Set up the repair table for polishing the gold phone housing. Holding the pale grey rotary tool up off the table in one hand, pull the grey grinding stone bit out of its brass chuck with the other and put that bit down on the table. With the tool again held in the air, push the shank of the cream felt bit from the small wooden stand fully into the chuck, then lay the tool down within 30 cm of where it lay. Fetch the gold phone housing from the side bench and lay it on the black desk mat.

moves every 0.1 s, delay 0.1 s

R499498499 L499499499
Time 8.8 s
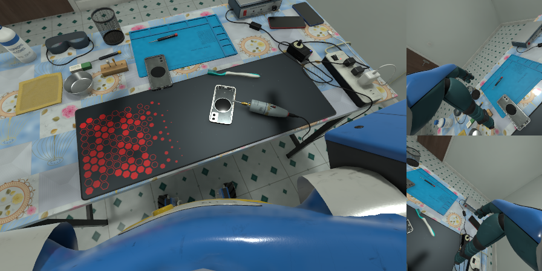C566 R559547361500600500482500598096t515488623i521606624m504606625e619545296 L458547371500600500518500402096t515512623i521394624m504394625e398530303

B495497495
B484491484
B470484470
B460479460
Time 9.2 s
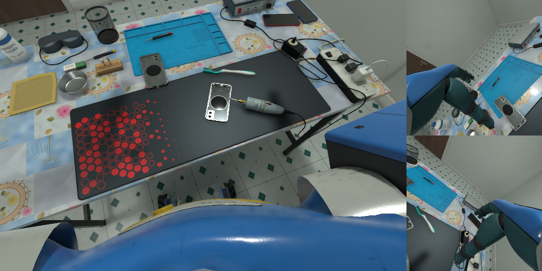C566 R559547361501600499482501598096t515488623i521606624m504606625e619545297 L458548371501600499518499402096t515512623i521394624m504394625e398530301

R509498493 L509493493 B456477457
B462480462
B473487473
B488495487
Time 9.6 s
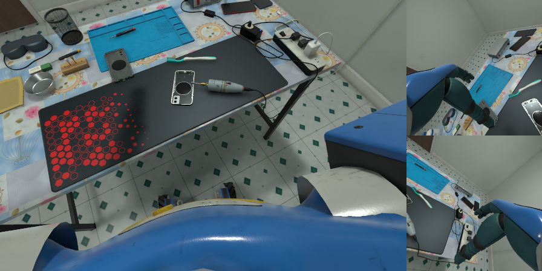C565 R559547361499600500482499598096t515488623i521606624m504606625e614545300 L457545371499600500518501402096t515512623i521394624m504394625e393530304

L487504504
hold
hold
hold
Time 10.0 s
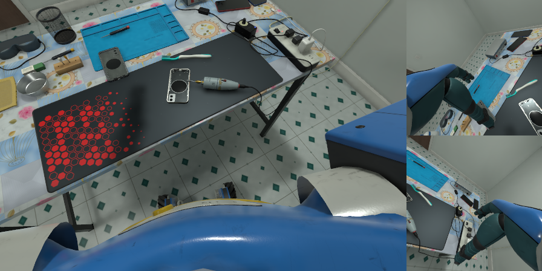C566 R558547361500600500482501598096t515488623i521606624m504606625e619545296 L457547371500600499518499402096t515512623i521394624m504394625e398530302

hold
hold
hold
hold
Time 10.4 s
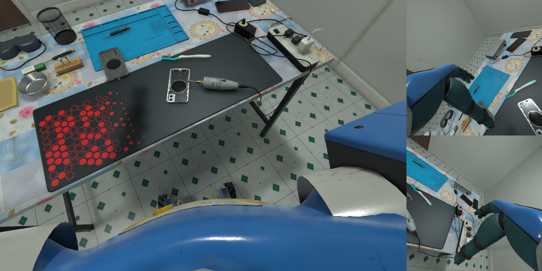C566 R559547361500600500482500598096t515488623i521606624m504606625e618545296 L458546371500600500518500402096t515512623i521394624m504394625e397530303

hold
hold
Lm500501500
Li498500500m500515500
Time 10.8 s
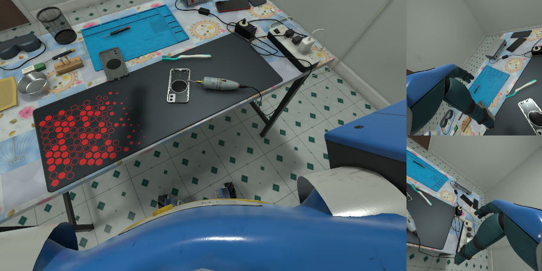C566 R559547361500600500482500598096t515488623i521606624m504606625e619545296 L458546371500600500518500402096t515512623i521394624m504394625e398530303

Li496500500m500547485
Li495500500m501554465
Lm502540454
Li498500500m502516466
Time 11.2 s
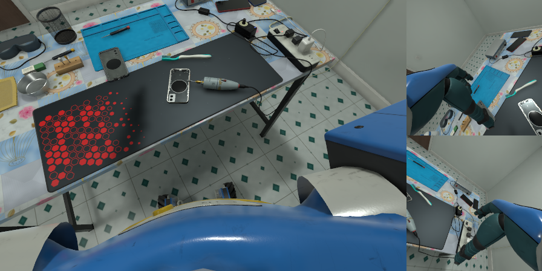C566 R559547361500600500482500598096t515488623i521606624m504606625e619545296 L458547371500600500518500402076t515512623i517395624m505447600e398530303

hold
Lm500501494
hold
R495504498500501500500t500511501i500489501m500488500 L498502498t500489501i500511501
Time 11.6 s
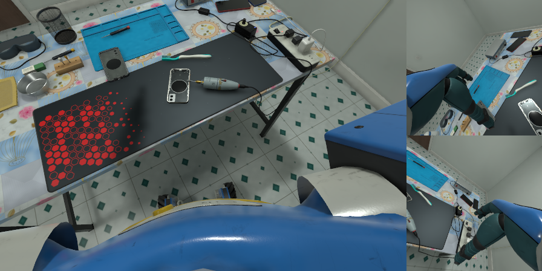C566 R559547361500600500482500598096t515488623i521606624m504606625e619545296 L458547371500600500518500402072t515512623i515395624m506456575e398530303

R487513498500502500500 L495507495499501502500
R477525497500504500500t500513501i500487500m500488500 L491514493498502503500t500488500i500513499
R470533497500505500500t500512500i500489500m500488500 L487519491497502504500t500490496i500513489
R465539496500506500500t500510501i500494501m500496500 L485524489497503504500t500488490i500514483
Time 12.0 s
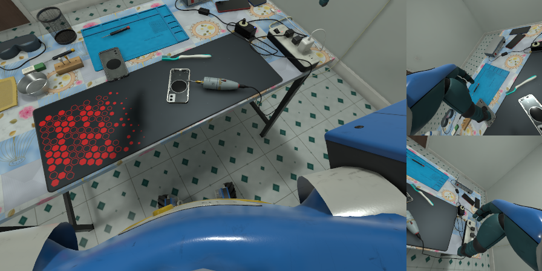C566 R553555361500600500486500599075t515501625i521591625m504593625e617547298 L455551370497600498516499401051t515499624i515410624m506456574e396531302

R463541496501506500500t500503500i500496500m500497500 L484526488497503505500t501488484i501511486
R462543496501506500500t500509500i500494500m500497500 L484528487496504505500t501490486i501510493
R463542496500506500500t501524497i500484499m500491499 L484528487496504505500t500489492i501510498
R463542496500506500500t500503500i500497500m500497500 L484529487496504505500t501490497i501506499
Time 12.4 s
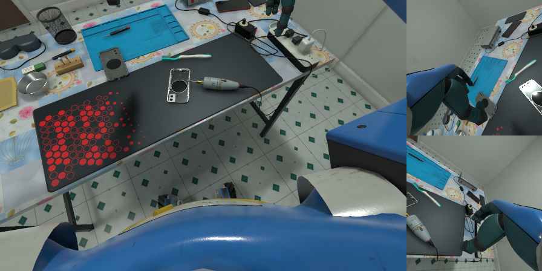C566 R538572360500600500495500600057t515512625i521582626m504586625e612555305 L449562365490599493512495401027t517484608i516427608m506456574e391536299

R463542496500506500500t500491500i500506500m500501500 L483529488497503506500t501490499i501505500
R463542496500506500500 L483528488497503506500t500501499i501502499
R463542496500507500500 L484527487496503505500t500496498i501509497m500500498
R465540496501506500500 L486524488496503505500t500499500i500502500m501500500
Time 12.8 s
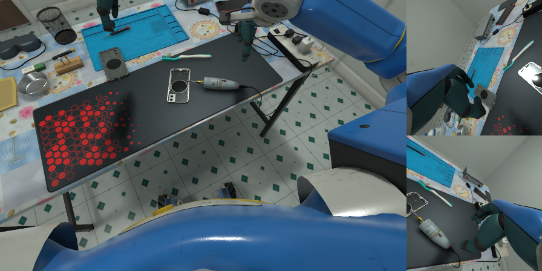C566 R523590358500600499504501600060t515510625i521584626m504585625e601566313 L442574360481598490507491401017t517476606i518433607m506456574e386541294

R466539496501506500500 L488521490497503504500m500500501e493504492
R472532497500505500500 L491516492498502503500i500500501
R480523497500503500500 L494511494499501502500t501492497i502508497m500500498
R488514498501502501500 L497507496499501502500t500498500i499499500m500500501
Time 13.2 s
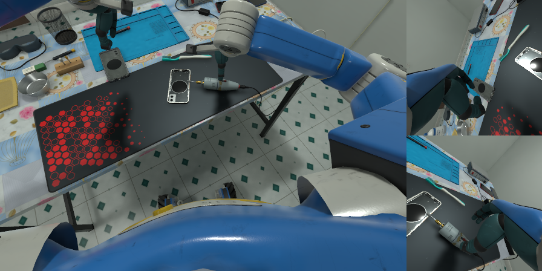C566 R510606357500600500512500599061t515509625i521585626m504585625e588577317 L437584356476596486505487401012t517473606i518436607m506456574e383544291

L499502498i499497501m500500501
R499500499500500500500
L500498499
hold
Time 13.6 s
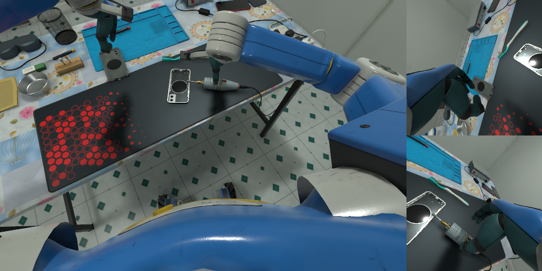C566 R508609357500600500513500599061t515509625i521585626m504585625e585580318 L437585356474596486504486401011t517471606i518435607m506456574e382545290

hold
hold
R501498499 L501498498
R502497498 L501497498
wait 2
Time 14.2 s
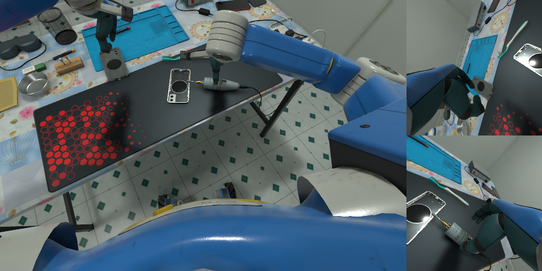C566 R508609357500600500513500599061t515509625i521585626m504585625e585580318 L437585356474596486504486401011t517472606i518435607m506456574e382545290

hold
R500510499t500505500i500496500m500495500
R500521498500501500500
R500526498i500496500
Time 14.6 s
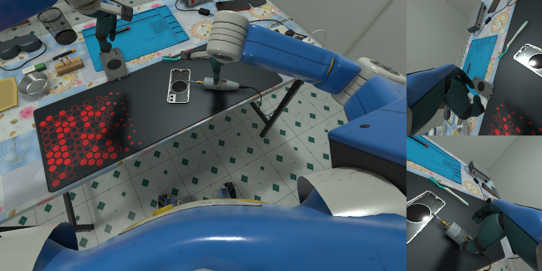C566 R508610357500600500513500599060t515509625i521584626m504584625e586580317 L437585356474596486504486401011t517472606i518435607m506456574e382544290

R500524498t500509499i500495499m500498499
R500521498t500500499i500499500m500499500
R500517499t500498500
R500510499
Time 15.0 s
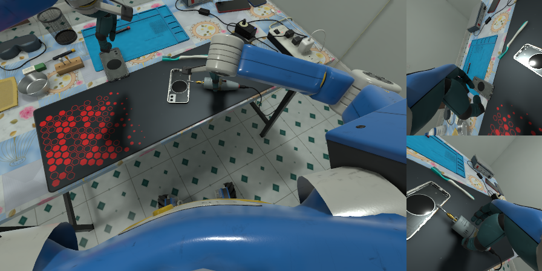C566 R508620357500600500514500599047t515517624i521579625m504580625e586585314 L437585356474596486504486401011t517472606i518435607m506456574e382544290

Rm500501500
hold
hold
Rt502516500i500486500m500487501
Rt501519501i502491502m499490503
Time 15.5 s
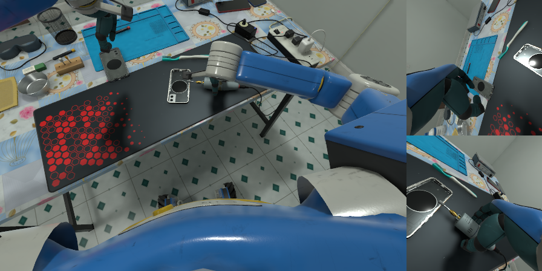C566 R508623357500600500513500599053t515513624i521580626m504581625e586586313 L437585356474596486504486401011t517472606i518435607m506456574e382544290

Rt501519500i501491501m499490502
Rt502521499i501490501m500488501
Rt502525495i501490500m500488500
Rt502532491m500486498
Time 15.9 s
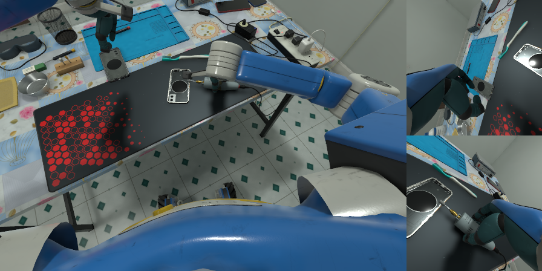C566 R508623357500600500513500599031t517526627i523572628m503572629e586586313 L437584356474596486504486401011t517472606i518435607m506456574e382544290

Rt500532491i499486499m501484497
Rt499533490m501484496
Rt498533490i498484498
hold
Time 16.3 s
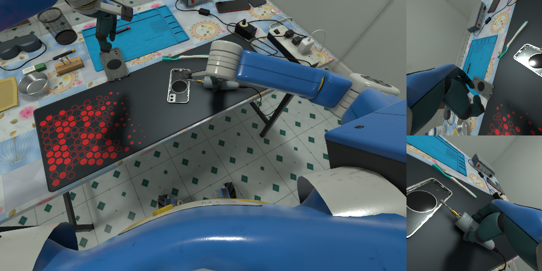C566 R508623357500600500513500599030t516529627i524574630m503573632e586586313 L437584356474596486504486401011t517472606i518435607m506456574e382545290

hold
hold
hold
hold
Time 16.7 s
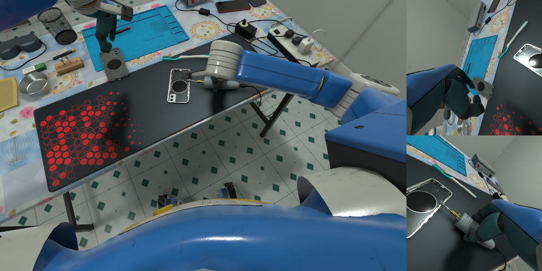C566 R508623357500600500514500599030t515528627i523574629m503573632e586586313 L437585356474596486504486401011t517472606i518435607m506456574e382545290

R501488499 L508500500
R500476499500500500500e499491508 L515502501
R498469499504499500500e498488510 L519503502
R496471497508498500500e498490508 L518503502
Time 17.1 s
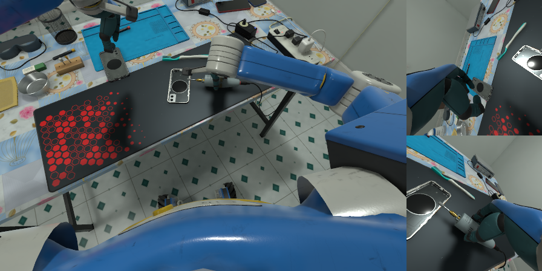C566 R508618357500600500514500599030t514528627i523574629m503573632e586584315 L440585356474596486504486401011t517472606i518435607m506456574e384545292

R493474496513497499500e498492506 L519502501501500498500
R491478496517496499500 L521504500500500496500
R489482495519495499500 L528507499500500493500
R489483495519495499500 L536510499500500489500
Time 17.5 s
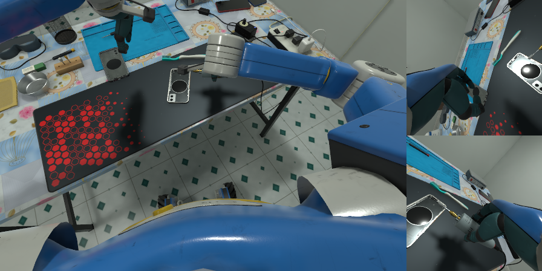C566 R506608356500599517509483598030t514528627i523574629m503573632e585581317 L448587357477596486504486401011t517472606i518435607m506456574e388547296

R490483495518495499500 L542511500501501487500
R491484496517496499500 L542511499501500487500
R493487496514496499500 L535509499501500489500
R495490497510497499500 L524506499500500492500e507507504
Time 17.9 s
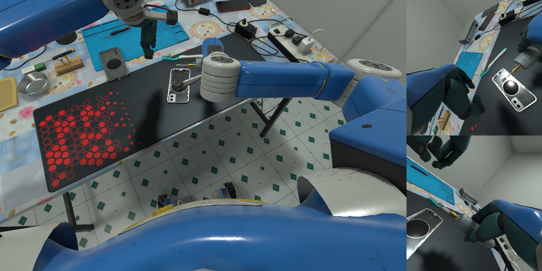C566 R501602356500591542503458591030t514528627i523574629m503573632e584580318 L464592357493599486501486401011t517472606i518435607m506456574e395553300

L512503499500500495500e504503502
hold
hold
hold
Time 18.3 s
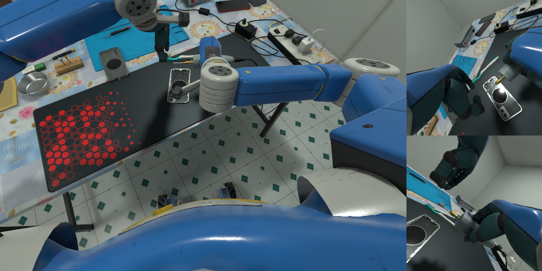C566 R500599356500587550500450587030t514528627i523574629m503573632e583580319 L471594357500599486500486401011t517472606i518435607m506456574e397556301

hold
hold
hold
hold
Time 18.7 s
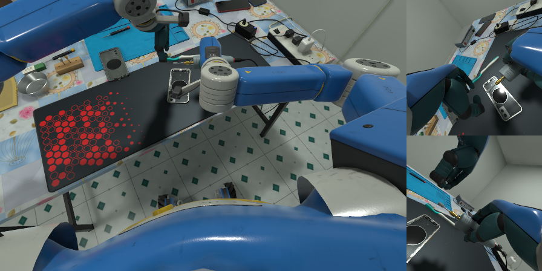C566 R500599356500587550500450587030t514528627i523574629m503573632e583580319 L471594357500599486500486401011t517472606i518435607m506456574e397556301

hold
L506505498500499499500
L511511498500499498500
L514514498500499498500
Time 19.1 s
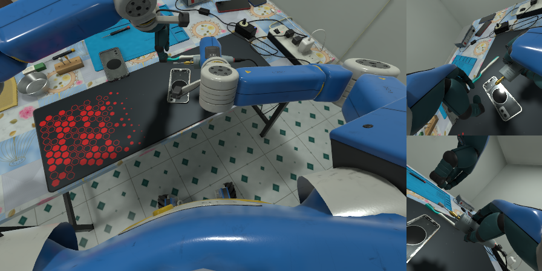C566 R500599356500587550500450587030t514528627i523574629m503573632e583580319 L472595357501599486501486401011t517472606i518435607m506456574e397556302

L512512499500498498500
L508512498
L504511497
L501506498
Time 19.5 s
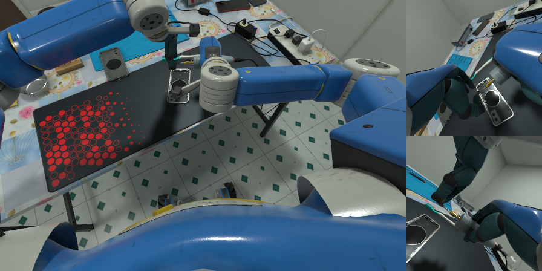C566 R500599356500587550500450587030t514528627i523574629m503573632e583580319 L477601357504599486503486401011t517472606i518435607m506456574e400560302

hold
hold
hold
Lt501495500i501505500
hold
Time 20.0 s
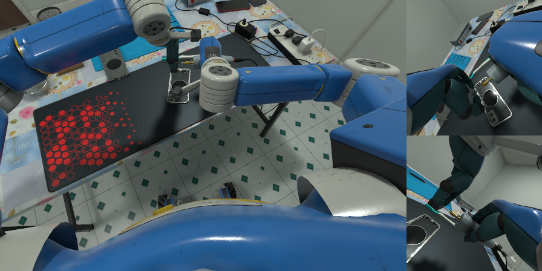C566 R500599356500587550500450587030t514528627i523574629m503573632e583580319 L477603356504599486503486401011t517471606i518435607m506456574e400561302

Li500505500
Lt500498500i500505500
Li501505500
Lt500498500i501505500
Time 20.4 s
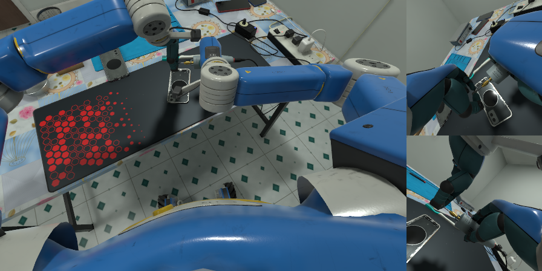C566 R500599356500587550500450587030t514528627i523574629m503573632e583580319 L477603356504599486503486401003t518466606i518442608m506457574e400561302

Lt500497500i501505500
Lt500497500i500505500
Lt500497500i499500500
Lt500497498i500503498m500500499
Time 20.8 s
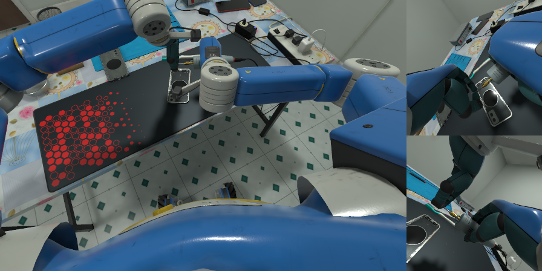C566 R500599356500587550500450587030t513528627i523573629m503573632e583580319 L477603356504599486503486401000t518464607i519446609m506457574e400561302

Lt501493495i502508494m500500497
Lt501490493i502512492
Li502511493m500500497
Lt501489494i501511493m500500497
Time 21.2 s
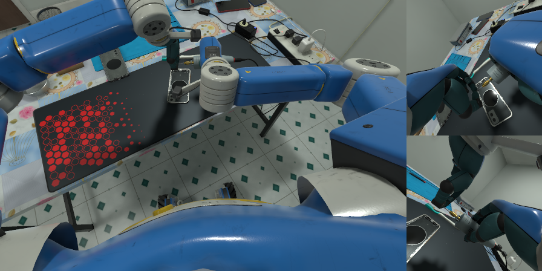C566 R500599356500587550500450587030t513528627i523573629m503573632e583580319 L477603356504599486503486401000t518463605i520447607m506456572e400561302

L497499498m500500497
L493499498m500500497
L488499498m500500497
L486499499
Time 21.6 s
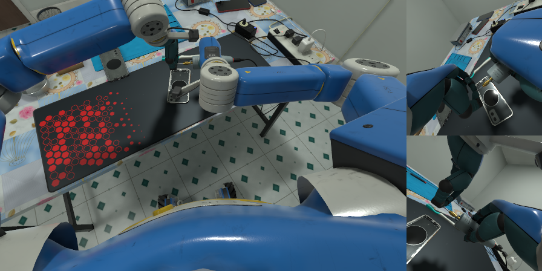C566 R500599355499587550500450587030t514528627i524573629m503573632e583580319 L476603356504599486502486401000t519463605i520447607m506456568e399561302

L484500499i501511493m500500497
L485500499
L487499498
L488499498t501490495m500499498
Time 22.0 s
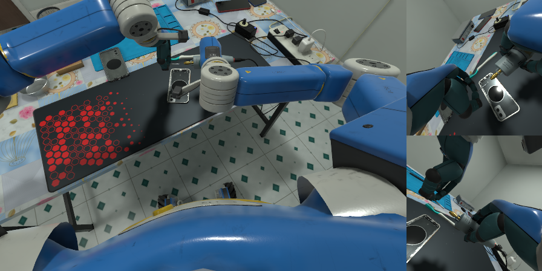C566 R500599356500587550500450587030t514528627i523573629m503573632e583580319 L470603356504599486503486401000t518462605i520447608m506456564e395561299

L491499498
hold
hold
hold
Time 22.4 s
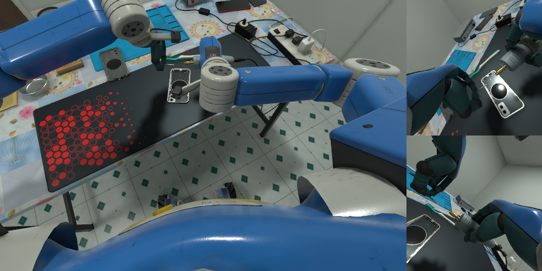C566 R500599356500587550500450587030t513528627i523573629m503573632e583580319 L467603356504599486503486401000t518462605i520447608m506455563e393561297

hold
R500498499498499502500 L487499499501498500500
R500498500495498504500 L474500500501495501500
R501497500491497506500e512494497 L460501500502492501500
R501497501489496508500 L452501501502491501500e474494477
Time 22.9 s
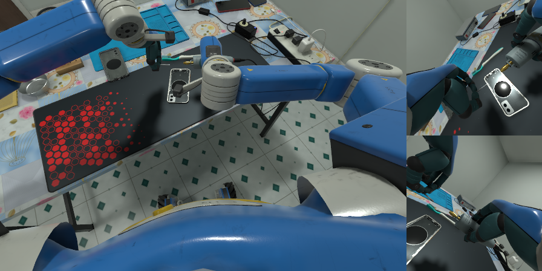C566 R500600356496588547500453588030t513528627i523573629m503573632e584580318 L462603356504599487506486401000t518462605i520447608m506455563e390561295

R502497501488495509500 L448501501502490501500
R502498501487495509500 L447501501502489502500
R502497501487495509500 L446502500503489502500
R502498501487495509500 L445502501503490502500
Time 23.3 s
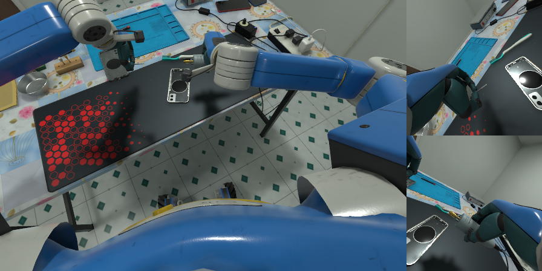C566 R500599356483594530499469595030t513528627i523573629m503573632e592577315 L441604357504599490520489403000t518462605i520447608m506455563e379559284

R502498501487495509500 L446501501502490502500
R502498501487496509500 L446501501502489502500e484491476
R502498501487496509500 L446502501503489501500e486490477
R502499502487495509500 L446502501503489501500
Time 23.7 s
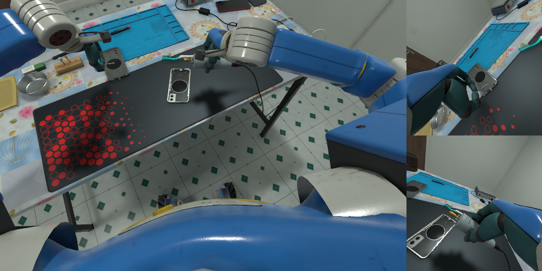C566 R500599356469595510495488599030t513528627i523573629m503573632e598575312 L419605358503600494535493406000t518462605i520447608m506455563e371556273

R502499502487495509500 L445502501502489502500
R502499502487495509500 L447503501502490502500
R502499501487495509500 L452510501503490502500
R502499501487495510500 L459519500503491502500
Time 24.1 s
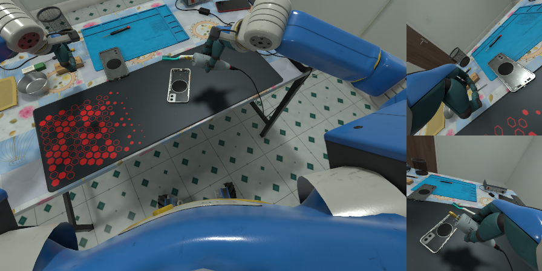C566 R500599356457590490488506599030t513528627i523573629m503573632e601574309 L396607359502600498549497413000t518462605i520447608m506455563e367554265

R501499501487495510500 L475530500
R502500502487496509500 L489537500
R502500502488496508500 L498534499
R501499501490496508500e500501500 L500526499e504511502
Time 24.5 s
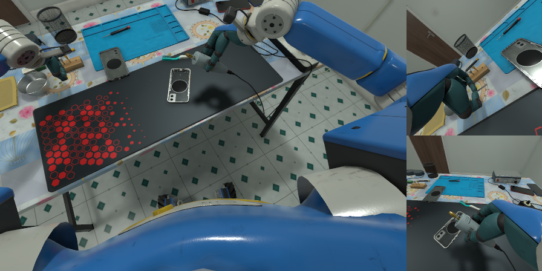C566 R500599356447579470480522595030t513528627i523573629m503573632e603575307 L384619360500600500555500417000t518462605i520447608m506455563e366558262

R501498500493497506500 L501518499e503507504
R501499499495498504500 L502512499
R501499499497499502500 L501506499500499500500
L500501499
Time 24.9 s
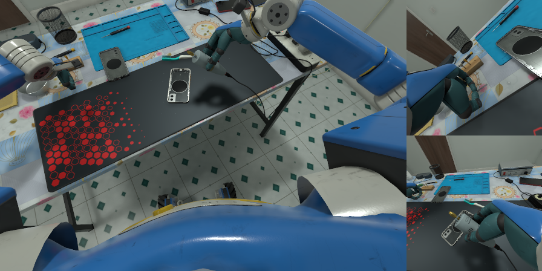C566 R500599356442570459473531591030t513528627i523573629m503573632e603575307 L384628360500600500555500417000t518462605i520447608m506455563e367562262

Li502512492
hold
hold
hold
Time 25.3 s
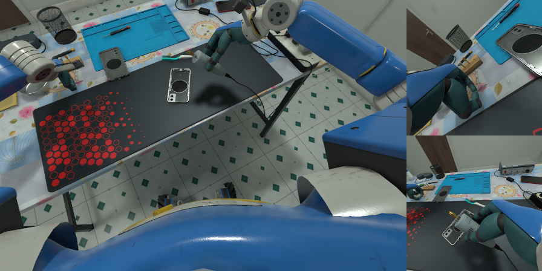C566 R500599356442569458473532591030t513528627i523573629m503573632e603575307 L384629360500600500556500417000t517462606i519447608m506455563e367562262

hold
L501498500
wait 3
Lt501495498i501506496
Lt500501500i500501500
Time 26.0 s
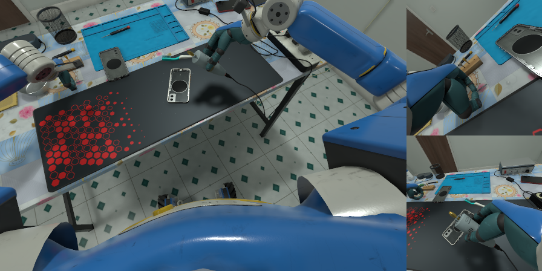C566 R500599356442570458473532591030t513528627i523573629m503573632e603575307 L384629360500600500556500417000t517463606i519447608m506455563e368562263

Lt500502500i500498500
Lt500504501i500496500
Lt500510500i499487499m500500502
Lt500508502m500501506
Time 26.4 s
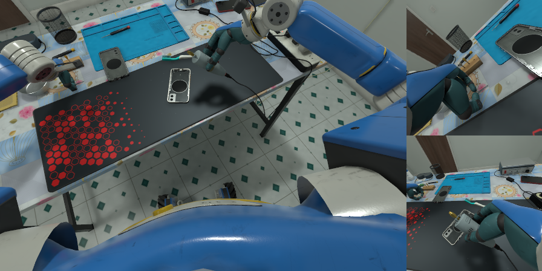C566 R500599356442570458473532591030t513528627i523573629m503573632e603575307 L384629360500600500556500417002t517466606i519444608m506455563e368562263

Lt500504500i499493500
Lm500500506
L501492499m500500506
L501482499
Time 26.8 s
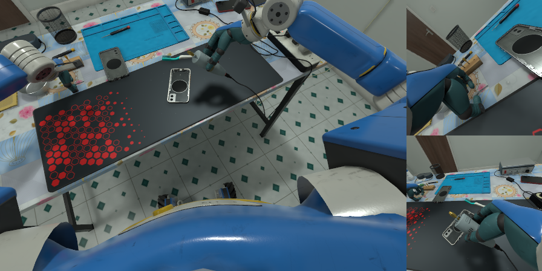C566 R500599356442570458473532591030t513528627i523573629m503573632e603575307 L384629360500600500556500417012t517472607i518434608m506456570e368562263

L500469499m500500503
L500459499
L499454502
L496454508500498500500
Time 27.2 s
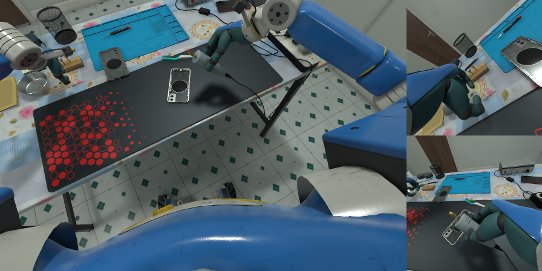C566 R500599356442570458473532591030t513528627i523573629m503573632e603575307 L384616360500600500556500417012t517472606i518434608m506456574e366557262

L492462516500494500500
L487473526500488500500
L484484532500485500500
L483490532500485500500e518500535
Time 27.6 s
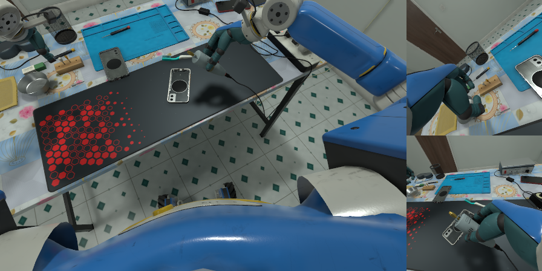C566 R500599356442570458473532591030t513528627i523573629m503573632e603575307 L380602368500600500565500424012t517472606i518434608m506456574e368553268

L486493527500487500500
L489493520501490501500
L494496512501494501500
L497497505
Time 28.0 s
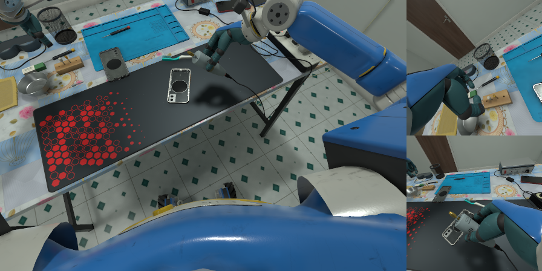C566 R500600356442570458473532591030t513528627i523573629m503573632e603575306 L374600379500600500577500436012t517472606i518434608m506456574e375553279

hold
hold
L500498498
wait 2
Lt500500501i500499502m500500501
Lt501506509i499491511m500500511
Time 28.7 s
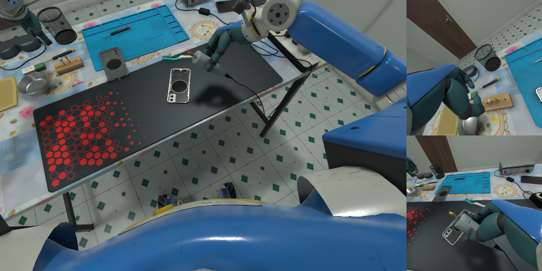C566 R500599356442570458473532591030t513528627i523573629m503573632e603575307 L374600380500600500578500437012t517472606i518434608m506456574e376553281

Lt502520517i500476517m498486535
Lt501530516i502469513m498463546
Lt499530507i504476504m498443535
Lt497520500m500458515
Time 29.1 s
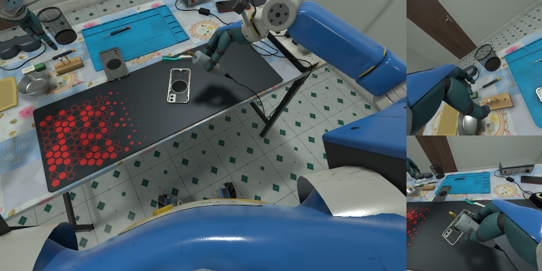C566 R500599356442570458473532591030t513528627i523573629m503573632e603575307 L374600380500600500578500437064t519497625i518404626m504433619e375553281

Lt497511498i502493499m500476502
Lm500488499
hold
Lm500496500
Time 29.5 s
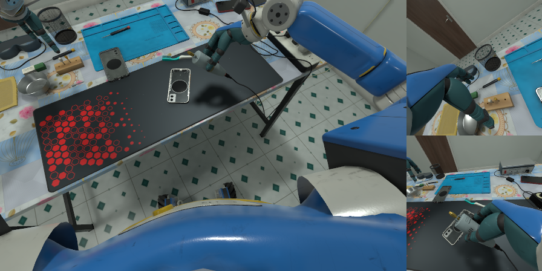C566 R500599356442570458473532591030t513528627i523573629m503573632e603575307 L374600380500600500578500437096t516512623i521394624m504396625e375553281

L500502499t500489501i500516501m500513500
L500508500t500484501m500513500
L500514500t500485501i500512500m500512500
L500515500t499488500i500511500m500512500
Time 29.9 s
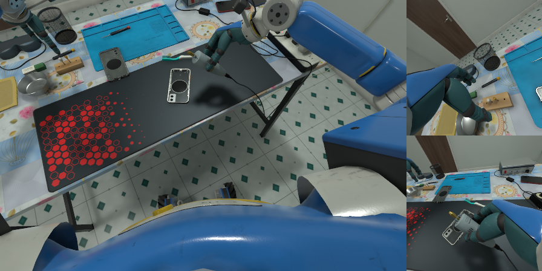C566 R500599356442570458473532591030t513528627i523573629m503573632e603575307 L374603380500600500578500437077t516500624i521410625m504406625e376554281

L500515499t499487500i500512500m500512500
L501515499t500487500i500512500m500512500
L501515499t500489500i500512500m500512500
L500513499t500491500i500512500m500512500
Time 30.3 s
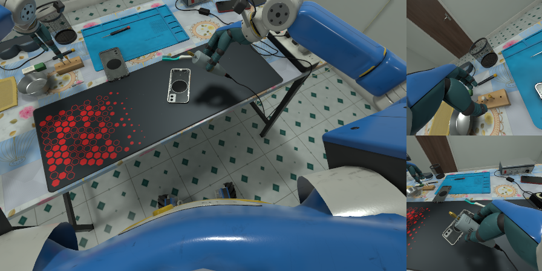C566 R500599356442570458473532591030t513528627i523573629m503573632e603575307 L374610380500600500578500437048t515484625i521423625m504420625e376558281

L500513499t500491500i500505500m500512500
L500513499t500491500i500505500m500505500
L501509499t500497500m500504500
Li500501500m500501500
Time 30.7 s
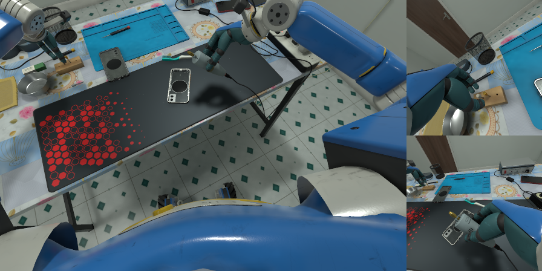C566 R500599356442570458473532591030t513528627i523573629m503573632e603575307 L374616380500600500578500437027t515474625i521433626m504432625e377560281

L500499499t501493498i500506499m500504499
Lt500499500i500501500m500501500
Lt501493498i500505498m500502499
Lt500498500i500504500m500504500
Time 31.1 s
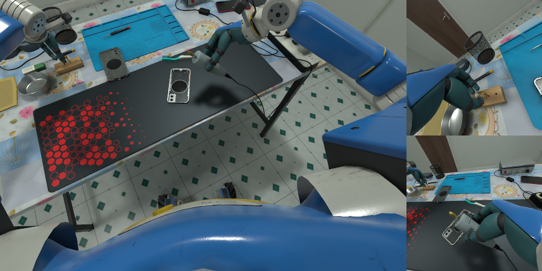C566 R500599356442570458473532591030t513528627i523573629m503573632e603575307 L374616380500600500578500437021t515471624i521436625m504435625e377561281

Lt500497501i500503501
Li500502501m500504501
Lt499497500i500505500m500504500
Lt500495500i500506500m500505500
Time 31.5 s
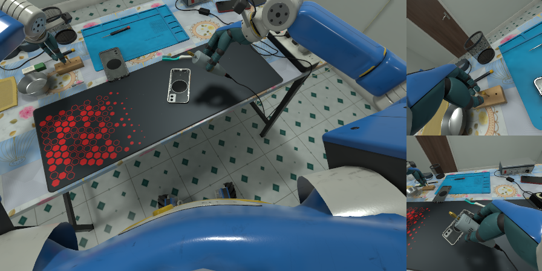C566 R500599356442570458473532591030t513528627i523573629m503573632e603575307 L374616380500600500578500437013t516468625i521440626m504440625e377561281

Lt500495500i500505500m500505500
Lt500496500i500506500m500505500
Lt500495500m500505500
Lt500497499i500502499m500501499
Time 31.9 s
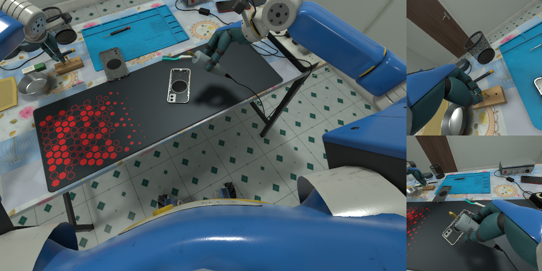C566 R500599356442570458473532591030t513528627i523573629m503573632e603575307 L374616380500600500578500437003t515464625i521447626m504445626e377561281

Lt500493497i500503497m500501498
Lt501489496i500505497m500502498
Lt500493498i500503499
hold
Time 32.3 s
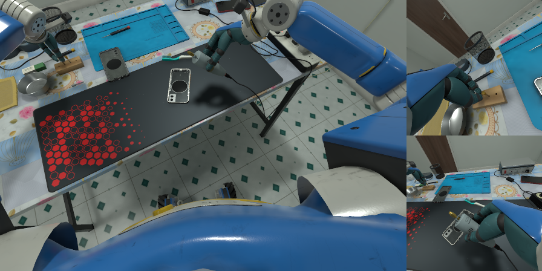C566 R500599356442570458473532591030t513528627i523573629m503573632e603575307 L374616380500600500578500437000t516461624i521449624m504444625e377561281

Lt500496498m501504498
L501497499t500495498m501505498
L501491499
L500483499
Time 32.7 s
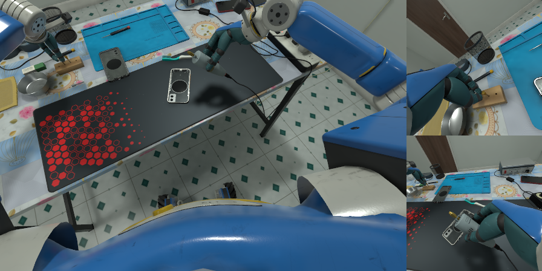C566 R500599356442570458473532591030t513528627i523573629m503573632e603575307 L374616380500600500578500437000t516461624i521449625m504445625e377561281

L500477499
L501474499499500500500e499486503
L501466499
L502457498500500500500
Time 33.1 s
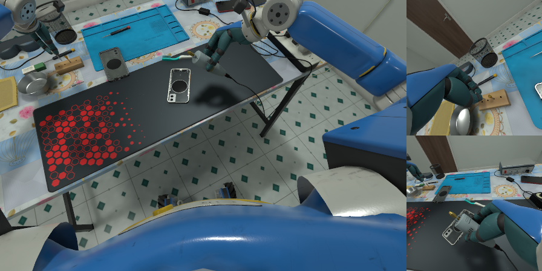C566 R500599356442570458473532591030t513528627i523573629m503573632e603575307 L374607380500600500578500437000t516461624i521449625m504445625e377557281

L510456496502503498500
L519461493504508496500
L527473490506512494500
R500498499 L533484488507515493500
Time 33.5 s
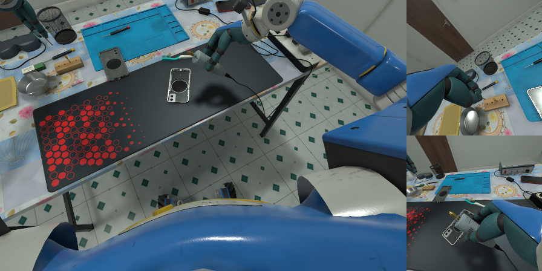C566 R500599356442569458473532591030t513528627i523573629m503573632e603575307 L379590379504600504573500431000t516461624i521449625m504445625e374551279

L536491487508516492500t500493498i499503499
L538491487508517492500t500492498m500505498
L538491488508517491500t500491497i500504498e491499482
L538491488508516491500t500492498i500503499
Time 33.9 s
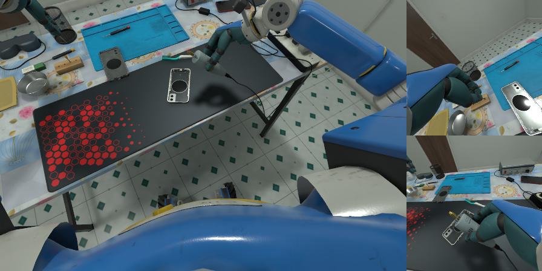C566 R500599356442570458473532591030t513528627i523573629m503573632e603575307 L395587374516598512555501417000t516461624i521449625m504445625e369551271

L537491488508516492500t500492497i500504498m501506497
L537491488509516492500t499494498i500502499
L537491488509516492500t499493497
L537491488508517491500i499503499
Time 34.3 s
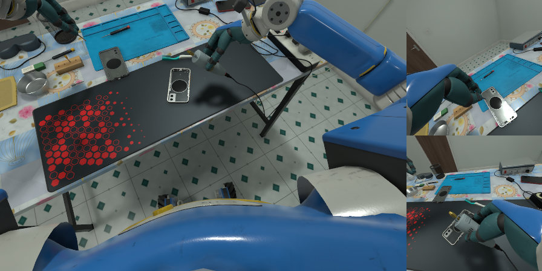C566 R500599356442569458473532591030t513528627i523573629m503573632e603575307 L411583370531593518535507407000t516461624i521450624m504445625e366551264

L537491488508517492500t500492497
L537492489508516492500
L538492489508516492500
L537492489508516492500
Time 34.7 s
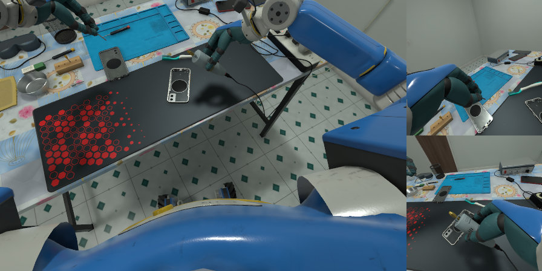C566 R500599356442570458473532591030t513528627i523573629m503573632e603575307 L427580365545587520514515402000t516461624i521450624m504445625e365554261

L538491488508517491500
L538491489508517491500
L537492489508517492500
L537492489508516492500
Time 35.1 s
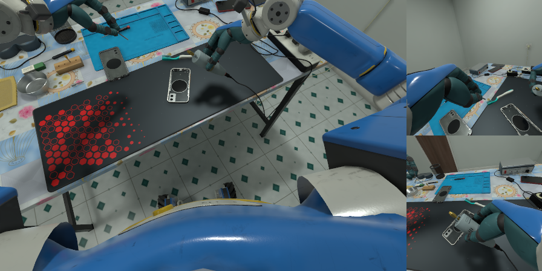C566 R500599356442570458473532591030t513528627i523573629m503573632e603575307 L443577361560579517492526404000t516461624i521449625m504445625e366559261

L538492489508516492500
L537492490508516492500e511521512
L535493491508515492500e513522513
L533495491507514493500
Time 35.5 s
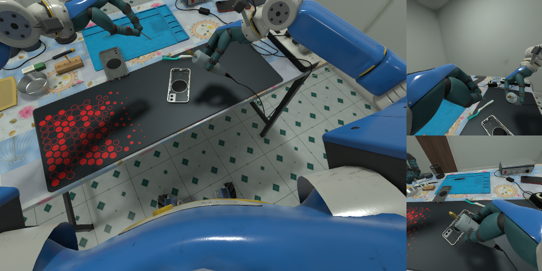C566 R500599356442570458473532591030t513528627i523573629m503573632e603575307 L459574357571570510475539411000t516461624i521449625m504445625e369567264

L528500493505510495500
L524505496503506497500
L521509498
L519512499
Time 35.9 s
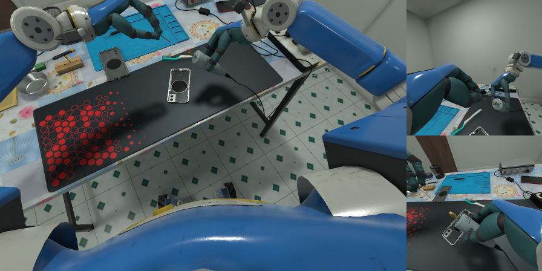C566 R500599356442570458473532591030t513528627i523573629m503573632e603575307 L470575355576564505467546418000t516461624i521449625m504445625e375575269

L517512500
L514510500
L508506500
L503501499
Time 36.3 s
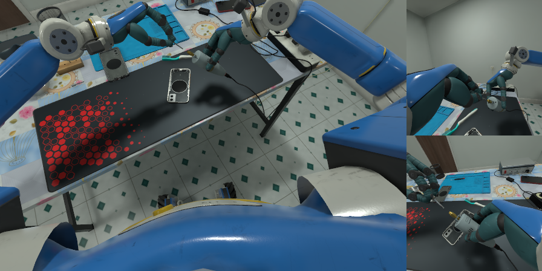C566 R500599356442569458473532591030t513528627i523573629m503573632e603575307 L476580355576564505466546418000t516461624i521449625m504445625e378578272

hold
hold
Lt499492497i500502499m500507496
hold
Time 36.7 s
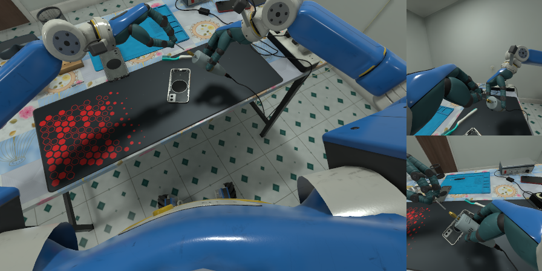C566 R500599356442569458473532591030t513528627i523573629m503573632e603575307 L477580355576564505467546418000t516461624i521450625m504445625e378578272

hold
L500499498501499500500
L500499498502499500500
L500499497502498500500
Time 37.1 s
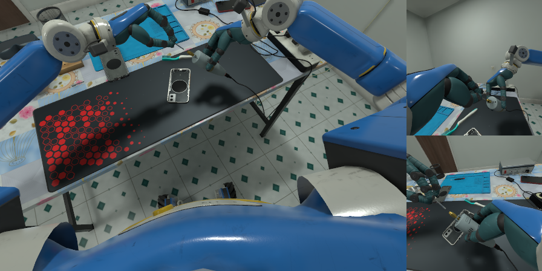C566 R500599356442569458473532591030t513528627i523573629m503573632e603575307 L477580355576564506467547418000t516460623i521450624m503446625e378578272

L501499497502498500500
L501499497502498501500
L501499498502498501500
L501499497502498500500
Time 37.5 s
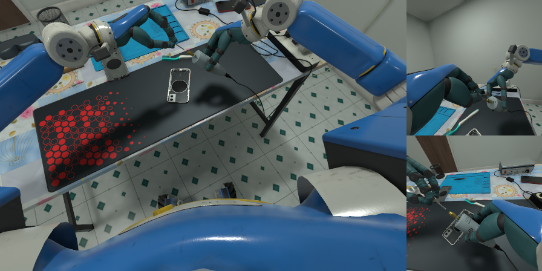C566 R500599356442569458473532591030t513528627i523573629m503573632e603575307 L477580354576565510469549418000t516460623i521450624m503446625e377578271

L501499497502498500500
L500499497502498500500
L500499498502498500500e499501498
L502499498502498500500e500502499
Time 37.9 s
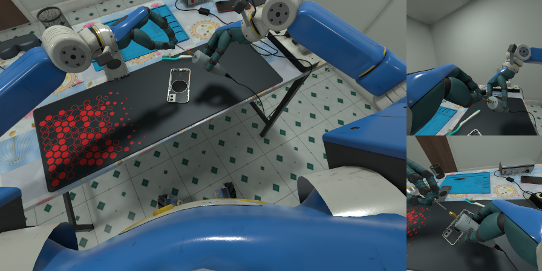C566 R500599356442569458473532591030t513528627i523573629m503573632e603575307 L477580354575564514471551419000t516460623i521450624m503446625e377579270

L502500498502498500500t498492498e501503499
L502500498
hold
hold
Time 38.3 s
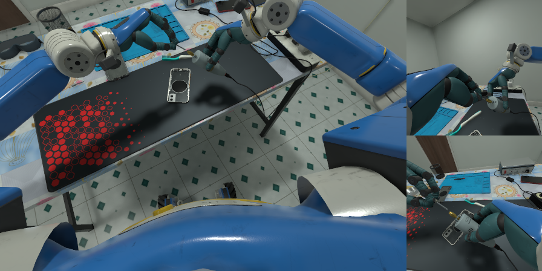C566 R500599356442569458473532591030t513528627i523573629m503573632e603575307 L478581354575564517473553419000t516460624i521450624m503446625e377580269

hold
hold
L500498499
hold
L501499498
L502500496
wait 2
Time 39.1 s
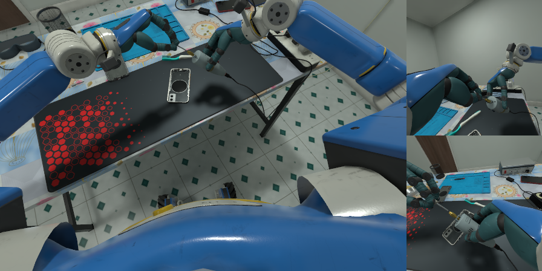C566 R500599356442569458473532591030t513528627i523573629m503573632e603575307 L478581353575564517473553419000t516460624i521449624m503446625e377580269

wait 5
L501499499t497492497
hold
L502500499
hold
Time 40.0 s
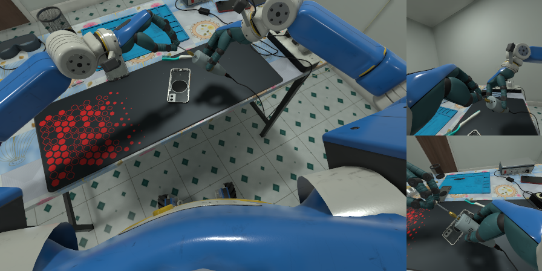C566 R500599356442569458473532591030t513528627i523573629m503573632e603575307 L479581353575564517473553419000t515460624i521449624m503445625e378580269

L502500498
L502500499
L502500499
L502500499
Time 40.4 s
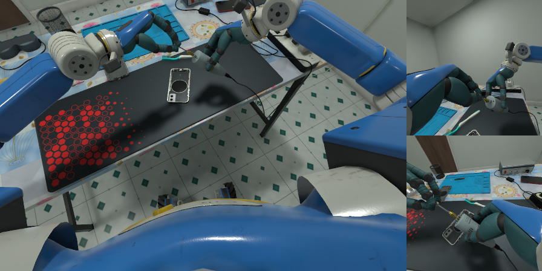C566 R500599356442569458473532591030t513528627i523573629m503573632e603575307 L479582353575564517473553419000t515460624i521449624m503445625e378581269

hold
hold
hold
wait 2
L499499498
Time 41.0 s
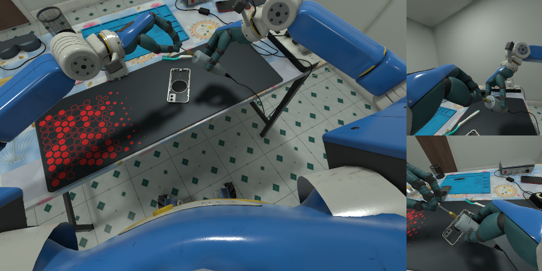C566 R500599356442569458473532591030t513528627i523573629m503573632e603575307 L480582353575564517473553419000t515460624i521449624m503445625e379582269

hold
hold
hold
L502500499t498489496i499504499m501508497
L504502499
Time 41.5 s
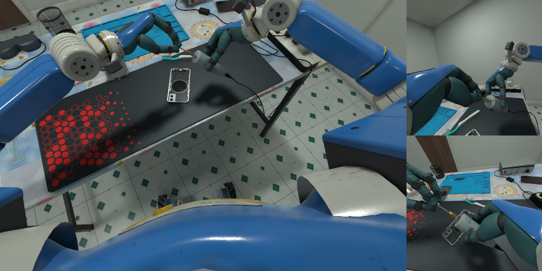C566 R500599356442569458473532591030t512528627i523573629m503573632e603575307 L480582353575564517473553419000t515460624i521449624m503445625e378582269

L506503499t498488495m501508496
L506504500
L506504500
L506505499
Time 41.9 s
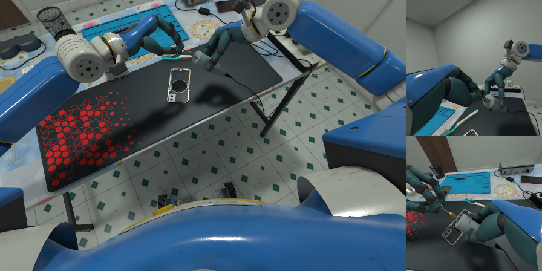C566 R500599356442570458473532591030t511529627i523573629m503574632e603575307 L482584353575564517473553419000t515459623i520450625m503445625e380584270

L507506499
L508506499
L506505499
L504504499
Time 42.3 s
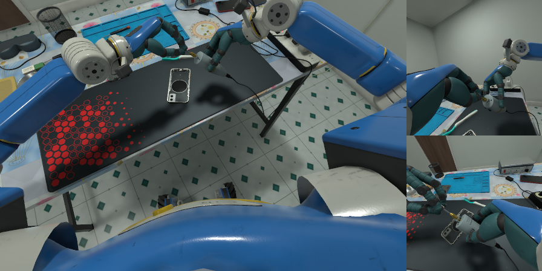C566 R501600356442570458473533591030t509529627i523574629m502574632e603575307 L484585353575564517473553419000t515459623i520450625m503445624e382586270

hold
hold
L500500498
L497498498
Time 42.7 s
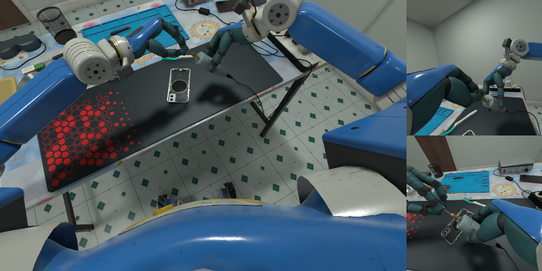C566 R501600357442570458474533591029t508530626i523574629m502575632e603575306 L484585354575564517473553419000t515459623i520451624m503445624e382586271

L495495498
L494494498
L496495499
Lt497489496m502510495
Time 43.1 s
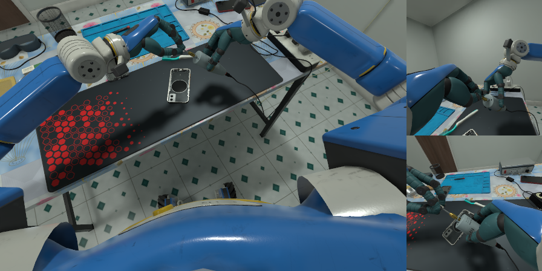C566 R500599356442569458473532591030t510529627i524574629m503574632e603575307 L482584353575564517473552419000t515459623i520450625m503445625e380584270

hold
Li500503499m501508496
hold
hold
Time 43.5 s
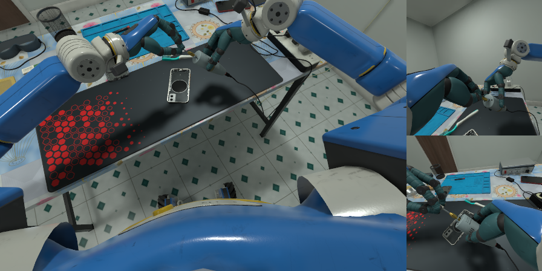C566 R500599356442569458473532591030t510529627i524574629m503574632e603575307 L482584353575564517473552419000t515460623i520451624m504444625e380584270

Lt499494498i500501499m500505498
Lt500501500i499500500m501500500
Lt500503500i500498500m501498500
Lt500504500i500496500m501496500
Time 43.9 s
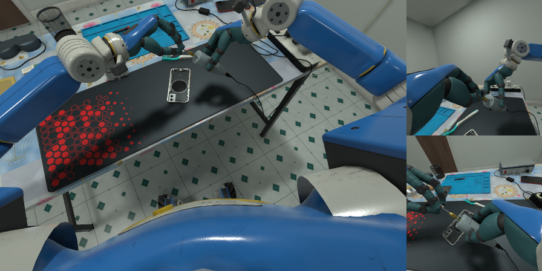C566 R500599356442569458473532591030t510529627i524574629m503574632e603575307 L482584353575564517473553419000t515461624i520451624m504443626e380584270

Lt500511500i500485500m500491499
Lt500511500i500480500m500489499
Li500487501m500494500
Li501495501
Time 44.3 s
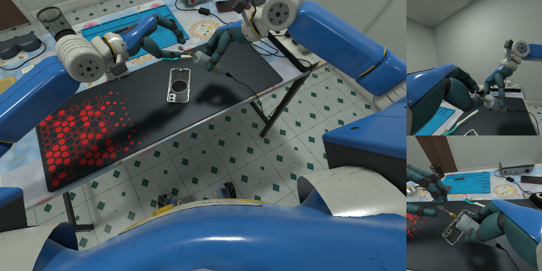C566 R500599356442569458473532591030t510529627i524574629m503574632e603575307 L481584353575564517473553419023t515471624i520435624m505432625e380583270

Lt501501501
Lm499501500
hold
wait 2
L490490497
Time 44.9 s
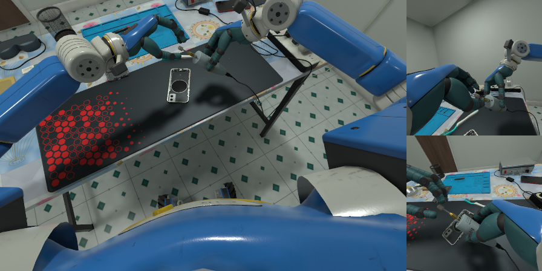C566 R500599356442569458473532591030t510529627i524574629m503574632e603575307 L481584353575564517473553419026t515474625i521433625m504433625e380583270

L479482495499500501500
L471478492498497503500
R500498499500500499500 L469479491496495506500
R502500500502501496500 L472485492494492509500
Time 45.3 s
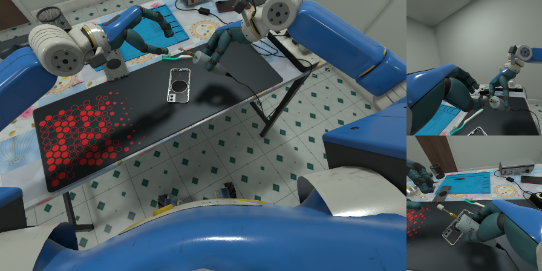C566 R500599356442569458473532591030t510529627i524574629m503574632e603575307 L472578351573566517474550417026t515473625i521433625m504433625e374577267

R505502502504503493500 L476491493492489512500
R508504503507504489500 L478495493491488514500
R510505505508505487500 L479495493491488514500
R510506505509505485500 L479495493492488514500
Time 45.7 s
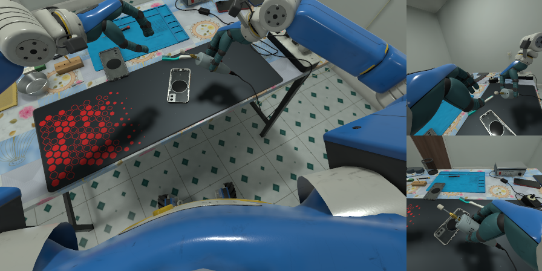C566 R503601358449579465480529594030t510529627i524574629m503574632e603573308 L462575349557580519479536409026t515473625i521433625m504433625e369568263

R510506505509506485500 L479496494492488513500
R511507505509506484500 L478496494491488513500
R511507506509506485500 L479496494491489513500
R510507505509505485500 L479496494491489514500
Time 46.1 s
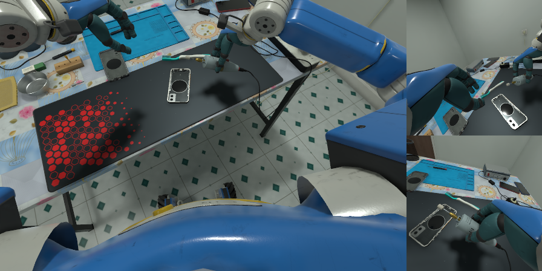C566 R508605361465591479494520598030t510529627i524574629m503574632e602570310 L452574347538591516491522403026t515473625i521433625m504433625e367559264

R510507505509505485500 L479496494491489514500
R510508505509506484500 L479496494491488514500
R509508505509506485500 L479496494492488514500
R508511504507505487500 L480496495492489513500
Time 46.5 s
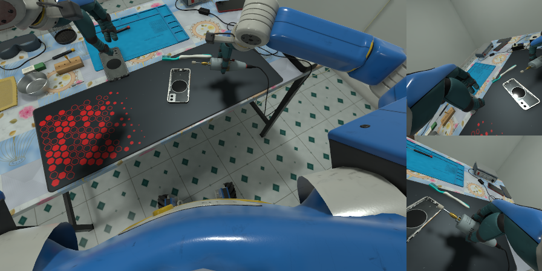C566 R513610364485599494505507600030t510529627i524574629m503574632e599569314 L442573344517598509504509400026t515473625i521433625m504433625e368551268

R506515503505503491500 L482496495492490512500
R503519501503501495500 L486497496494492509500
R501520499 L491498497496495506500
R500517499 L495498498498497504500
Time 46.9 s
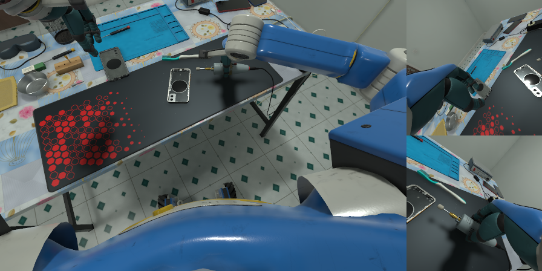C566 R515617366496600500509500600030t510529627i524574629m503574632e596572315 L435573343502600501516501401026t515473625i521433625m504433625e370546272

R501510499
R500504499
hold
R500499499
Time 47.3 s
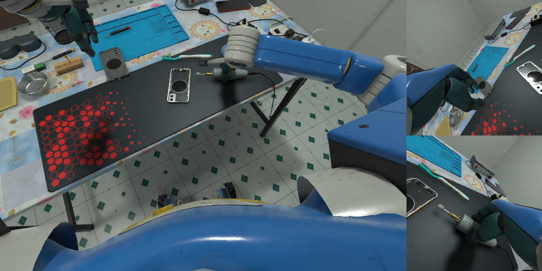C566 R515621366496600500509500600030t510529627i524574629m503574632e595574314 L434573343500600500518500402026t515473625i521433625m504433625e370545273

hold
hold
hold
hold
L501500499
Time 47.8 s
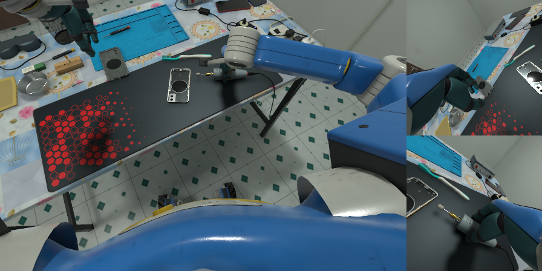C566 R515622366496600500509500600030t510529627i524574629m503574632e595575314 L434573343500600500518500402026t515473625i521433625m504433625e370545273

hold
hold
hold
Rt501506499i499492499m500491498
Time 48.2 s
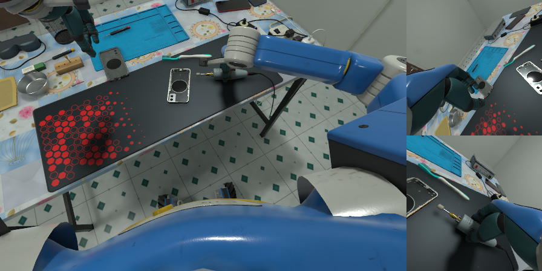C566 R515622366496600500509500600030t510529627i524574629m503574632e595575314 L434573343500600500518500402026t515473625i521433625m504433625e370545274

Rt500499500i500499500m500499500
Rt500499500i500503500m500502500
Rt500499499i500505499m500505499
Rt502495498i499510498m501506497
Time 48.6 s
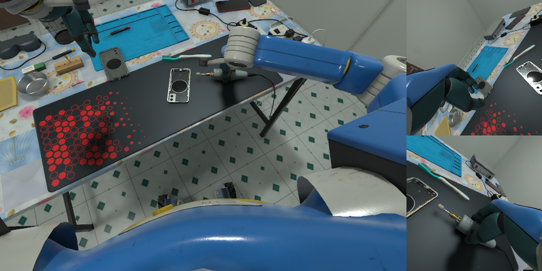C566 R515622366496600500509500600035t510526627i524575629m503576632e595575314 L434573343500600500518500402026t515473625i521433625m504433625e370545274

Rt504485496i498512496m501510494
Rt504481498i498511497m501512495
Rt503487499i499504498m501506497
Rt501495500i499499499m500500499
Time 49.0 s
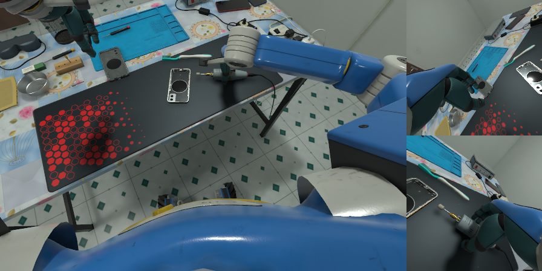C566 R515621366496600500509500600062t514511624i522588626m504587626e595574314 L434573343500600500518500402026t515473625i521433625m504433625e370545274

Ri500497500
R500493499i500498500m500498500
R500482499t501501500e500490505
R501468499m500499500e501483507
R501458498e500480508
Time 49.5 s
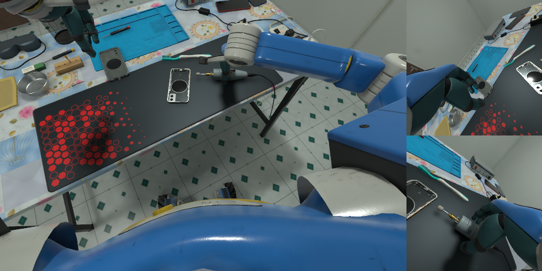C566 R515619366496600500508500600062t515508624i521585625m504585626e595573315 L434573343500600500518500402026t515473625i521433625m504433625e370545274

R501452496500498500500e501478507
R502449493500494499500
R502448490500491498500
R503449488500489498500
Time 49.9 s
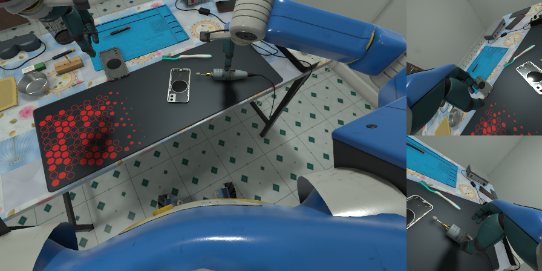C566 R516600364496600500505500600061t515509624i521585625m504585626e597564317 L434573343500600500518500402026t515473625i521433625m504433625e370545274

R503451487500489498500
R503455488500489498500
R503463490500491499500
R502472492500493499500
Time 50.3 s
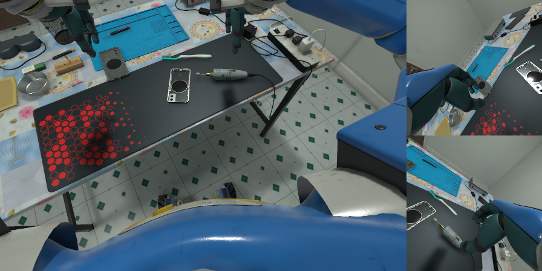C566 R517581360499600500489500599061t515509624i521585625m504585626e600554318 L434573343500600500518500402026t515473625i521433625m504433625e370545274

R501483495
R500492498
R500497499500499500500
hold
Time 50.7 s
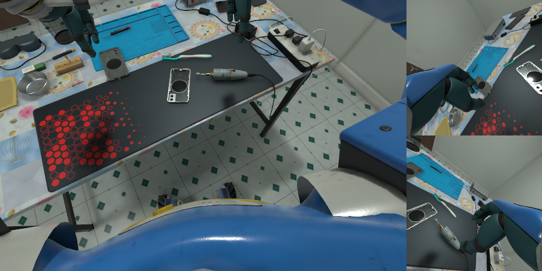C566 R517573358500600500483500599061t515509624i521585625m504585626e600550318 L434573343500600500518500402026t515473625i521433625m504433625e370545274

hold
R501499499
B497504504
B492512512
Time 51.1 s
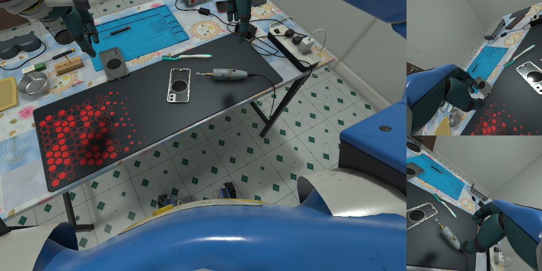C566 R518573358500600500482500598061t515509624i521585625m504585626e601550317 L434573343500600500518500402026t515473625i521433625m504433625e370545274

B486521522
B481529530
B475537537
B471543544
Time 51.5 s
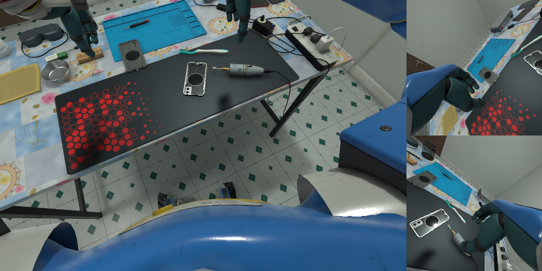C566 R517573357500600500482500598061t515509624i521585625m504585626e601549317 L433573342499600499518500402026t515473625i521433625m504433625e370545276

B467547549
B463551555
B461554558
B461555558
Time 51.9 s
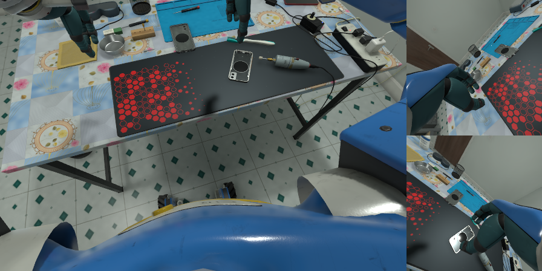C566 R517573357500600500482500598061t515509624i521585625m504585626e604549317 L434573342500600499518500402026t515473625i521433625m504433625e373545278

L500498498 B460555558
B461553557
B463551555
B466548551
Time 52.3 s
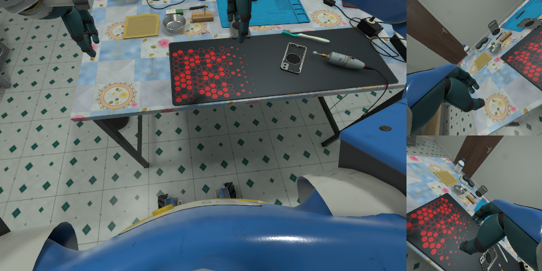C566 R518573358500600500482500598061t515509624i521585625m504585626e606550317 L434573342500600500518500402026t515473625i521433625m504433625e375545279

B471542545
B475537539
B480530531
B485522523
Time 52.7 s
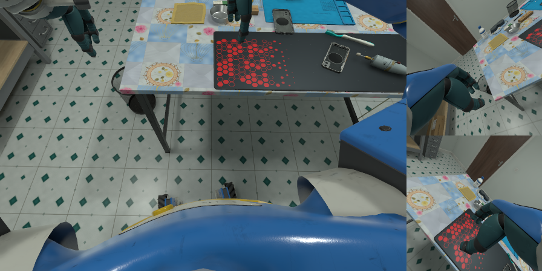C566 R518573358501600501482500598061t515509624i521585625m504585626e605550318 L435573343500600500518500402026t515473625i521433625m504433625e374545277

B491513515
B497506506
B501503503
B505506505
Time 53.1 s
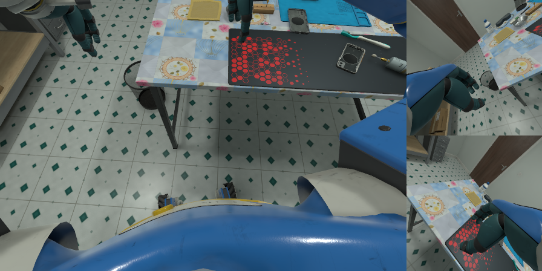C566 R519573358501600501482500598061t515509624i521585625m504585626e603550317 L435573343500600500518500402026t515473625i521433625m504433625e372545275

B508511510
B511516514
B514520518
B517524522
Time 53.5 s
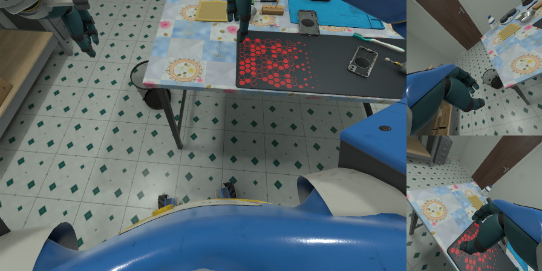C566 R517573358500600500482500598061t515509624i521585625m504585626e601550316 L434573343499600500518500402026t515473625i521433625m504433625e370545274

B520528526
B522532530
B524536533
B527539537
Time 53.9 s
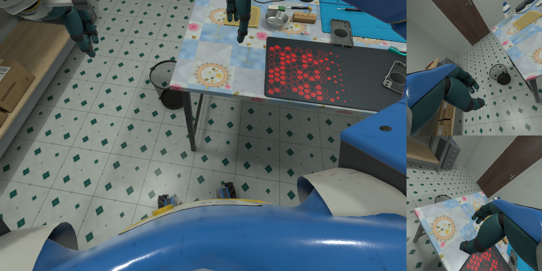C566 R517573358500600500482500598061t515509624i521585625m504585626e603550315 L434573342499600500518500402026t515473625i521433625m504433625e372545274

B529543540
B531546543
B533550546
B535553548
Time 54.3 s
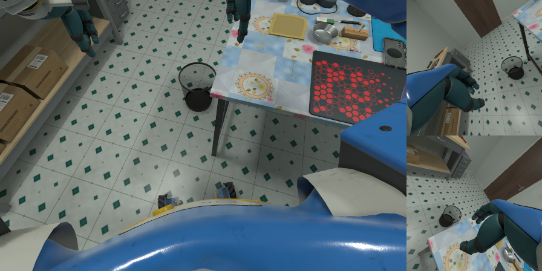C566 R517573358500600500482500598061t515509624i521585625m504585626e604550314 L433573342499600500518500402026t515473625i521433625m504433625e373545274

B535554549
B537557553
B538558554
B539559554
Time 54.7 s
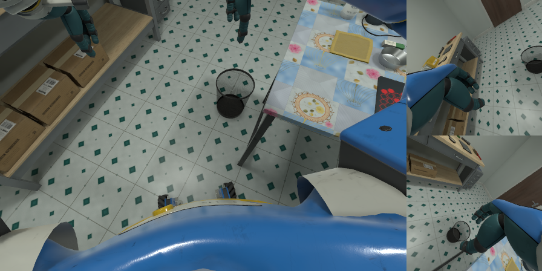C566 R517573358500600500482500598061t515509624i521585625m504585626e605550313 L434573342500600500518500402026t515473625i521433625m504433625e374545274

B540560555
B540561556
B541564558
B541564559
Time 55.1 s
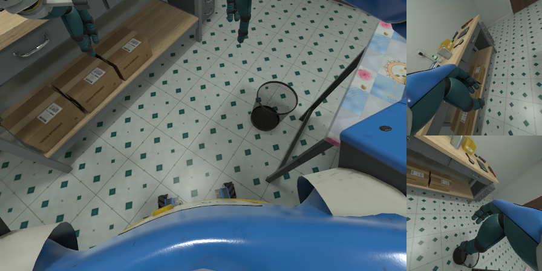C566 R517573358500600500482500598061t515509624i521585625m504585626e605550313 L434573342499600500518500402026t515473625i521433625m504433625e374545274

B541563558
B541562557
B540562557
B539561556
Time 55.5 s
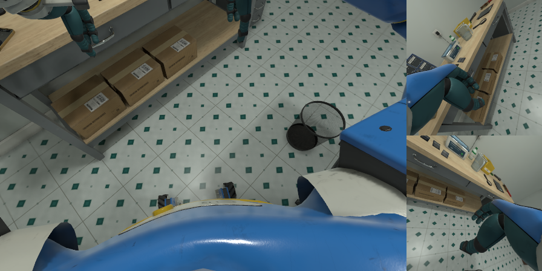C566 R517573358500600500482500598061t515509624i521585625m504585626e606550313 L434573342500600500518500402026t515473625i521433625m504433625e375545274

B538559554
B537556552
B536554550
B534552548
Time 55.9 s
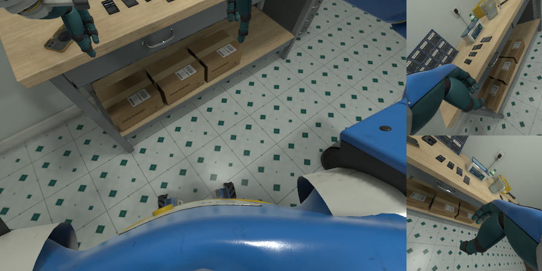C566 R518573357501600500482500598061t515509624i521585625m504585626e606550313 L434573342500600500518500402026t515473625i521433625m504433625e375545274

B533550546
B531546542
B529543540
B527540537
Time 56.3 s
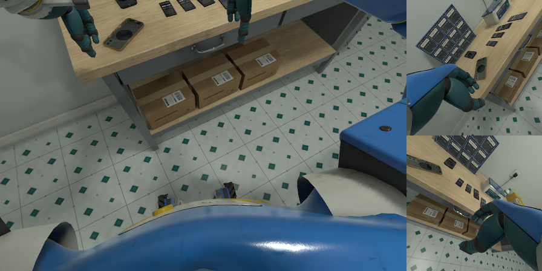C566 R518573358501600500482500598061t515509624i521585625m504585626e605550314 L434573342500600500518500402026t515473625i521433625m504433625e374545274

B524536534
B522532531
B520529527
B517525523
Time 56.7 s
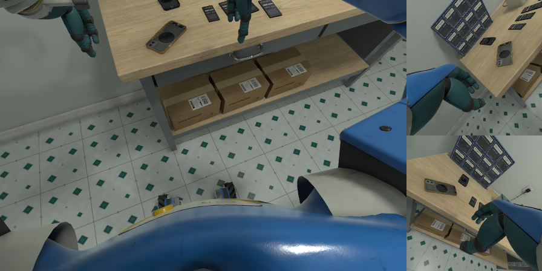C566 R518573358501600500482500598061t515509624i521585625m504585626e604550315 L434573342500600500518500402026t515473625i521433625m504433625e373545274

B514520519
B511515515
B508512511
B505507507
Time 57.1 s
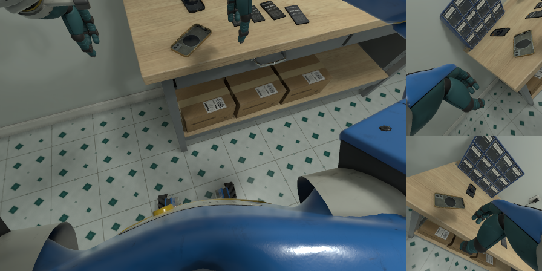C566 R518573358501600500482500598061t515509624i521585625m504585626e603550316 L434573343500600500518500402026t515473625i521433625m504433625e372545274

hold
hold
hold
R497498503500495500500t500488500i500511500m500512500
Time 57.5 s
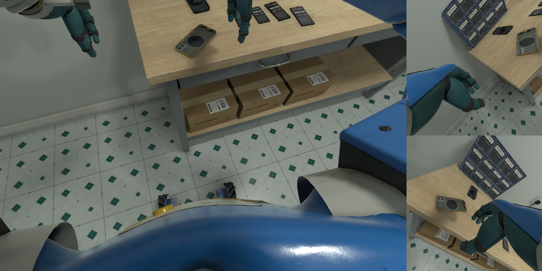C566 R518573358500600500482500598061t515509624i521585625m504585626e601550317 L434573343500600500518500402026t515473625i521433625m504433625e371545274

R490497508500490500500t500483500i500514501m500517500
R486497513500486500500
R484497516501483501500i500506499
R482496517501481501500
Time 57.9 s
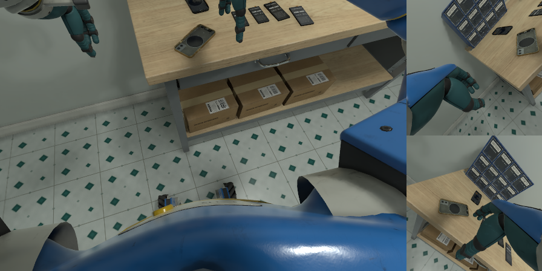C566 R514572362500600500468500595092t515493624i521599626m504601626e599550318 L434573343500600500518500402026t515473625i521433625m504433625e370545274

R482496517501480501500
R482496518500480500500
R482496518500480500500
R481496518501480501500
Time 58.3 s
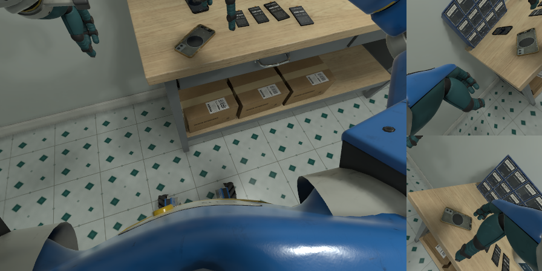C566 R506571370500600500442500581094t515492624i521601625m504602626e595552321 L434573343500600500518500402026t515473625i521433625m504433625e370545274

R482498517501480501500
R482504517501481501500
R481512517501484501500
R481526515500490500500
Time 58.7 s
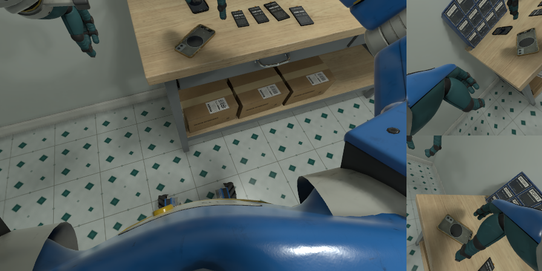C566 R498572377498600501422498562094t515492624i521601625m504602626e587553326 L434573343500600500518500402026t515473625i521433625m504433625e370545274

R483535513
R487533509
R492524505
R496511502
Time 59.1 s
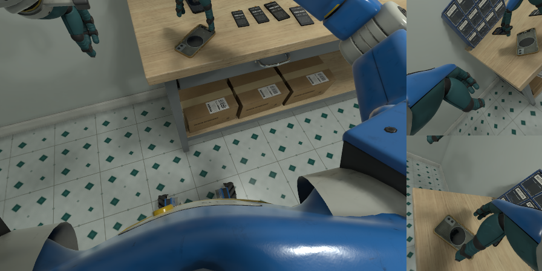C566 R491585382499600500418499558094t515492624i521601625m504602626e581560328 L434573342500600500518500402026t515473625i521433625m504433625e370545273

R499502500
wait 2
R501499499
hold
R500499499
hold
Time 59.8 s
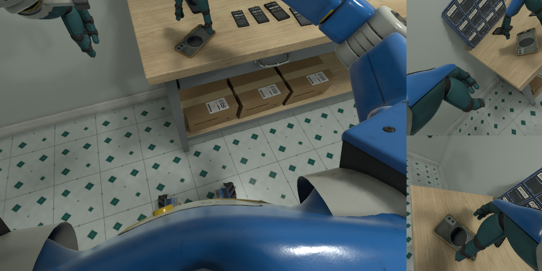C566 R491587383499600500418499558094t515492624i521601625m504602626e580561328 L434573342500600500518500402026t515473625i521433625m504433625e370545274

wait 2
R500508498
R501517498501500500500
R501523498
R501520498
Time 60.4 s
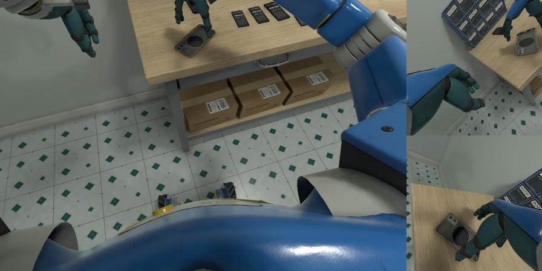C566 R491591383499600501418498558094t515492624i521601625m504602626e580563327 L434573342500600500518500402026t515473625i521433625m504433625e370545274

R501516498500501500500
R500510499
R500508499
R501507499
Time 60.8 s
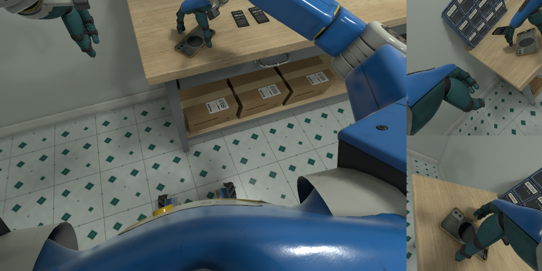C566 R491598382499600501419498558094t515492624i521601625m504602626e580567326 L434573342500600500518500402026t515473625i521433625m504433625e370545274

R501504499
hold
hold
hold
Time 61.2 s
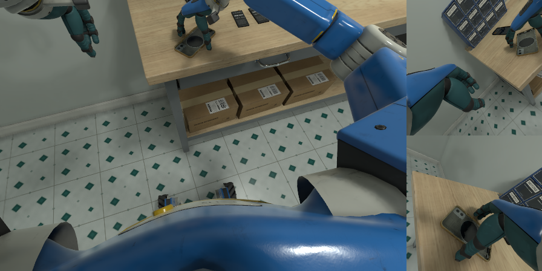C566 R491600382498600501419498559094t515492624i521601625m504602625e581568325 L434573343500600500518500402026t515473625i521433625m504433625e370545274

Rt500505500i500494500m500495500
hold
Rt500505500i500494500
Rt500506500i500494500m500495500
Rt500507500i500494500m500495500
R500500500t500507500i500494500m500495500
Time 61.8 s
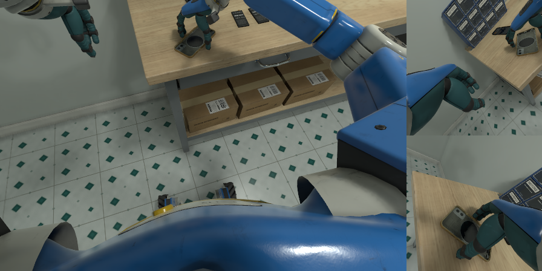C566 R491600382499600501419498559084t515496624i521593625m504597625e580568326 L434573343500600500518500402026t515473625i521433625m504433625e370545274

Rt500508500i500494500m500495500
Rt500508500i500494500m500495500
R501500499t500508500i500494500m500495500
Rt500503500i500499500m500495500
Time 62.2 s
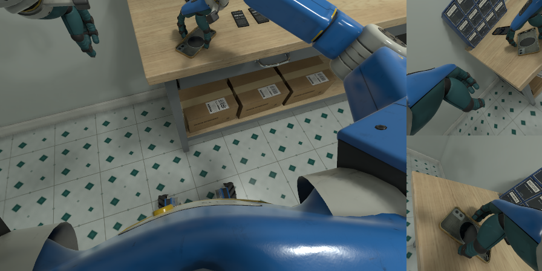C566 R491600383499600501419498559072t515502624i521586625m504591625e580568326 L434573343500600500518500402026t515473625i521433625m504433625e370545274

Rt500502501m500495500
Rm500495500
Rm500495500
Rt500506500i500497500m501500500
Rt500509500i500496500
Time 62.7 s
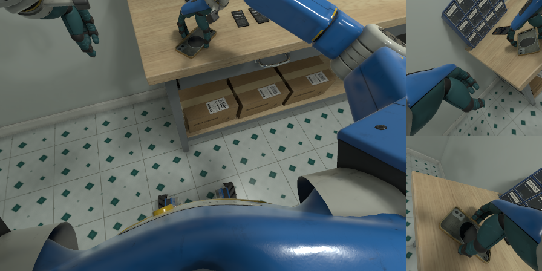C566 R491600383499600501419499559068t515503624i521585625m504586625e580568326 L434573343500600500518500402026t515473625i521433625m504433625e370545274

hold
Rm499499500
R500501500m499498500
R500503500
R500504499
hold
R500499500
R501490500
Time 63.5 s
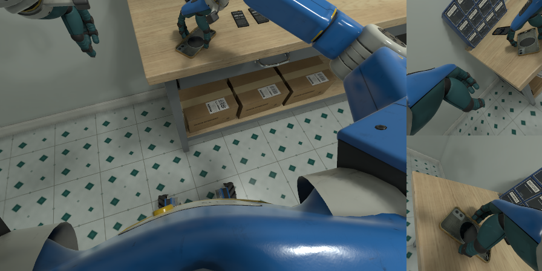C566 R491600383499600501419499559068t515503624i522585625m504586625e580568326 L434573343500600500518500402026t515473625i521433625m504433625e370545274

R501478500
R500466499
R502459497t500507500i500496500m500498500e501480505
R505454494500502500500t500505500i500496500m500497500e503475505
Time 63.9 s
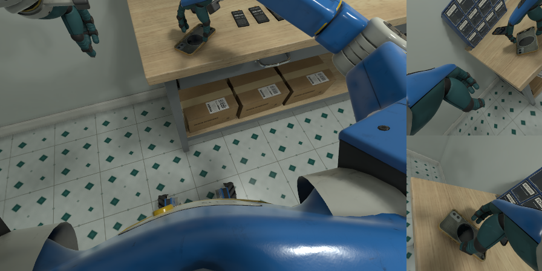C566 R491593383499600501419498559059t515509624i521582625m504585625e580564326 L434573342500600500518500402026t515473625i521433625m504433625e370545273

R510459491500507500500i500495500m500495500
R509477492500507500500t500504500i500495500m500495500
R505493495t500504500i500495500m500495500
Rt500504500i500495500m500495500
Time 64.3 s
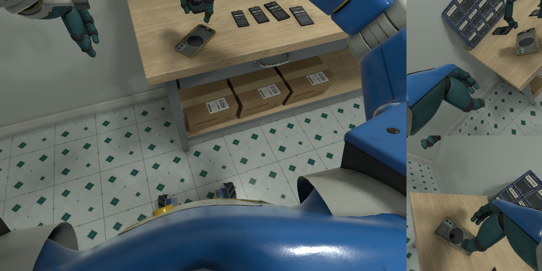C566 R494578380499600501423498564049t515514624i521577625m504580625e583556327 L434573342500600500518500402026t515473625i521433625m504433625e370545274

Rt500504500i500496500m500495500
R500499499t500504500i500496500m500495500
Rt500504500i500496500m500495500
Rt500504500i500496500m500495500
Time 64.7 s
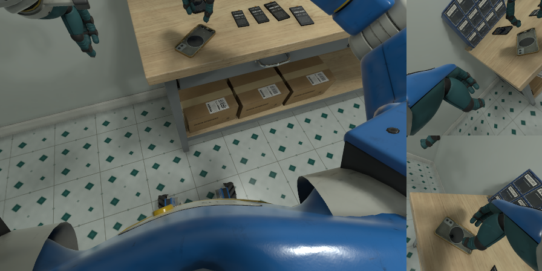C566 R494578380499600501423498564039t515519624i521572625m504574625e583556327 L434573342500600500518500402026t515473625i521433625m504433625e370545273

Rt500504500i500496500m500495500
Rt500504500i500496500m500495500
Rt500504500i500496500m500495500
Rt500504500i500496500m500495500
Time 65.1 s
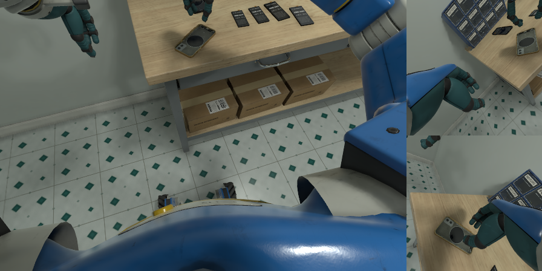C566 R494578380499600501423498564028t515524624i521566625m504568625e583556327 L434573342500600500518500402026t515473625i521433625m504433625e370545274

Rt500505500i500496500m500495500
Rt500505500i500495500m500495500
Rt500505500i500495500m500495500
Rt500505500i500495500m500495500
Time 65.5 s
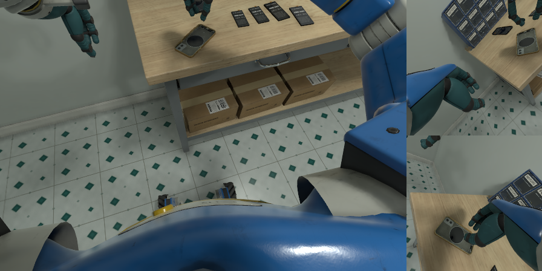C566 R494578380499600501423498564017t516529624i521561625m504561625e583556327 L434573342500600500518500402026t515473625i521433625m504433625e370545274

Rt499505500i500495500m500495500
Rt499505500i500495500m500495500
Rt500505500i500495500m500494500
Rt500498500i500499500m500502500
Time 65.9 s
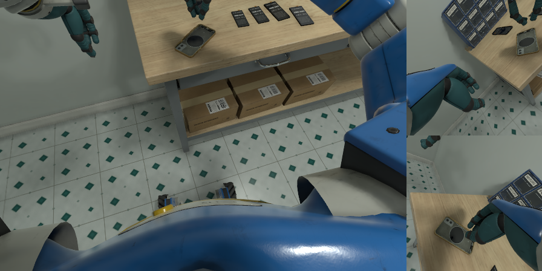C566 R494578380499600501423498564005t515535625i521555626m504555626e583556327 L434573342500600500518500402026t515473625i521433625m504433625e370545274

R500502500t500485500i500519500m500514499
R499507501500499500500t500473500i500530500m500529500
R498511502500498500500t500465500i500537500m500532501
R498511502500498500500t500471499i500529499m500530500
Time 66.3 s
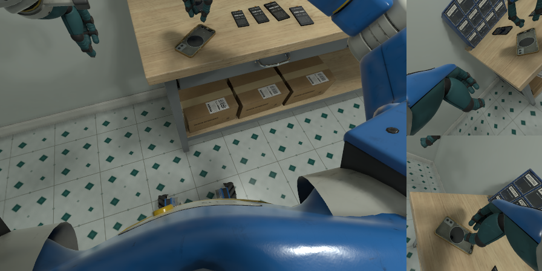C566 R494580380499600501423498564031t515523625i521570626m504568625e583557327 L434573342500600500518500402026t515473625i521433625m504433625e370545274

R498511502500498500500t500483499m500520499
R498510502500498500500m500510499
R498511502500498500500
R498511502500498500500
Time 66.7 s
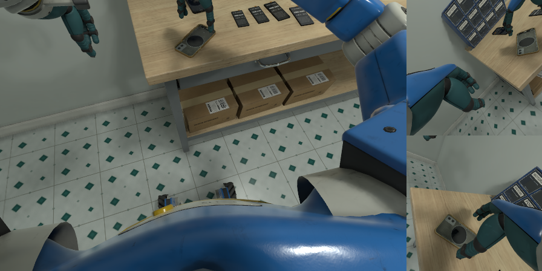C566 R493585381499600501421499561089t515495624i522598625m504598625e582560327 L434573342500600500518500402026t515473625i521433625m504433625e370545274

R498511502500498500500
R499511502501498500500
R499510501
R499508501500499500500
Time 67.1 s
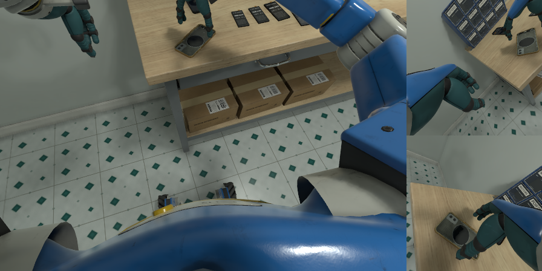C566 R492590383499600501419499559089t515494624i522599625m504599625e581562327 L434573342500600500518500402026t515473625i521433625m504433625e370545274

R499504501
R500501500500499501500
hold
hold
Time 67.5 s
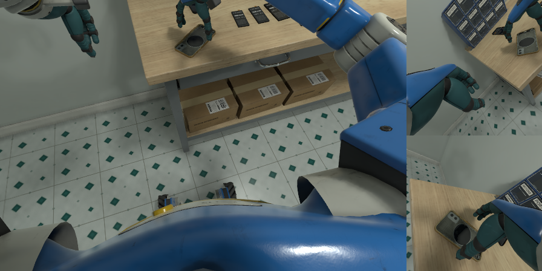C566 R491593383499600501419498558089t515494624i522599625m504599625e580564327 L434573342500600500518500402026t515473625i521433625m504433625e370545273

hold
hold
R500506499500500499500
R500513499
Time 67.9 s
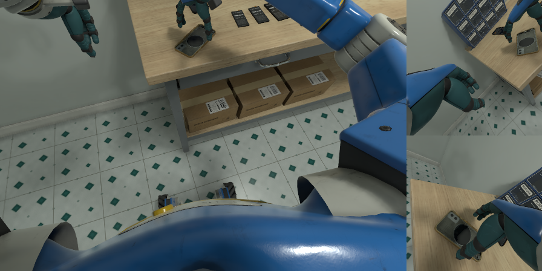C566 R491593383498600501418498558089t515494624i522599625m504599625e580564327 L434573342500600500518500402026t515473625i521433625m504433625e370545274

R500514499
R500511499
R500509499
R501508499
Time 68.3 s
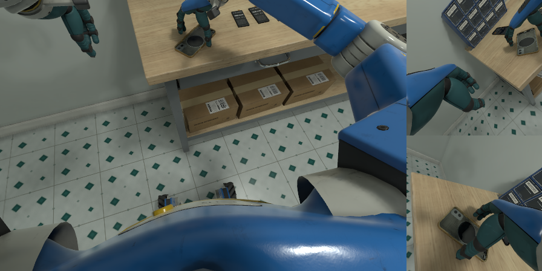C566 R491599383499600501418499558089t515494624i522599625m504599625e580566326 L434573342500600500518500402026t515473625i521433625m504433625e370545274

R501504499
hold
hold
Rt500505500i500494500m500495500
R500500499
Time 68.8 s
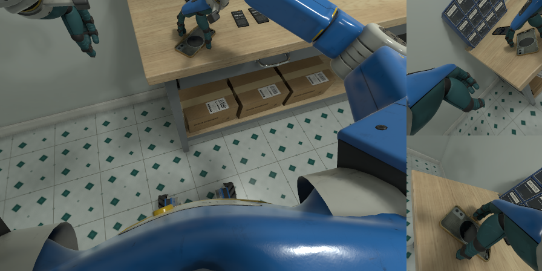C566 R491600383499600501418498558090t515494624i522599625m504599625e580567326 L434573343500600500518500402026t515473625i521433625m504433625e370545274

Rt500506500i500494500m500494500
Rt500506500i500494500m500494500
R501500500t500507500i500494500m500494500
Rt500507500i500494500m500495500
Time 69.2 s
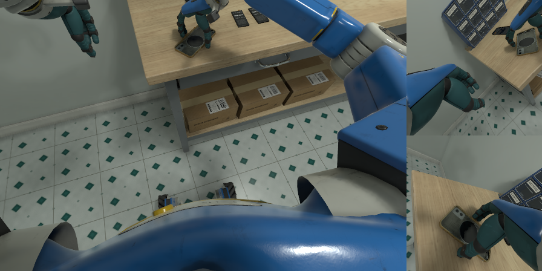C566 R491600383499600501418499558079t515498624i521591625m504594625e580567326 L434573343500600500518500402026t515473625i521433625m504433625e370545274

Rt500507500i500494500m500495500
Rt500507500i500494500m500495500
Rt500502500i499500500m500495500
Rm500495500
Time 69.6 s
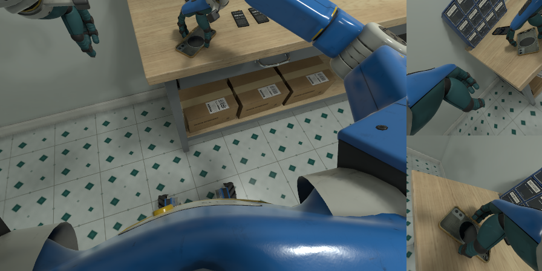C566 R491600383499600501418499558069t515503624i522585625m504587625e580567326 L434573343500600500518500402026t515473625i521433625m504433625e370545274

Rt500504500i500499500m500500501
Rt500508501i500495500m500499500
Rt500509501
Ri500495500
hold
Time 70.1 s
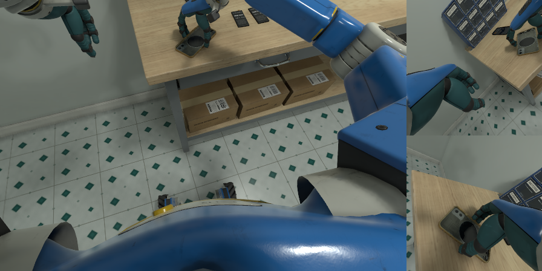C566 R491600383499600501418499558067t515503624i521585625m504586625e580567326 L434573343500600500518500402026t515473625i521433625m504433625e370545274

hold
R501502499
R501504499
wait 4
R501503500
R501501500
R501500499
R501498499
R501497499
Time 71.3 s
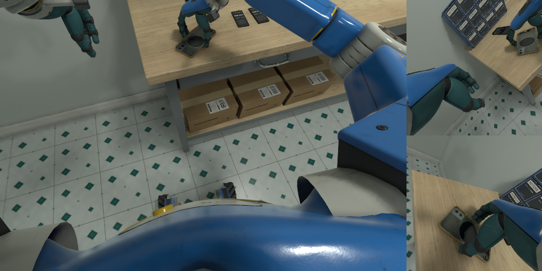C566 R491600383499600501418499558067t515503624i521585625m504586625e580567326 L434573343500600500518500402026t515473625i521433625m504433625e370545274

R500495499
R500494499
R500494499
R501494499
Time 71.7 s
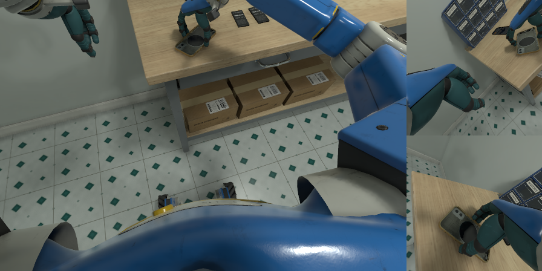C566 R491599383499600501418499558067t515504624i521585625m504586625e580567326 L434573342500600500518500402026t515473625i521433625m504433625e370545274

R501494499
hold
R500497499
hold
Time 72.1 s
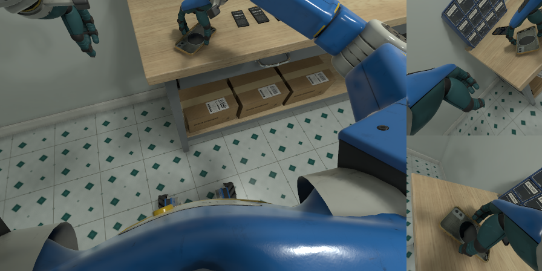C566 R491598383499600501418499558067t515504624i521585625m504586625e580566326 L434573342500600500518500402026t515473625i521433625m504433625e370545274

hold
hold
R501490499
R501481499
R500476499
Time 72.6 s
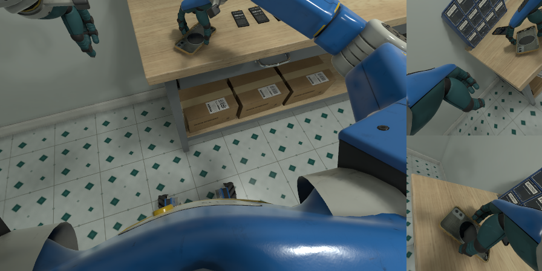C566 R491597383499600501418499558067t515504624i521585625m504586625e580566326 L434573342500600500518500402026t515473625i521433625m504433625e370545273

R500475499
R502472498
R505469495500501500500
R512474488500506500500
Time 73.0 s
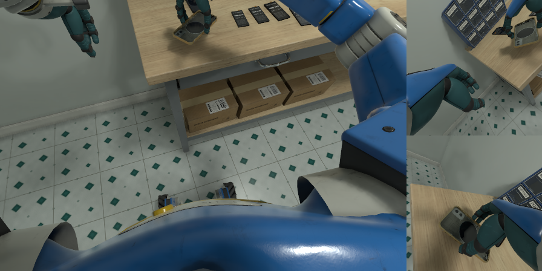C566 R491587383499600501418499558067t515504624i521585625m504586625e580561328 L434573342500600500518500402026t515473625i521433625m504433625e370545273

R519482481500510500500
R524489475500513500500e527493488
R526492473500513500500
R527494472499513500500
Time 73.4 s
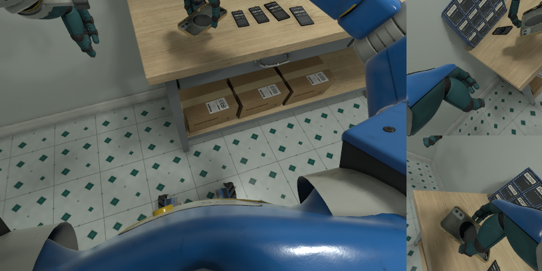C566 R498579376499600501426498567067t515504624i521585625m504586625e587557325 L434573342500600500518500402026t515473625i521433625m504433625e370545273

R527493473499513500500
R526493474500513500500
R525493475500512500500
R521494479500510500500
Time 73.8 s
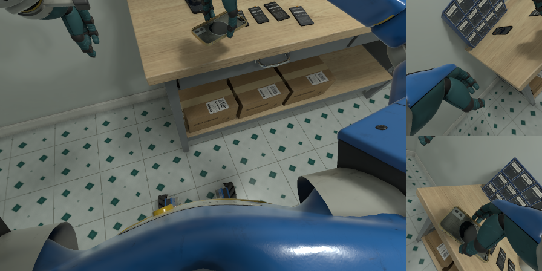C566 R509577365499600501440498580067t515504624i521585625m504586625e599555318 L434573342500600500518500402026t515473625i521433625m504433625e370545273

R515496484499508500500
R508497491
hold
R500498499500500499500
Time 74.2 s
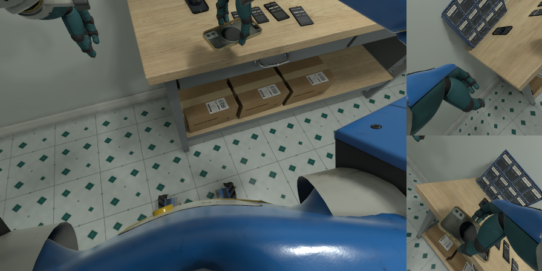C566 R515575359499600501450498586067t515504624i521585625m504586625e604553314 L434573343500600500518500402026t515473625i521433625m504433625e370545274

hold
hold
R500499499
hold
B499499499
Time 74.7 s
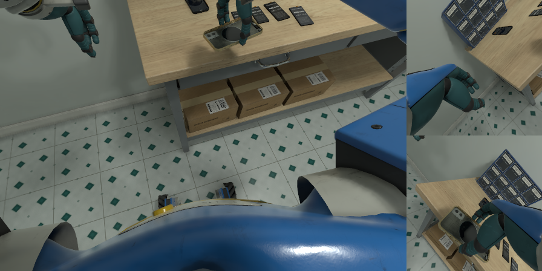C566 R515575359500600501450499587067t515504624i521585625m504586625e604552314 L434573343500600500518500402026t515473625i521433625m504433625e370545274

B498495494
B495489488
B492484481
B490478475
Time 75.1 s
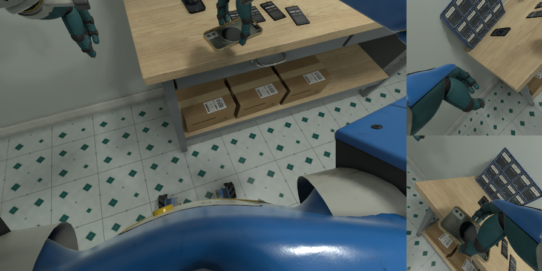C566 R516575359500600501450499587067t515504624i521585625m504586625e606552314 L434573343500600500518500402026t515473625i521433625m504433625e372545274

B487473468
B484468462
B482464457
B479459451
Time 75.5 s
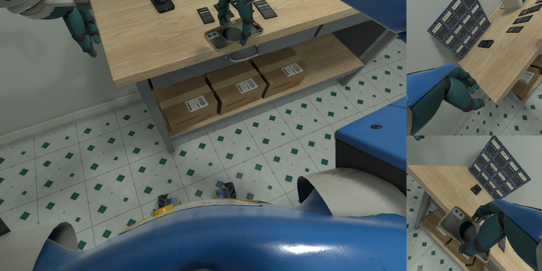C566 R516576359500600501450499587067t515504624i521585625m504586625e606552313 L435573343500600500518500402026t515473625i521433625m504433625e371545274

B476455445
B474451440
B472448437
B470445433
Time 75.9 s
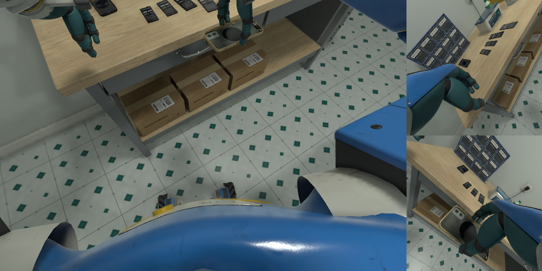C566 R516575359500600501450499587067t515504624i521585625m504586625e606552313 L435573342500600500518500402026t515473625i521433625m504433625e371545274

B469443430
B468440426
B466438424
B465437423
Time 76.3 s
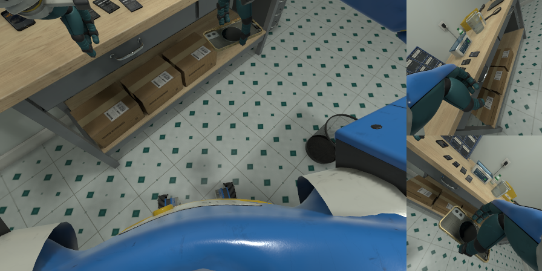C566 R515575359500600501450499587067t515504624i521585625m504586625e605552313 L434573342500600499518499402026t515473625i521433625m504433625e371545273

B465436422
B464435420
B464435421
B465436422
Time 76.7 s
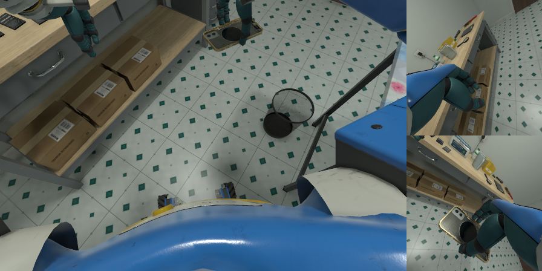C566 R515576359500600501450499587067t515504624i521585625m504586625e604552313 L434573342500600499518499402026t515473625i521433625m504433625e370545273

B465436422
B465438423
B467440427
B469442429
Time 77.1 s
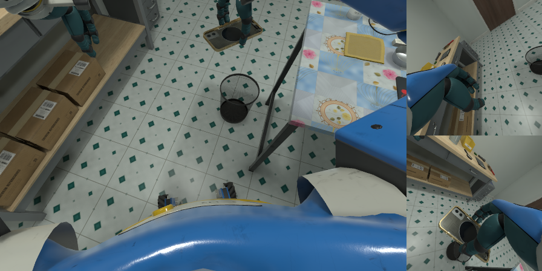C566 R515576359499600501450499586067t515504624i521585625m504586625e604552313 L434573342499600499518499402026t515473625i521433625m504433625e370545273

B470444431
B472448436
B473450439
B476454445
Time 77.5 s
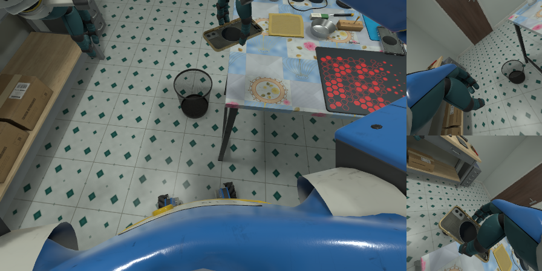C566 R515576359499600501450499586067t515504624i521585625m504586625e603552313 L434573342499600499518500402026t515473625i521433625m504433625e369545273

B478458449
B481462454
B483466459
B486471466
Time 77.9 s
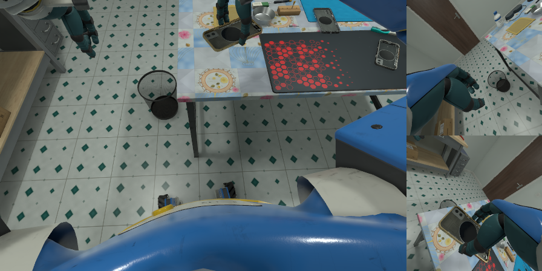C566 R515576359499600501450499586067t515504624i521585625m504586625e603553314 L434573342499600500518500402026t515473625i521433625m504433625e369545273

B489478473
B491483479
B494488485
B497493491
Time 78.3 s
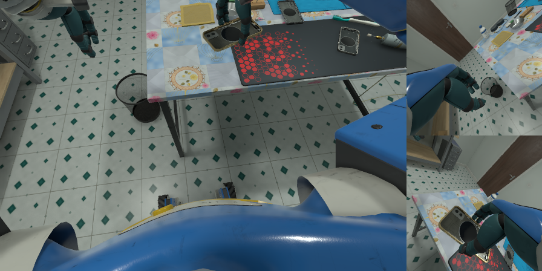C566 R514576359499600501450499586067t515504624i521585625m504586625e602553314 L433573342499600500518500402026t515473625i521433625m504433625e368545273

hold
hold
hold
hold
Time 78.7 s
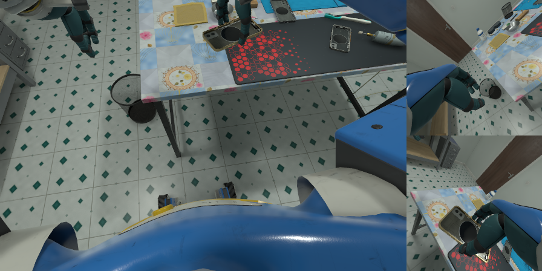C566 R515576359500600501450499586067t515504624i521585625m504586625e603553314 L434573342500600500518500402026t515473625i521433625m504433625e369545273

hold
hold
hold
hold
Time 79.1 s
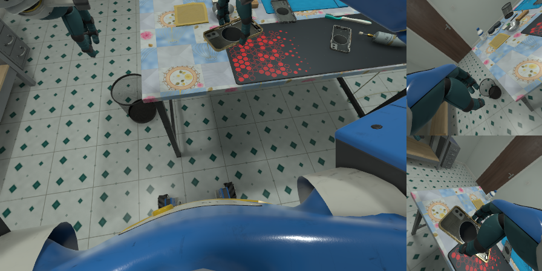C566 R515575359500600501450499586067t515504624i521585625m504586625e604553314 L434573343500600500518500402026t515473625i521433625m504433625e370545274

R509504506500502500500
R519510514500503500500
R530515523500505500500
R536519528501506500500
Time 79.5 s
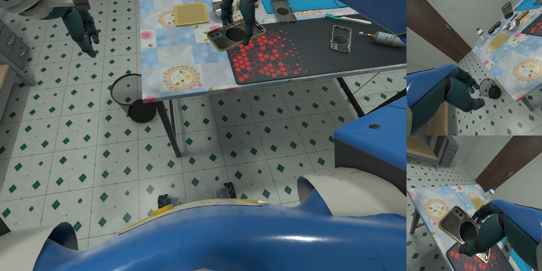C566 R519578362500600501452499588067t515504624i521585625m504586625e607553312 L434573343500600500518500402026t515473625i521433625m504433625e370545274

R540521531501507500500
R540522531500507500500
R540522531500507500500
R540522531501506500500
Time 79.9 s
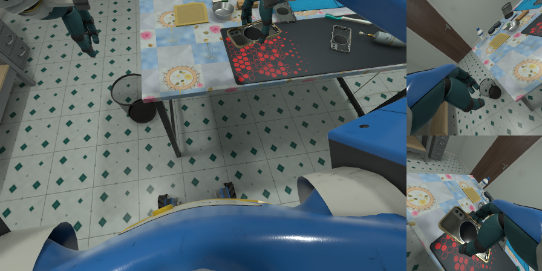C566 R534587374500600501460499592067t515504624i521585625m504586625e612555305 L434573343500600500518500402026t515473625i521433625m504433625e370545274

R540522532501507500500
R540522532501507500500
R540522531500507500500
R539523530500507500500
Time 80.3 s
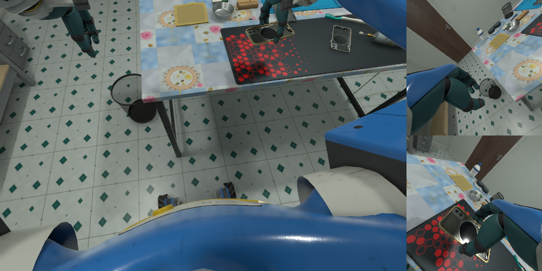C566 R551596388499600501469499595067t515504624i521585625m504586625e614558302 L434573343500600500518500402026t515473625i521433625m504433625e370545274

R535525528501506500500
R530529524501505500500
R520535515
R509537506501502499500
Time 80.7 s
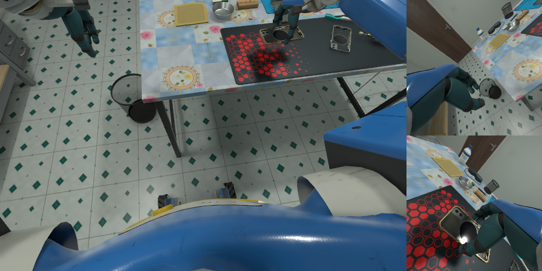C566 R566608400499600501477499597067t515504624i521585625m504586625e612562302 L434573343500600500518500402026t515473625i521433625m504433625e370545274

R502530501e496512500
R499521499e497507501
R499513499
R499511498
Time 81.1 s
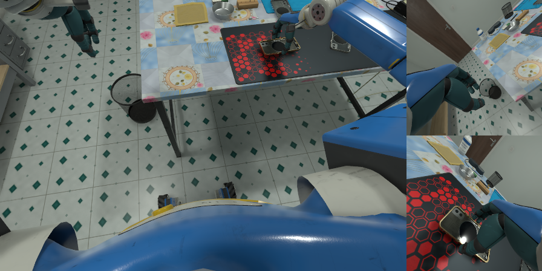C566 R568621402500600502479498598067t515504624i521585625m504586625e610567302 L434573342500600500518500402026t515473625i521433625m504433625e370545274

hold
R499500499
hold
hold
hold
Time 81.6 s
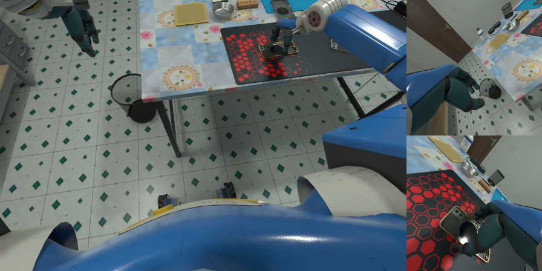C566 R568624402500600502479498598067t514504624i521585625m504586625e610568302 L434573343500600500518500402026t515473625i521433625m504433625e370545274

hold
hold
R499498499
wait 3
Rt501504500i500498500m500499500
Rt499500500i500499500m500499500
Rt500498500i500502500m500502500
Rt500496500i500504500m500505500
Rt500490500i500514500m500512500
Rt501490500i500512501m500513500
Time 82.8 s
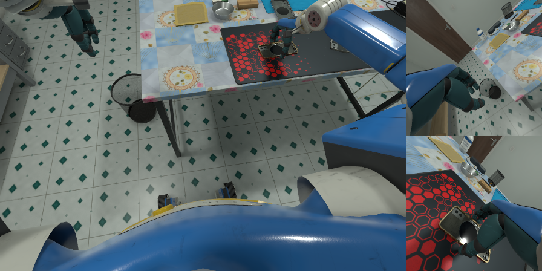C566 R568624402500600502479498598072t514501624i521588625m504589625e610568302 L434573343500600500518500402026t515473625i521433625m504433625e370545274

Rt501494500i500509500
hold
R500492499t500501500
R500480499
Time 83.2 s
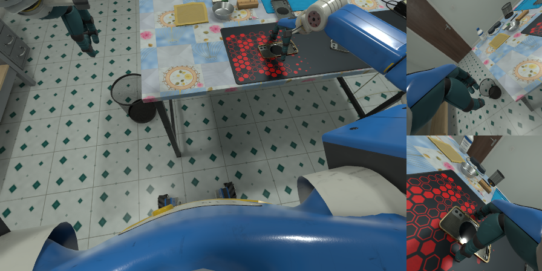C566 R568624402500600502479498598094t515492624i521601626m504601625e610568302 L434573343500600500518500402026t515473625i521433625m504433625e370545274

R500469499
R500465497
R500461494
R501455490
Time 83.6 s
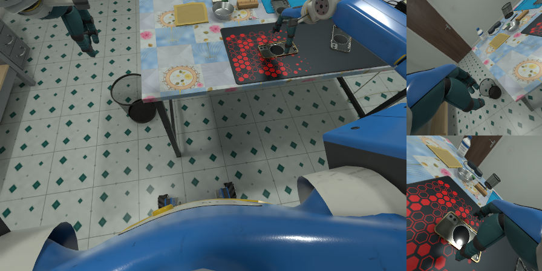C566 R568614401500600502479498598093t515493624i521600626m504601625e612564302 L434573343500600500518500402026t515473625i521433625m504433625e370545274

R502451487
R503450485
R502457487
R501467490
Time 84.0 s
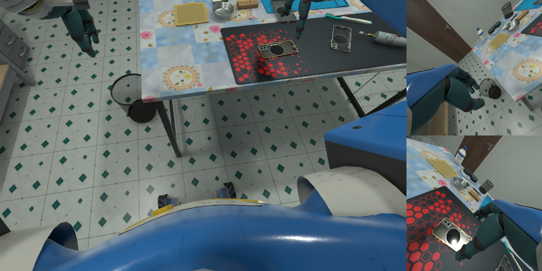C566 R569596397500600502479498598093t515493624i521600626m504601625e616555300 L434573343500600500518500402026t515473625i521433625m504433625e370545274

R501480494
R500491497
hold
hold
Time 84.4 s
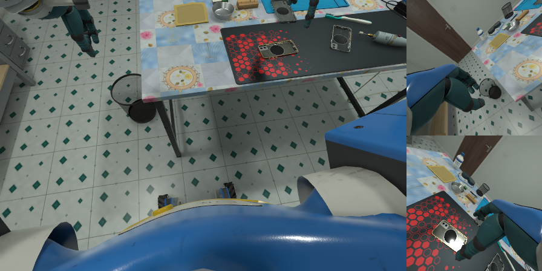C566 R570586394500600502479498598093t515493624i521600626m504601625e617551299 L434573343500600500518500402026t515473625i521433625m504433625e370545274

hold
hold
hold
hold
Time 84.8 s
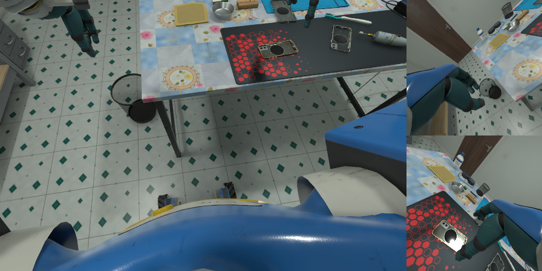C566 R569586394500600502479498598093t515493624i521600626m504601625e617551299 L434573343500600500518500402026t515473625i521433625m504433625e370545274

hold
hold
hold
hold
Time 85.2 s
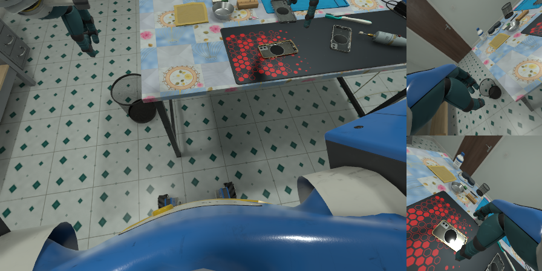C566 R569586394500600502479498598093t515493624i521600626m504601625e617551299 L434573343500600500518500402026t515473625i521433625m504433625e370545274

done
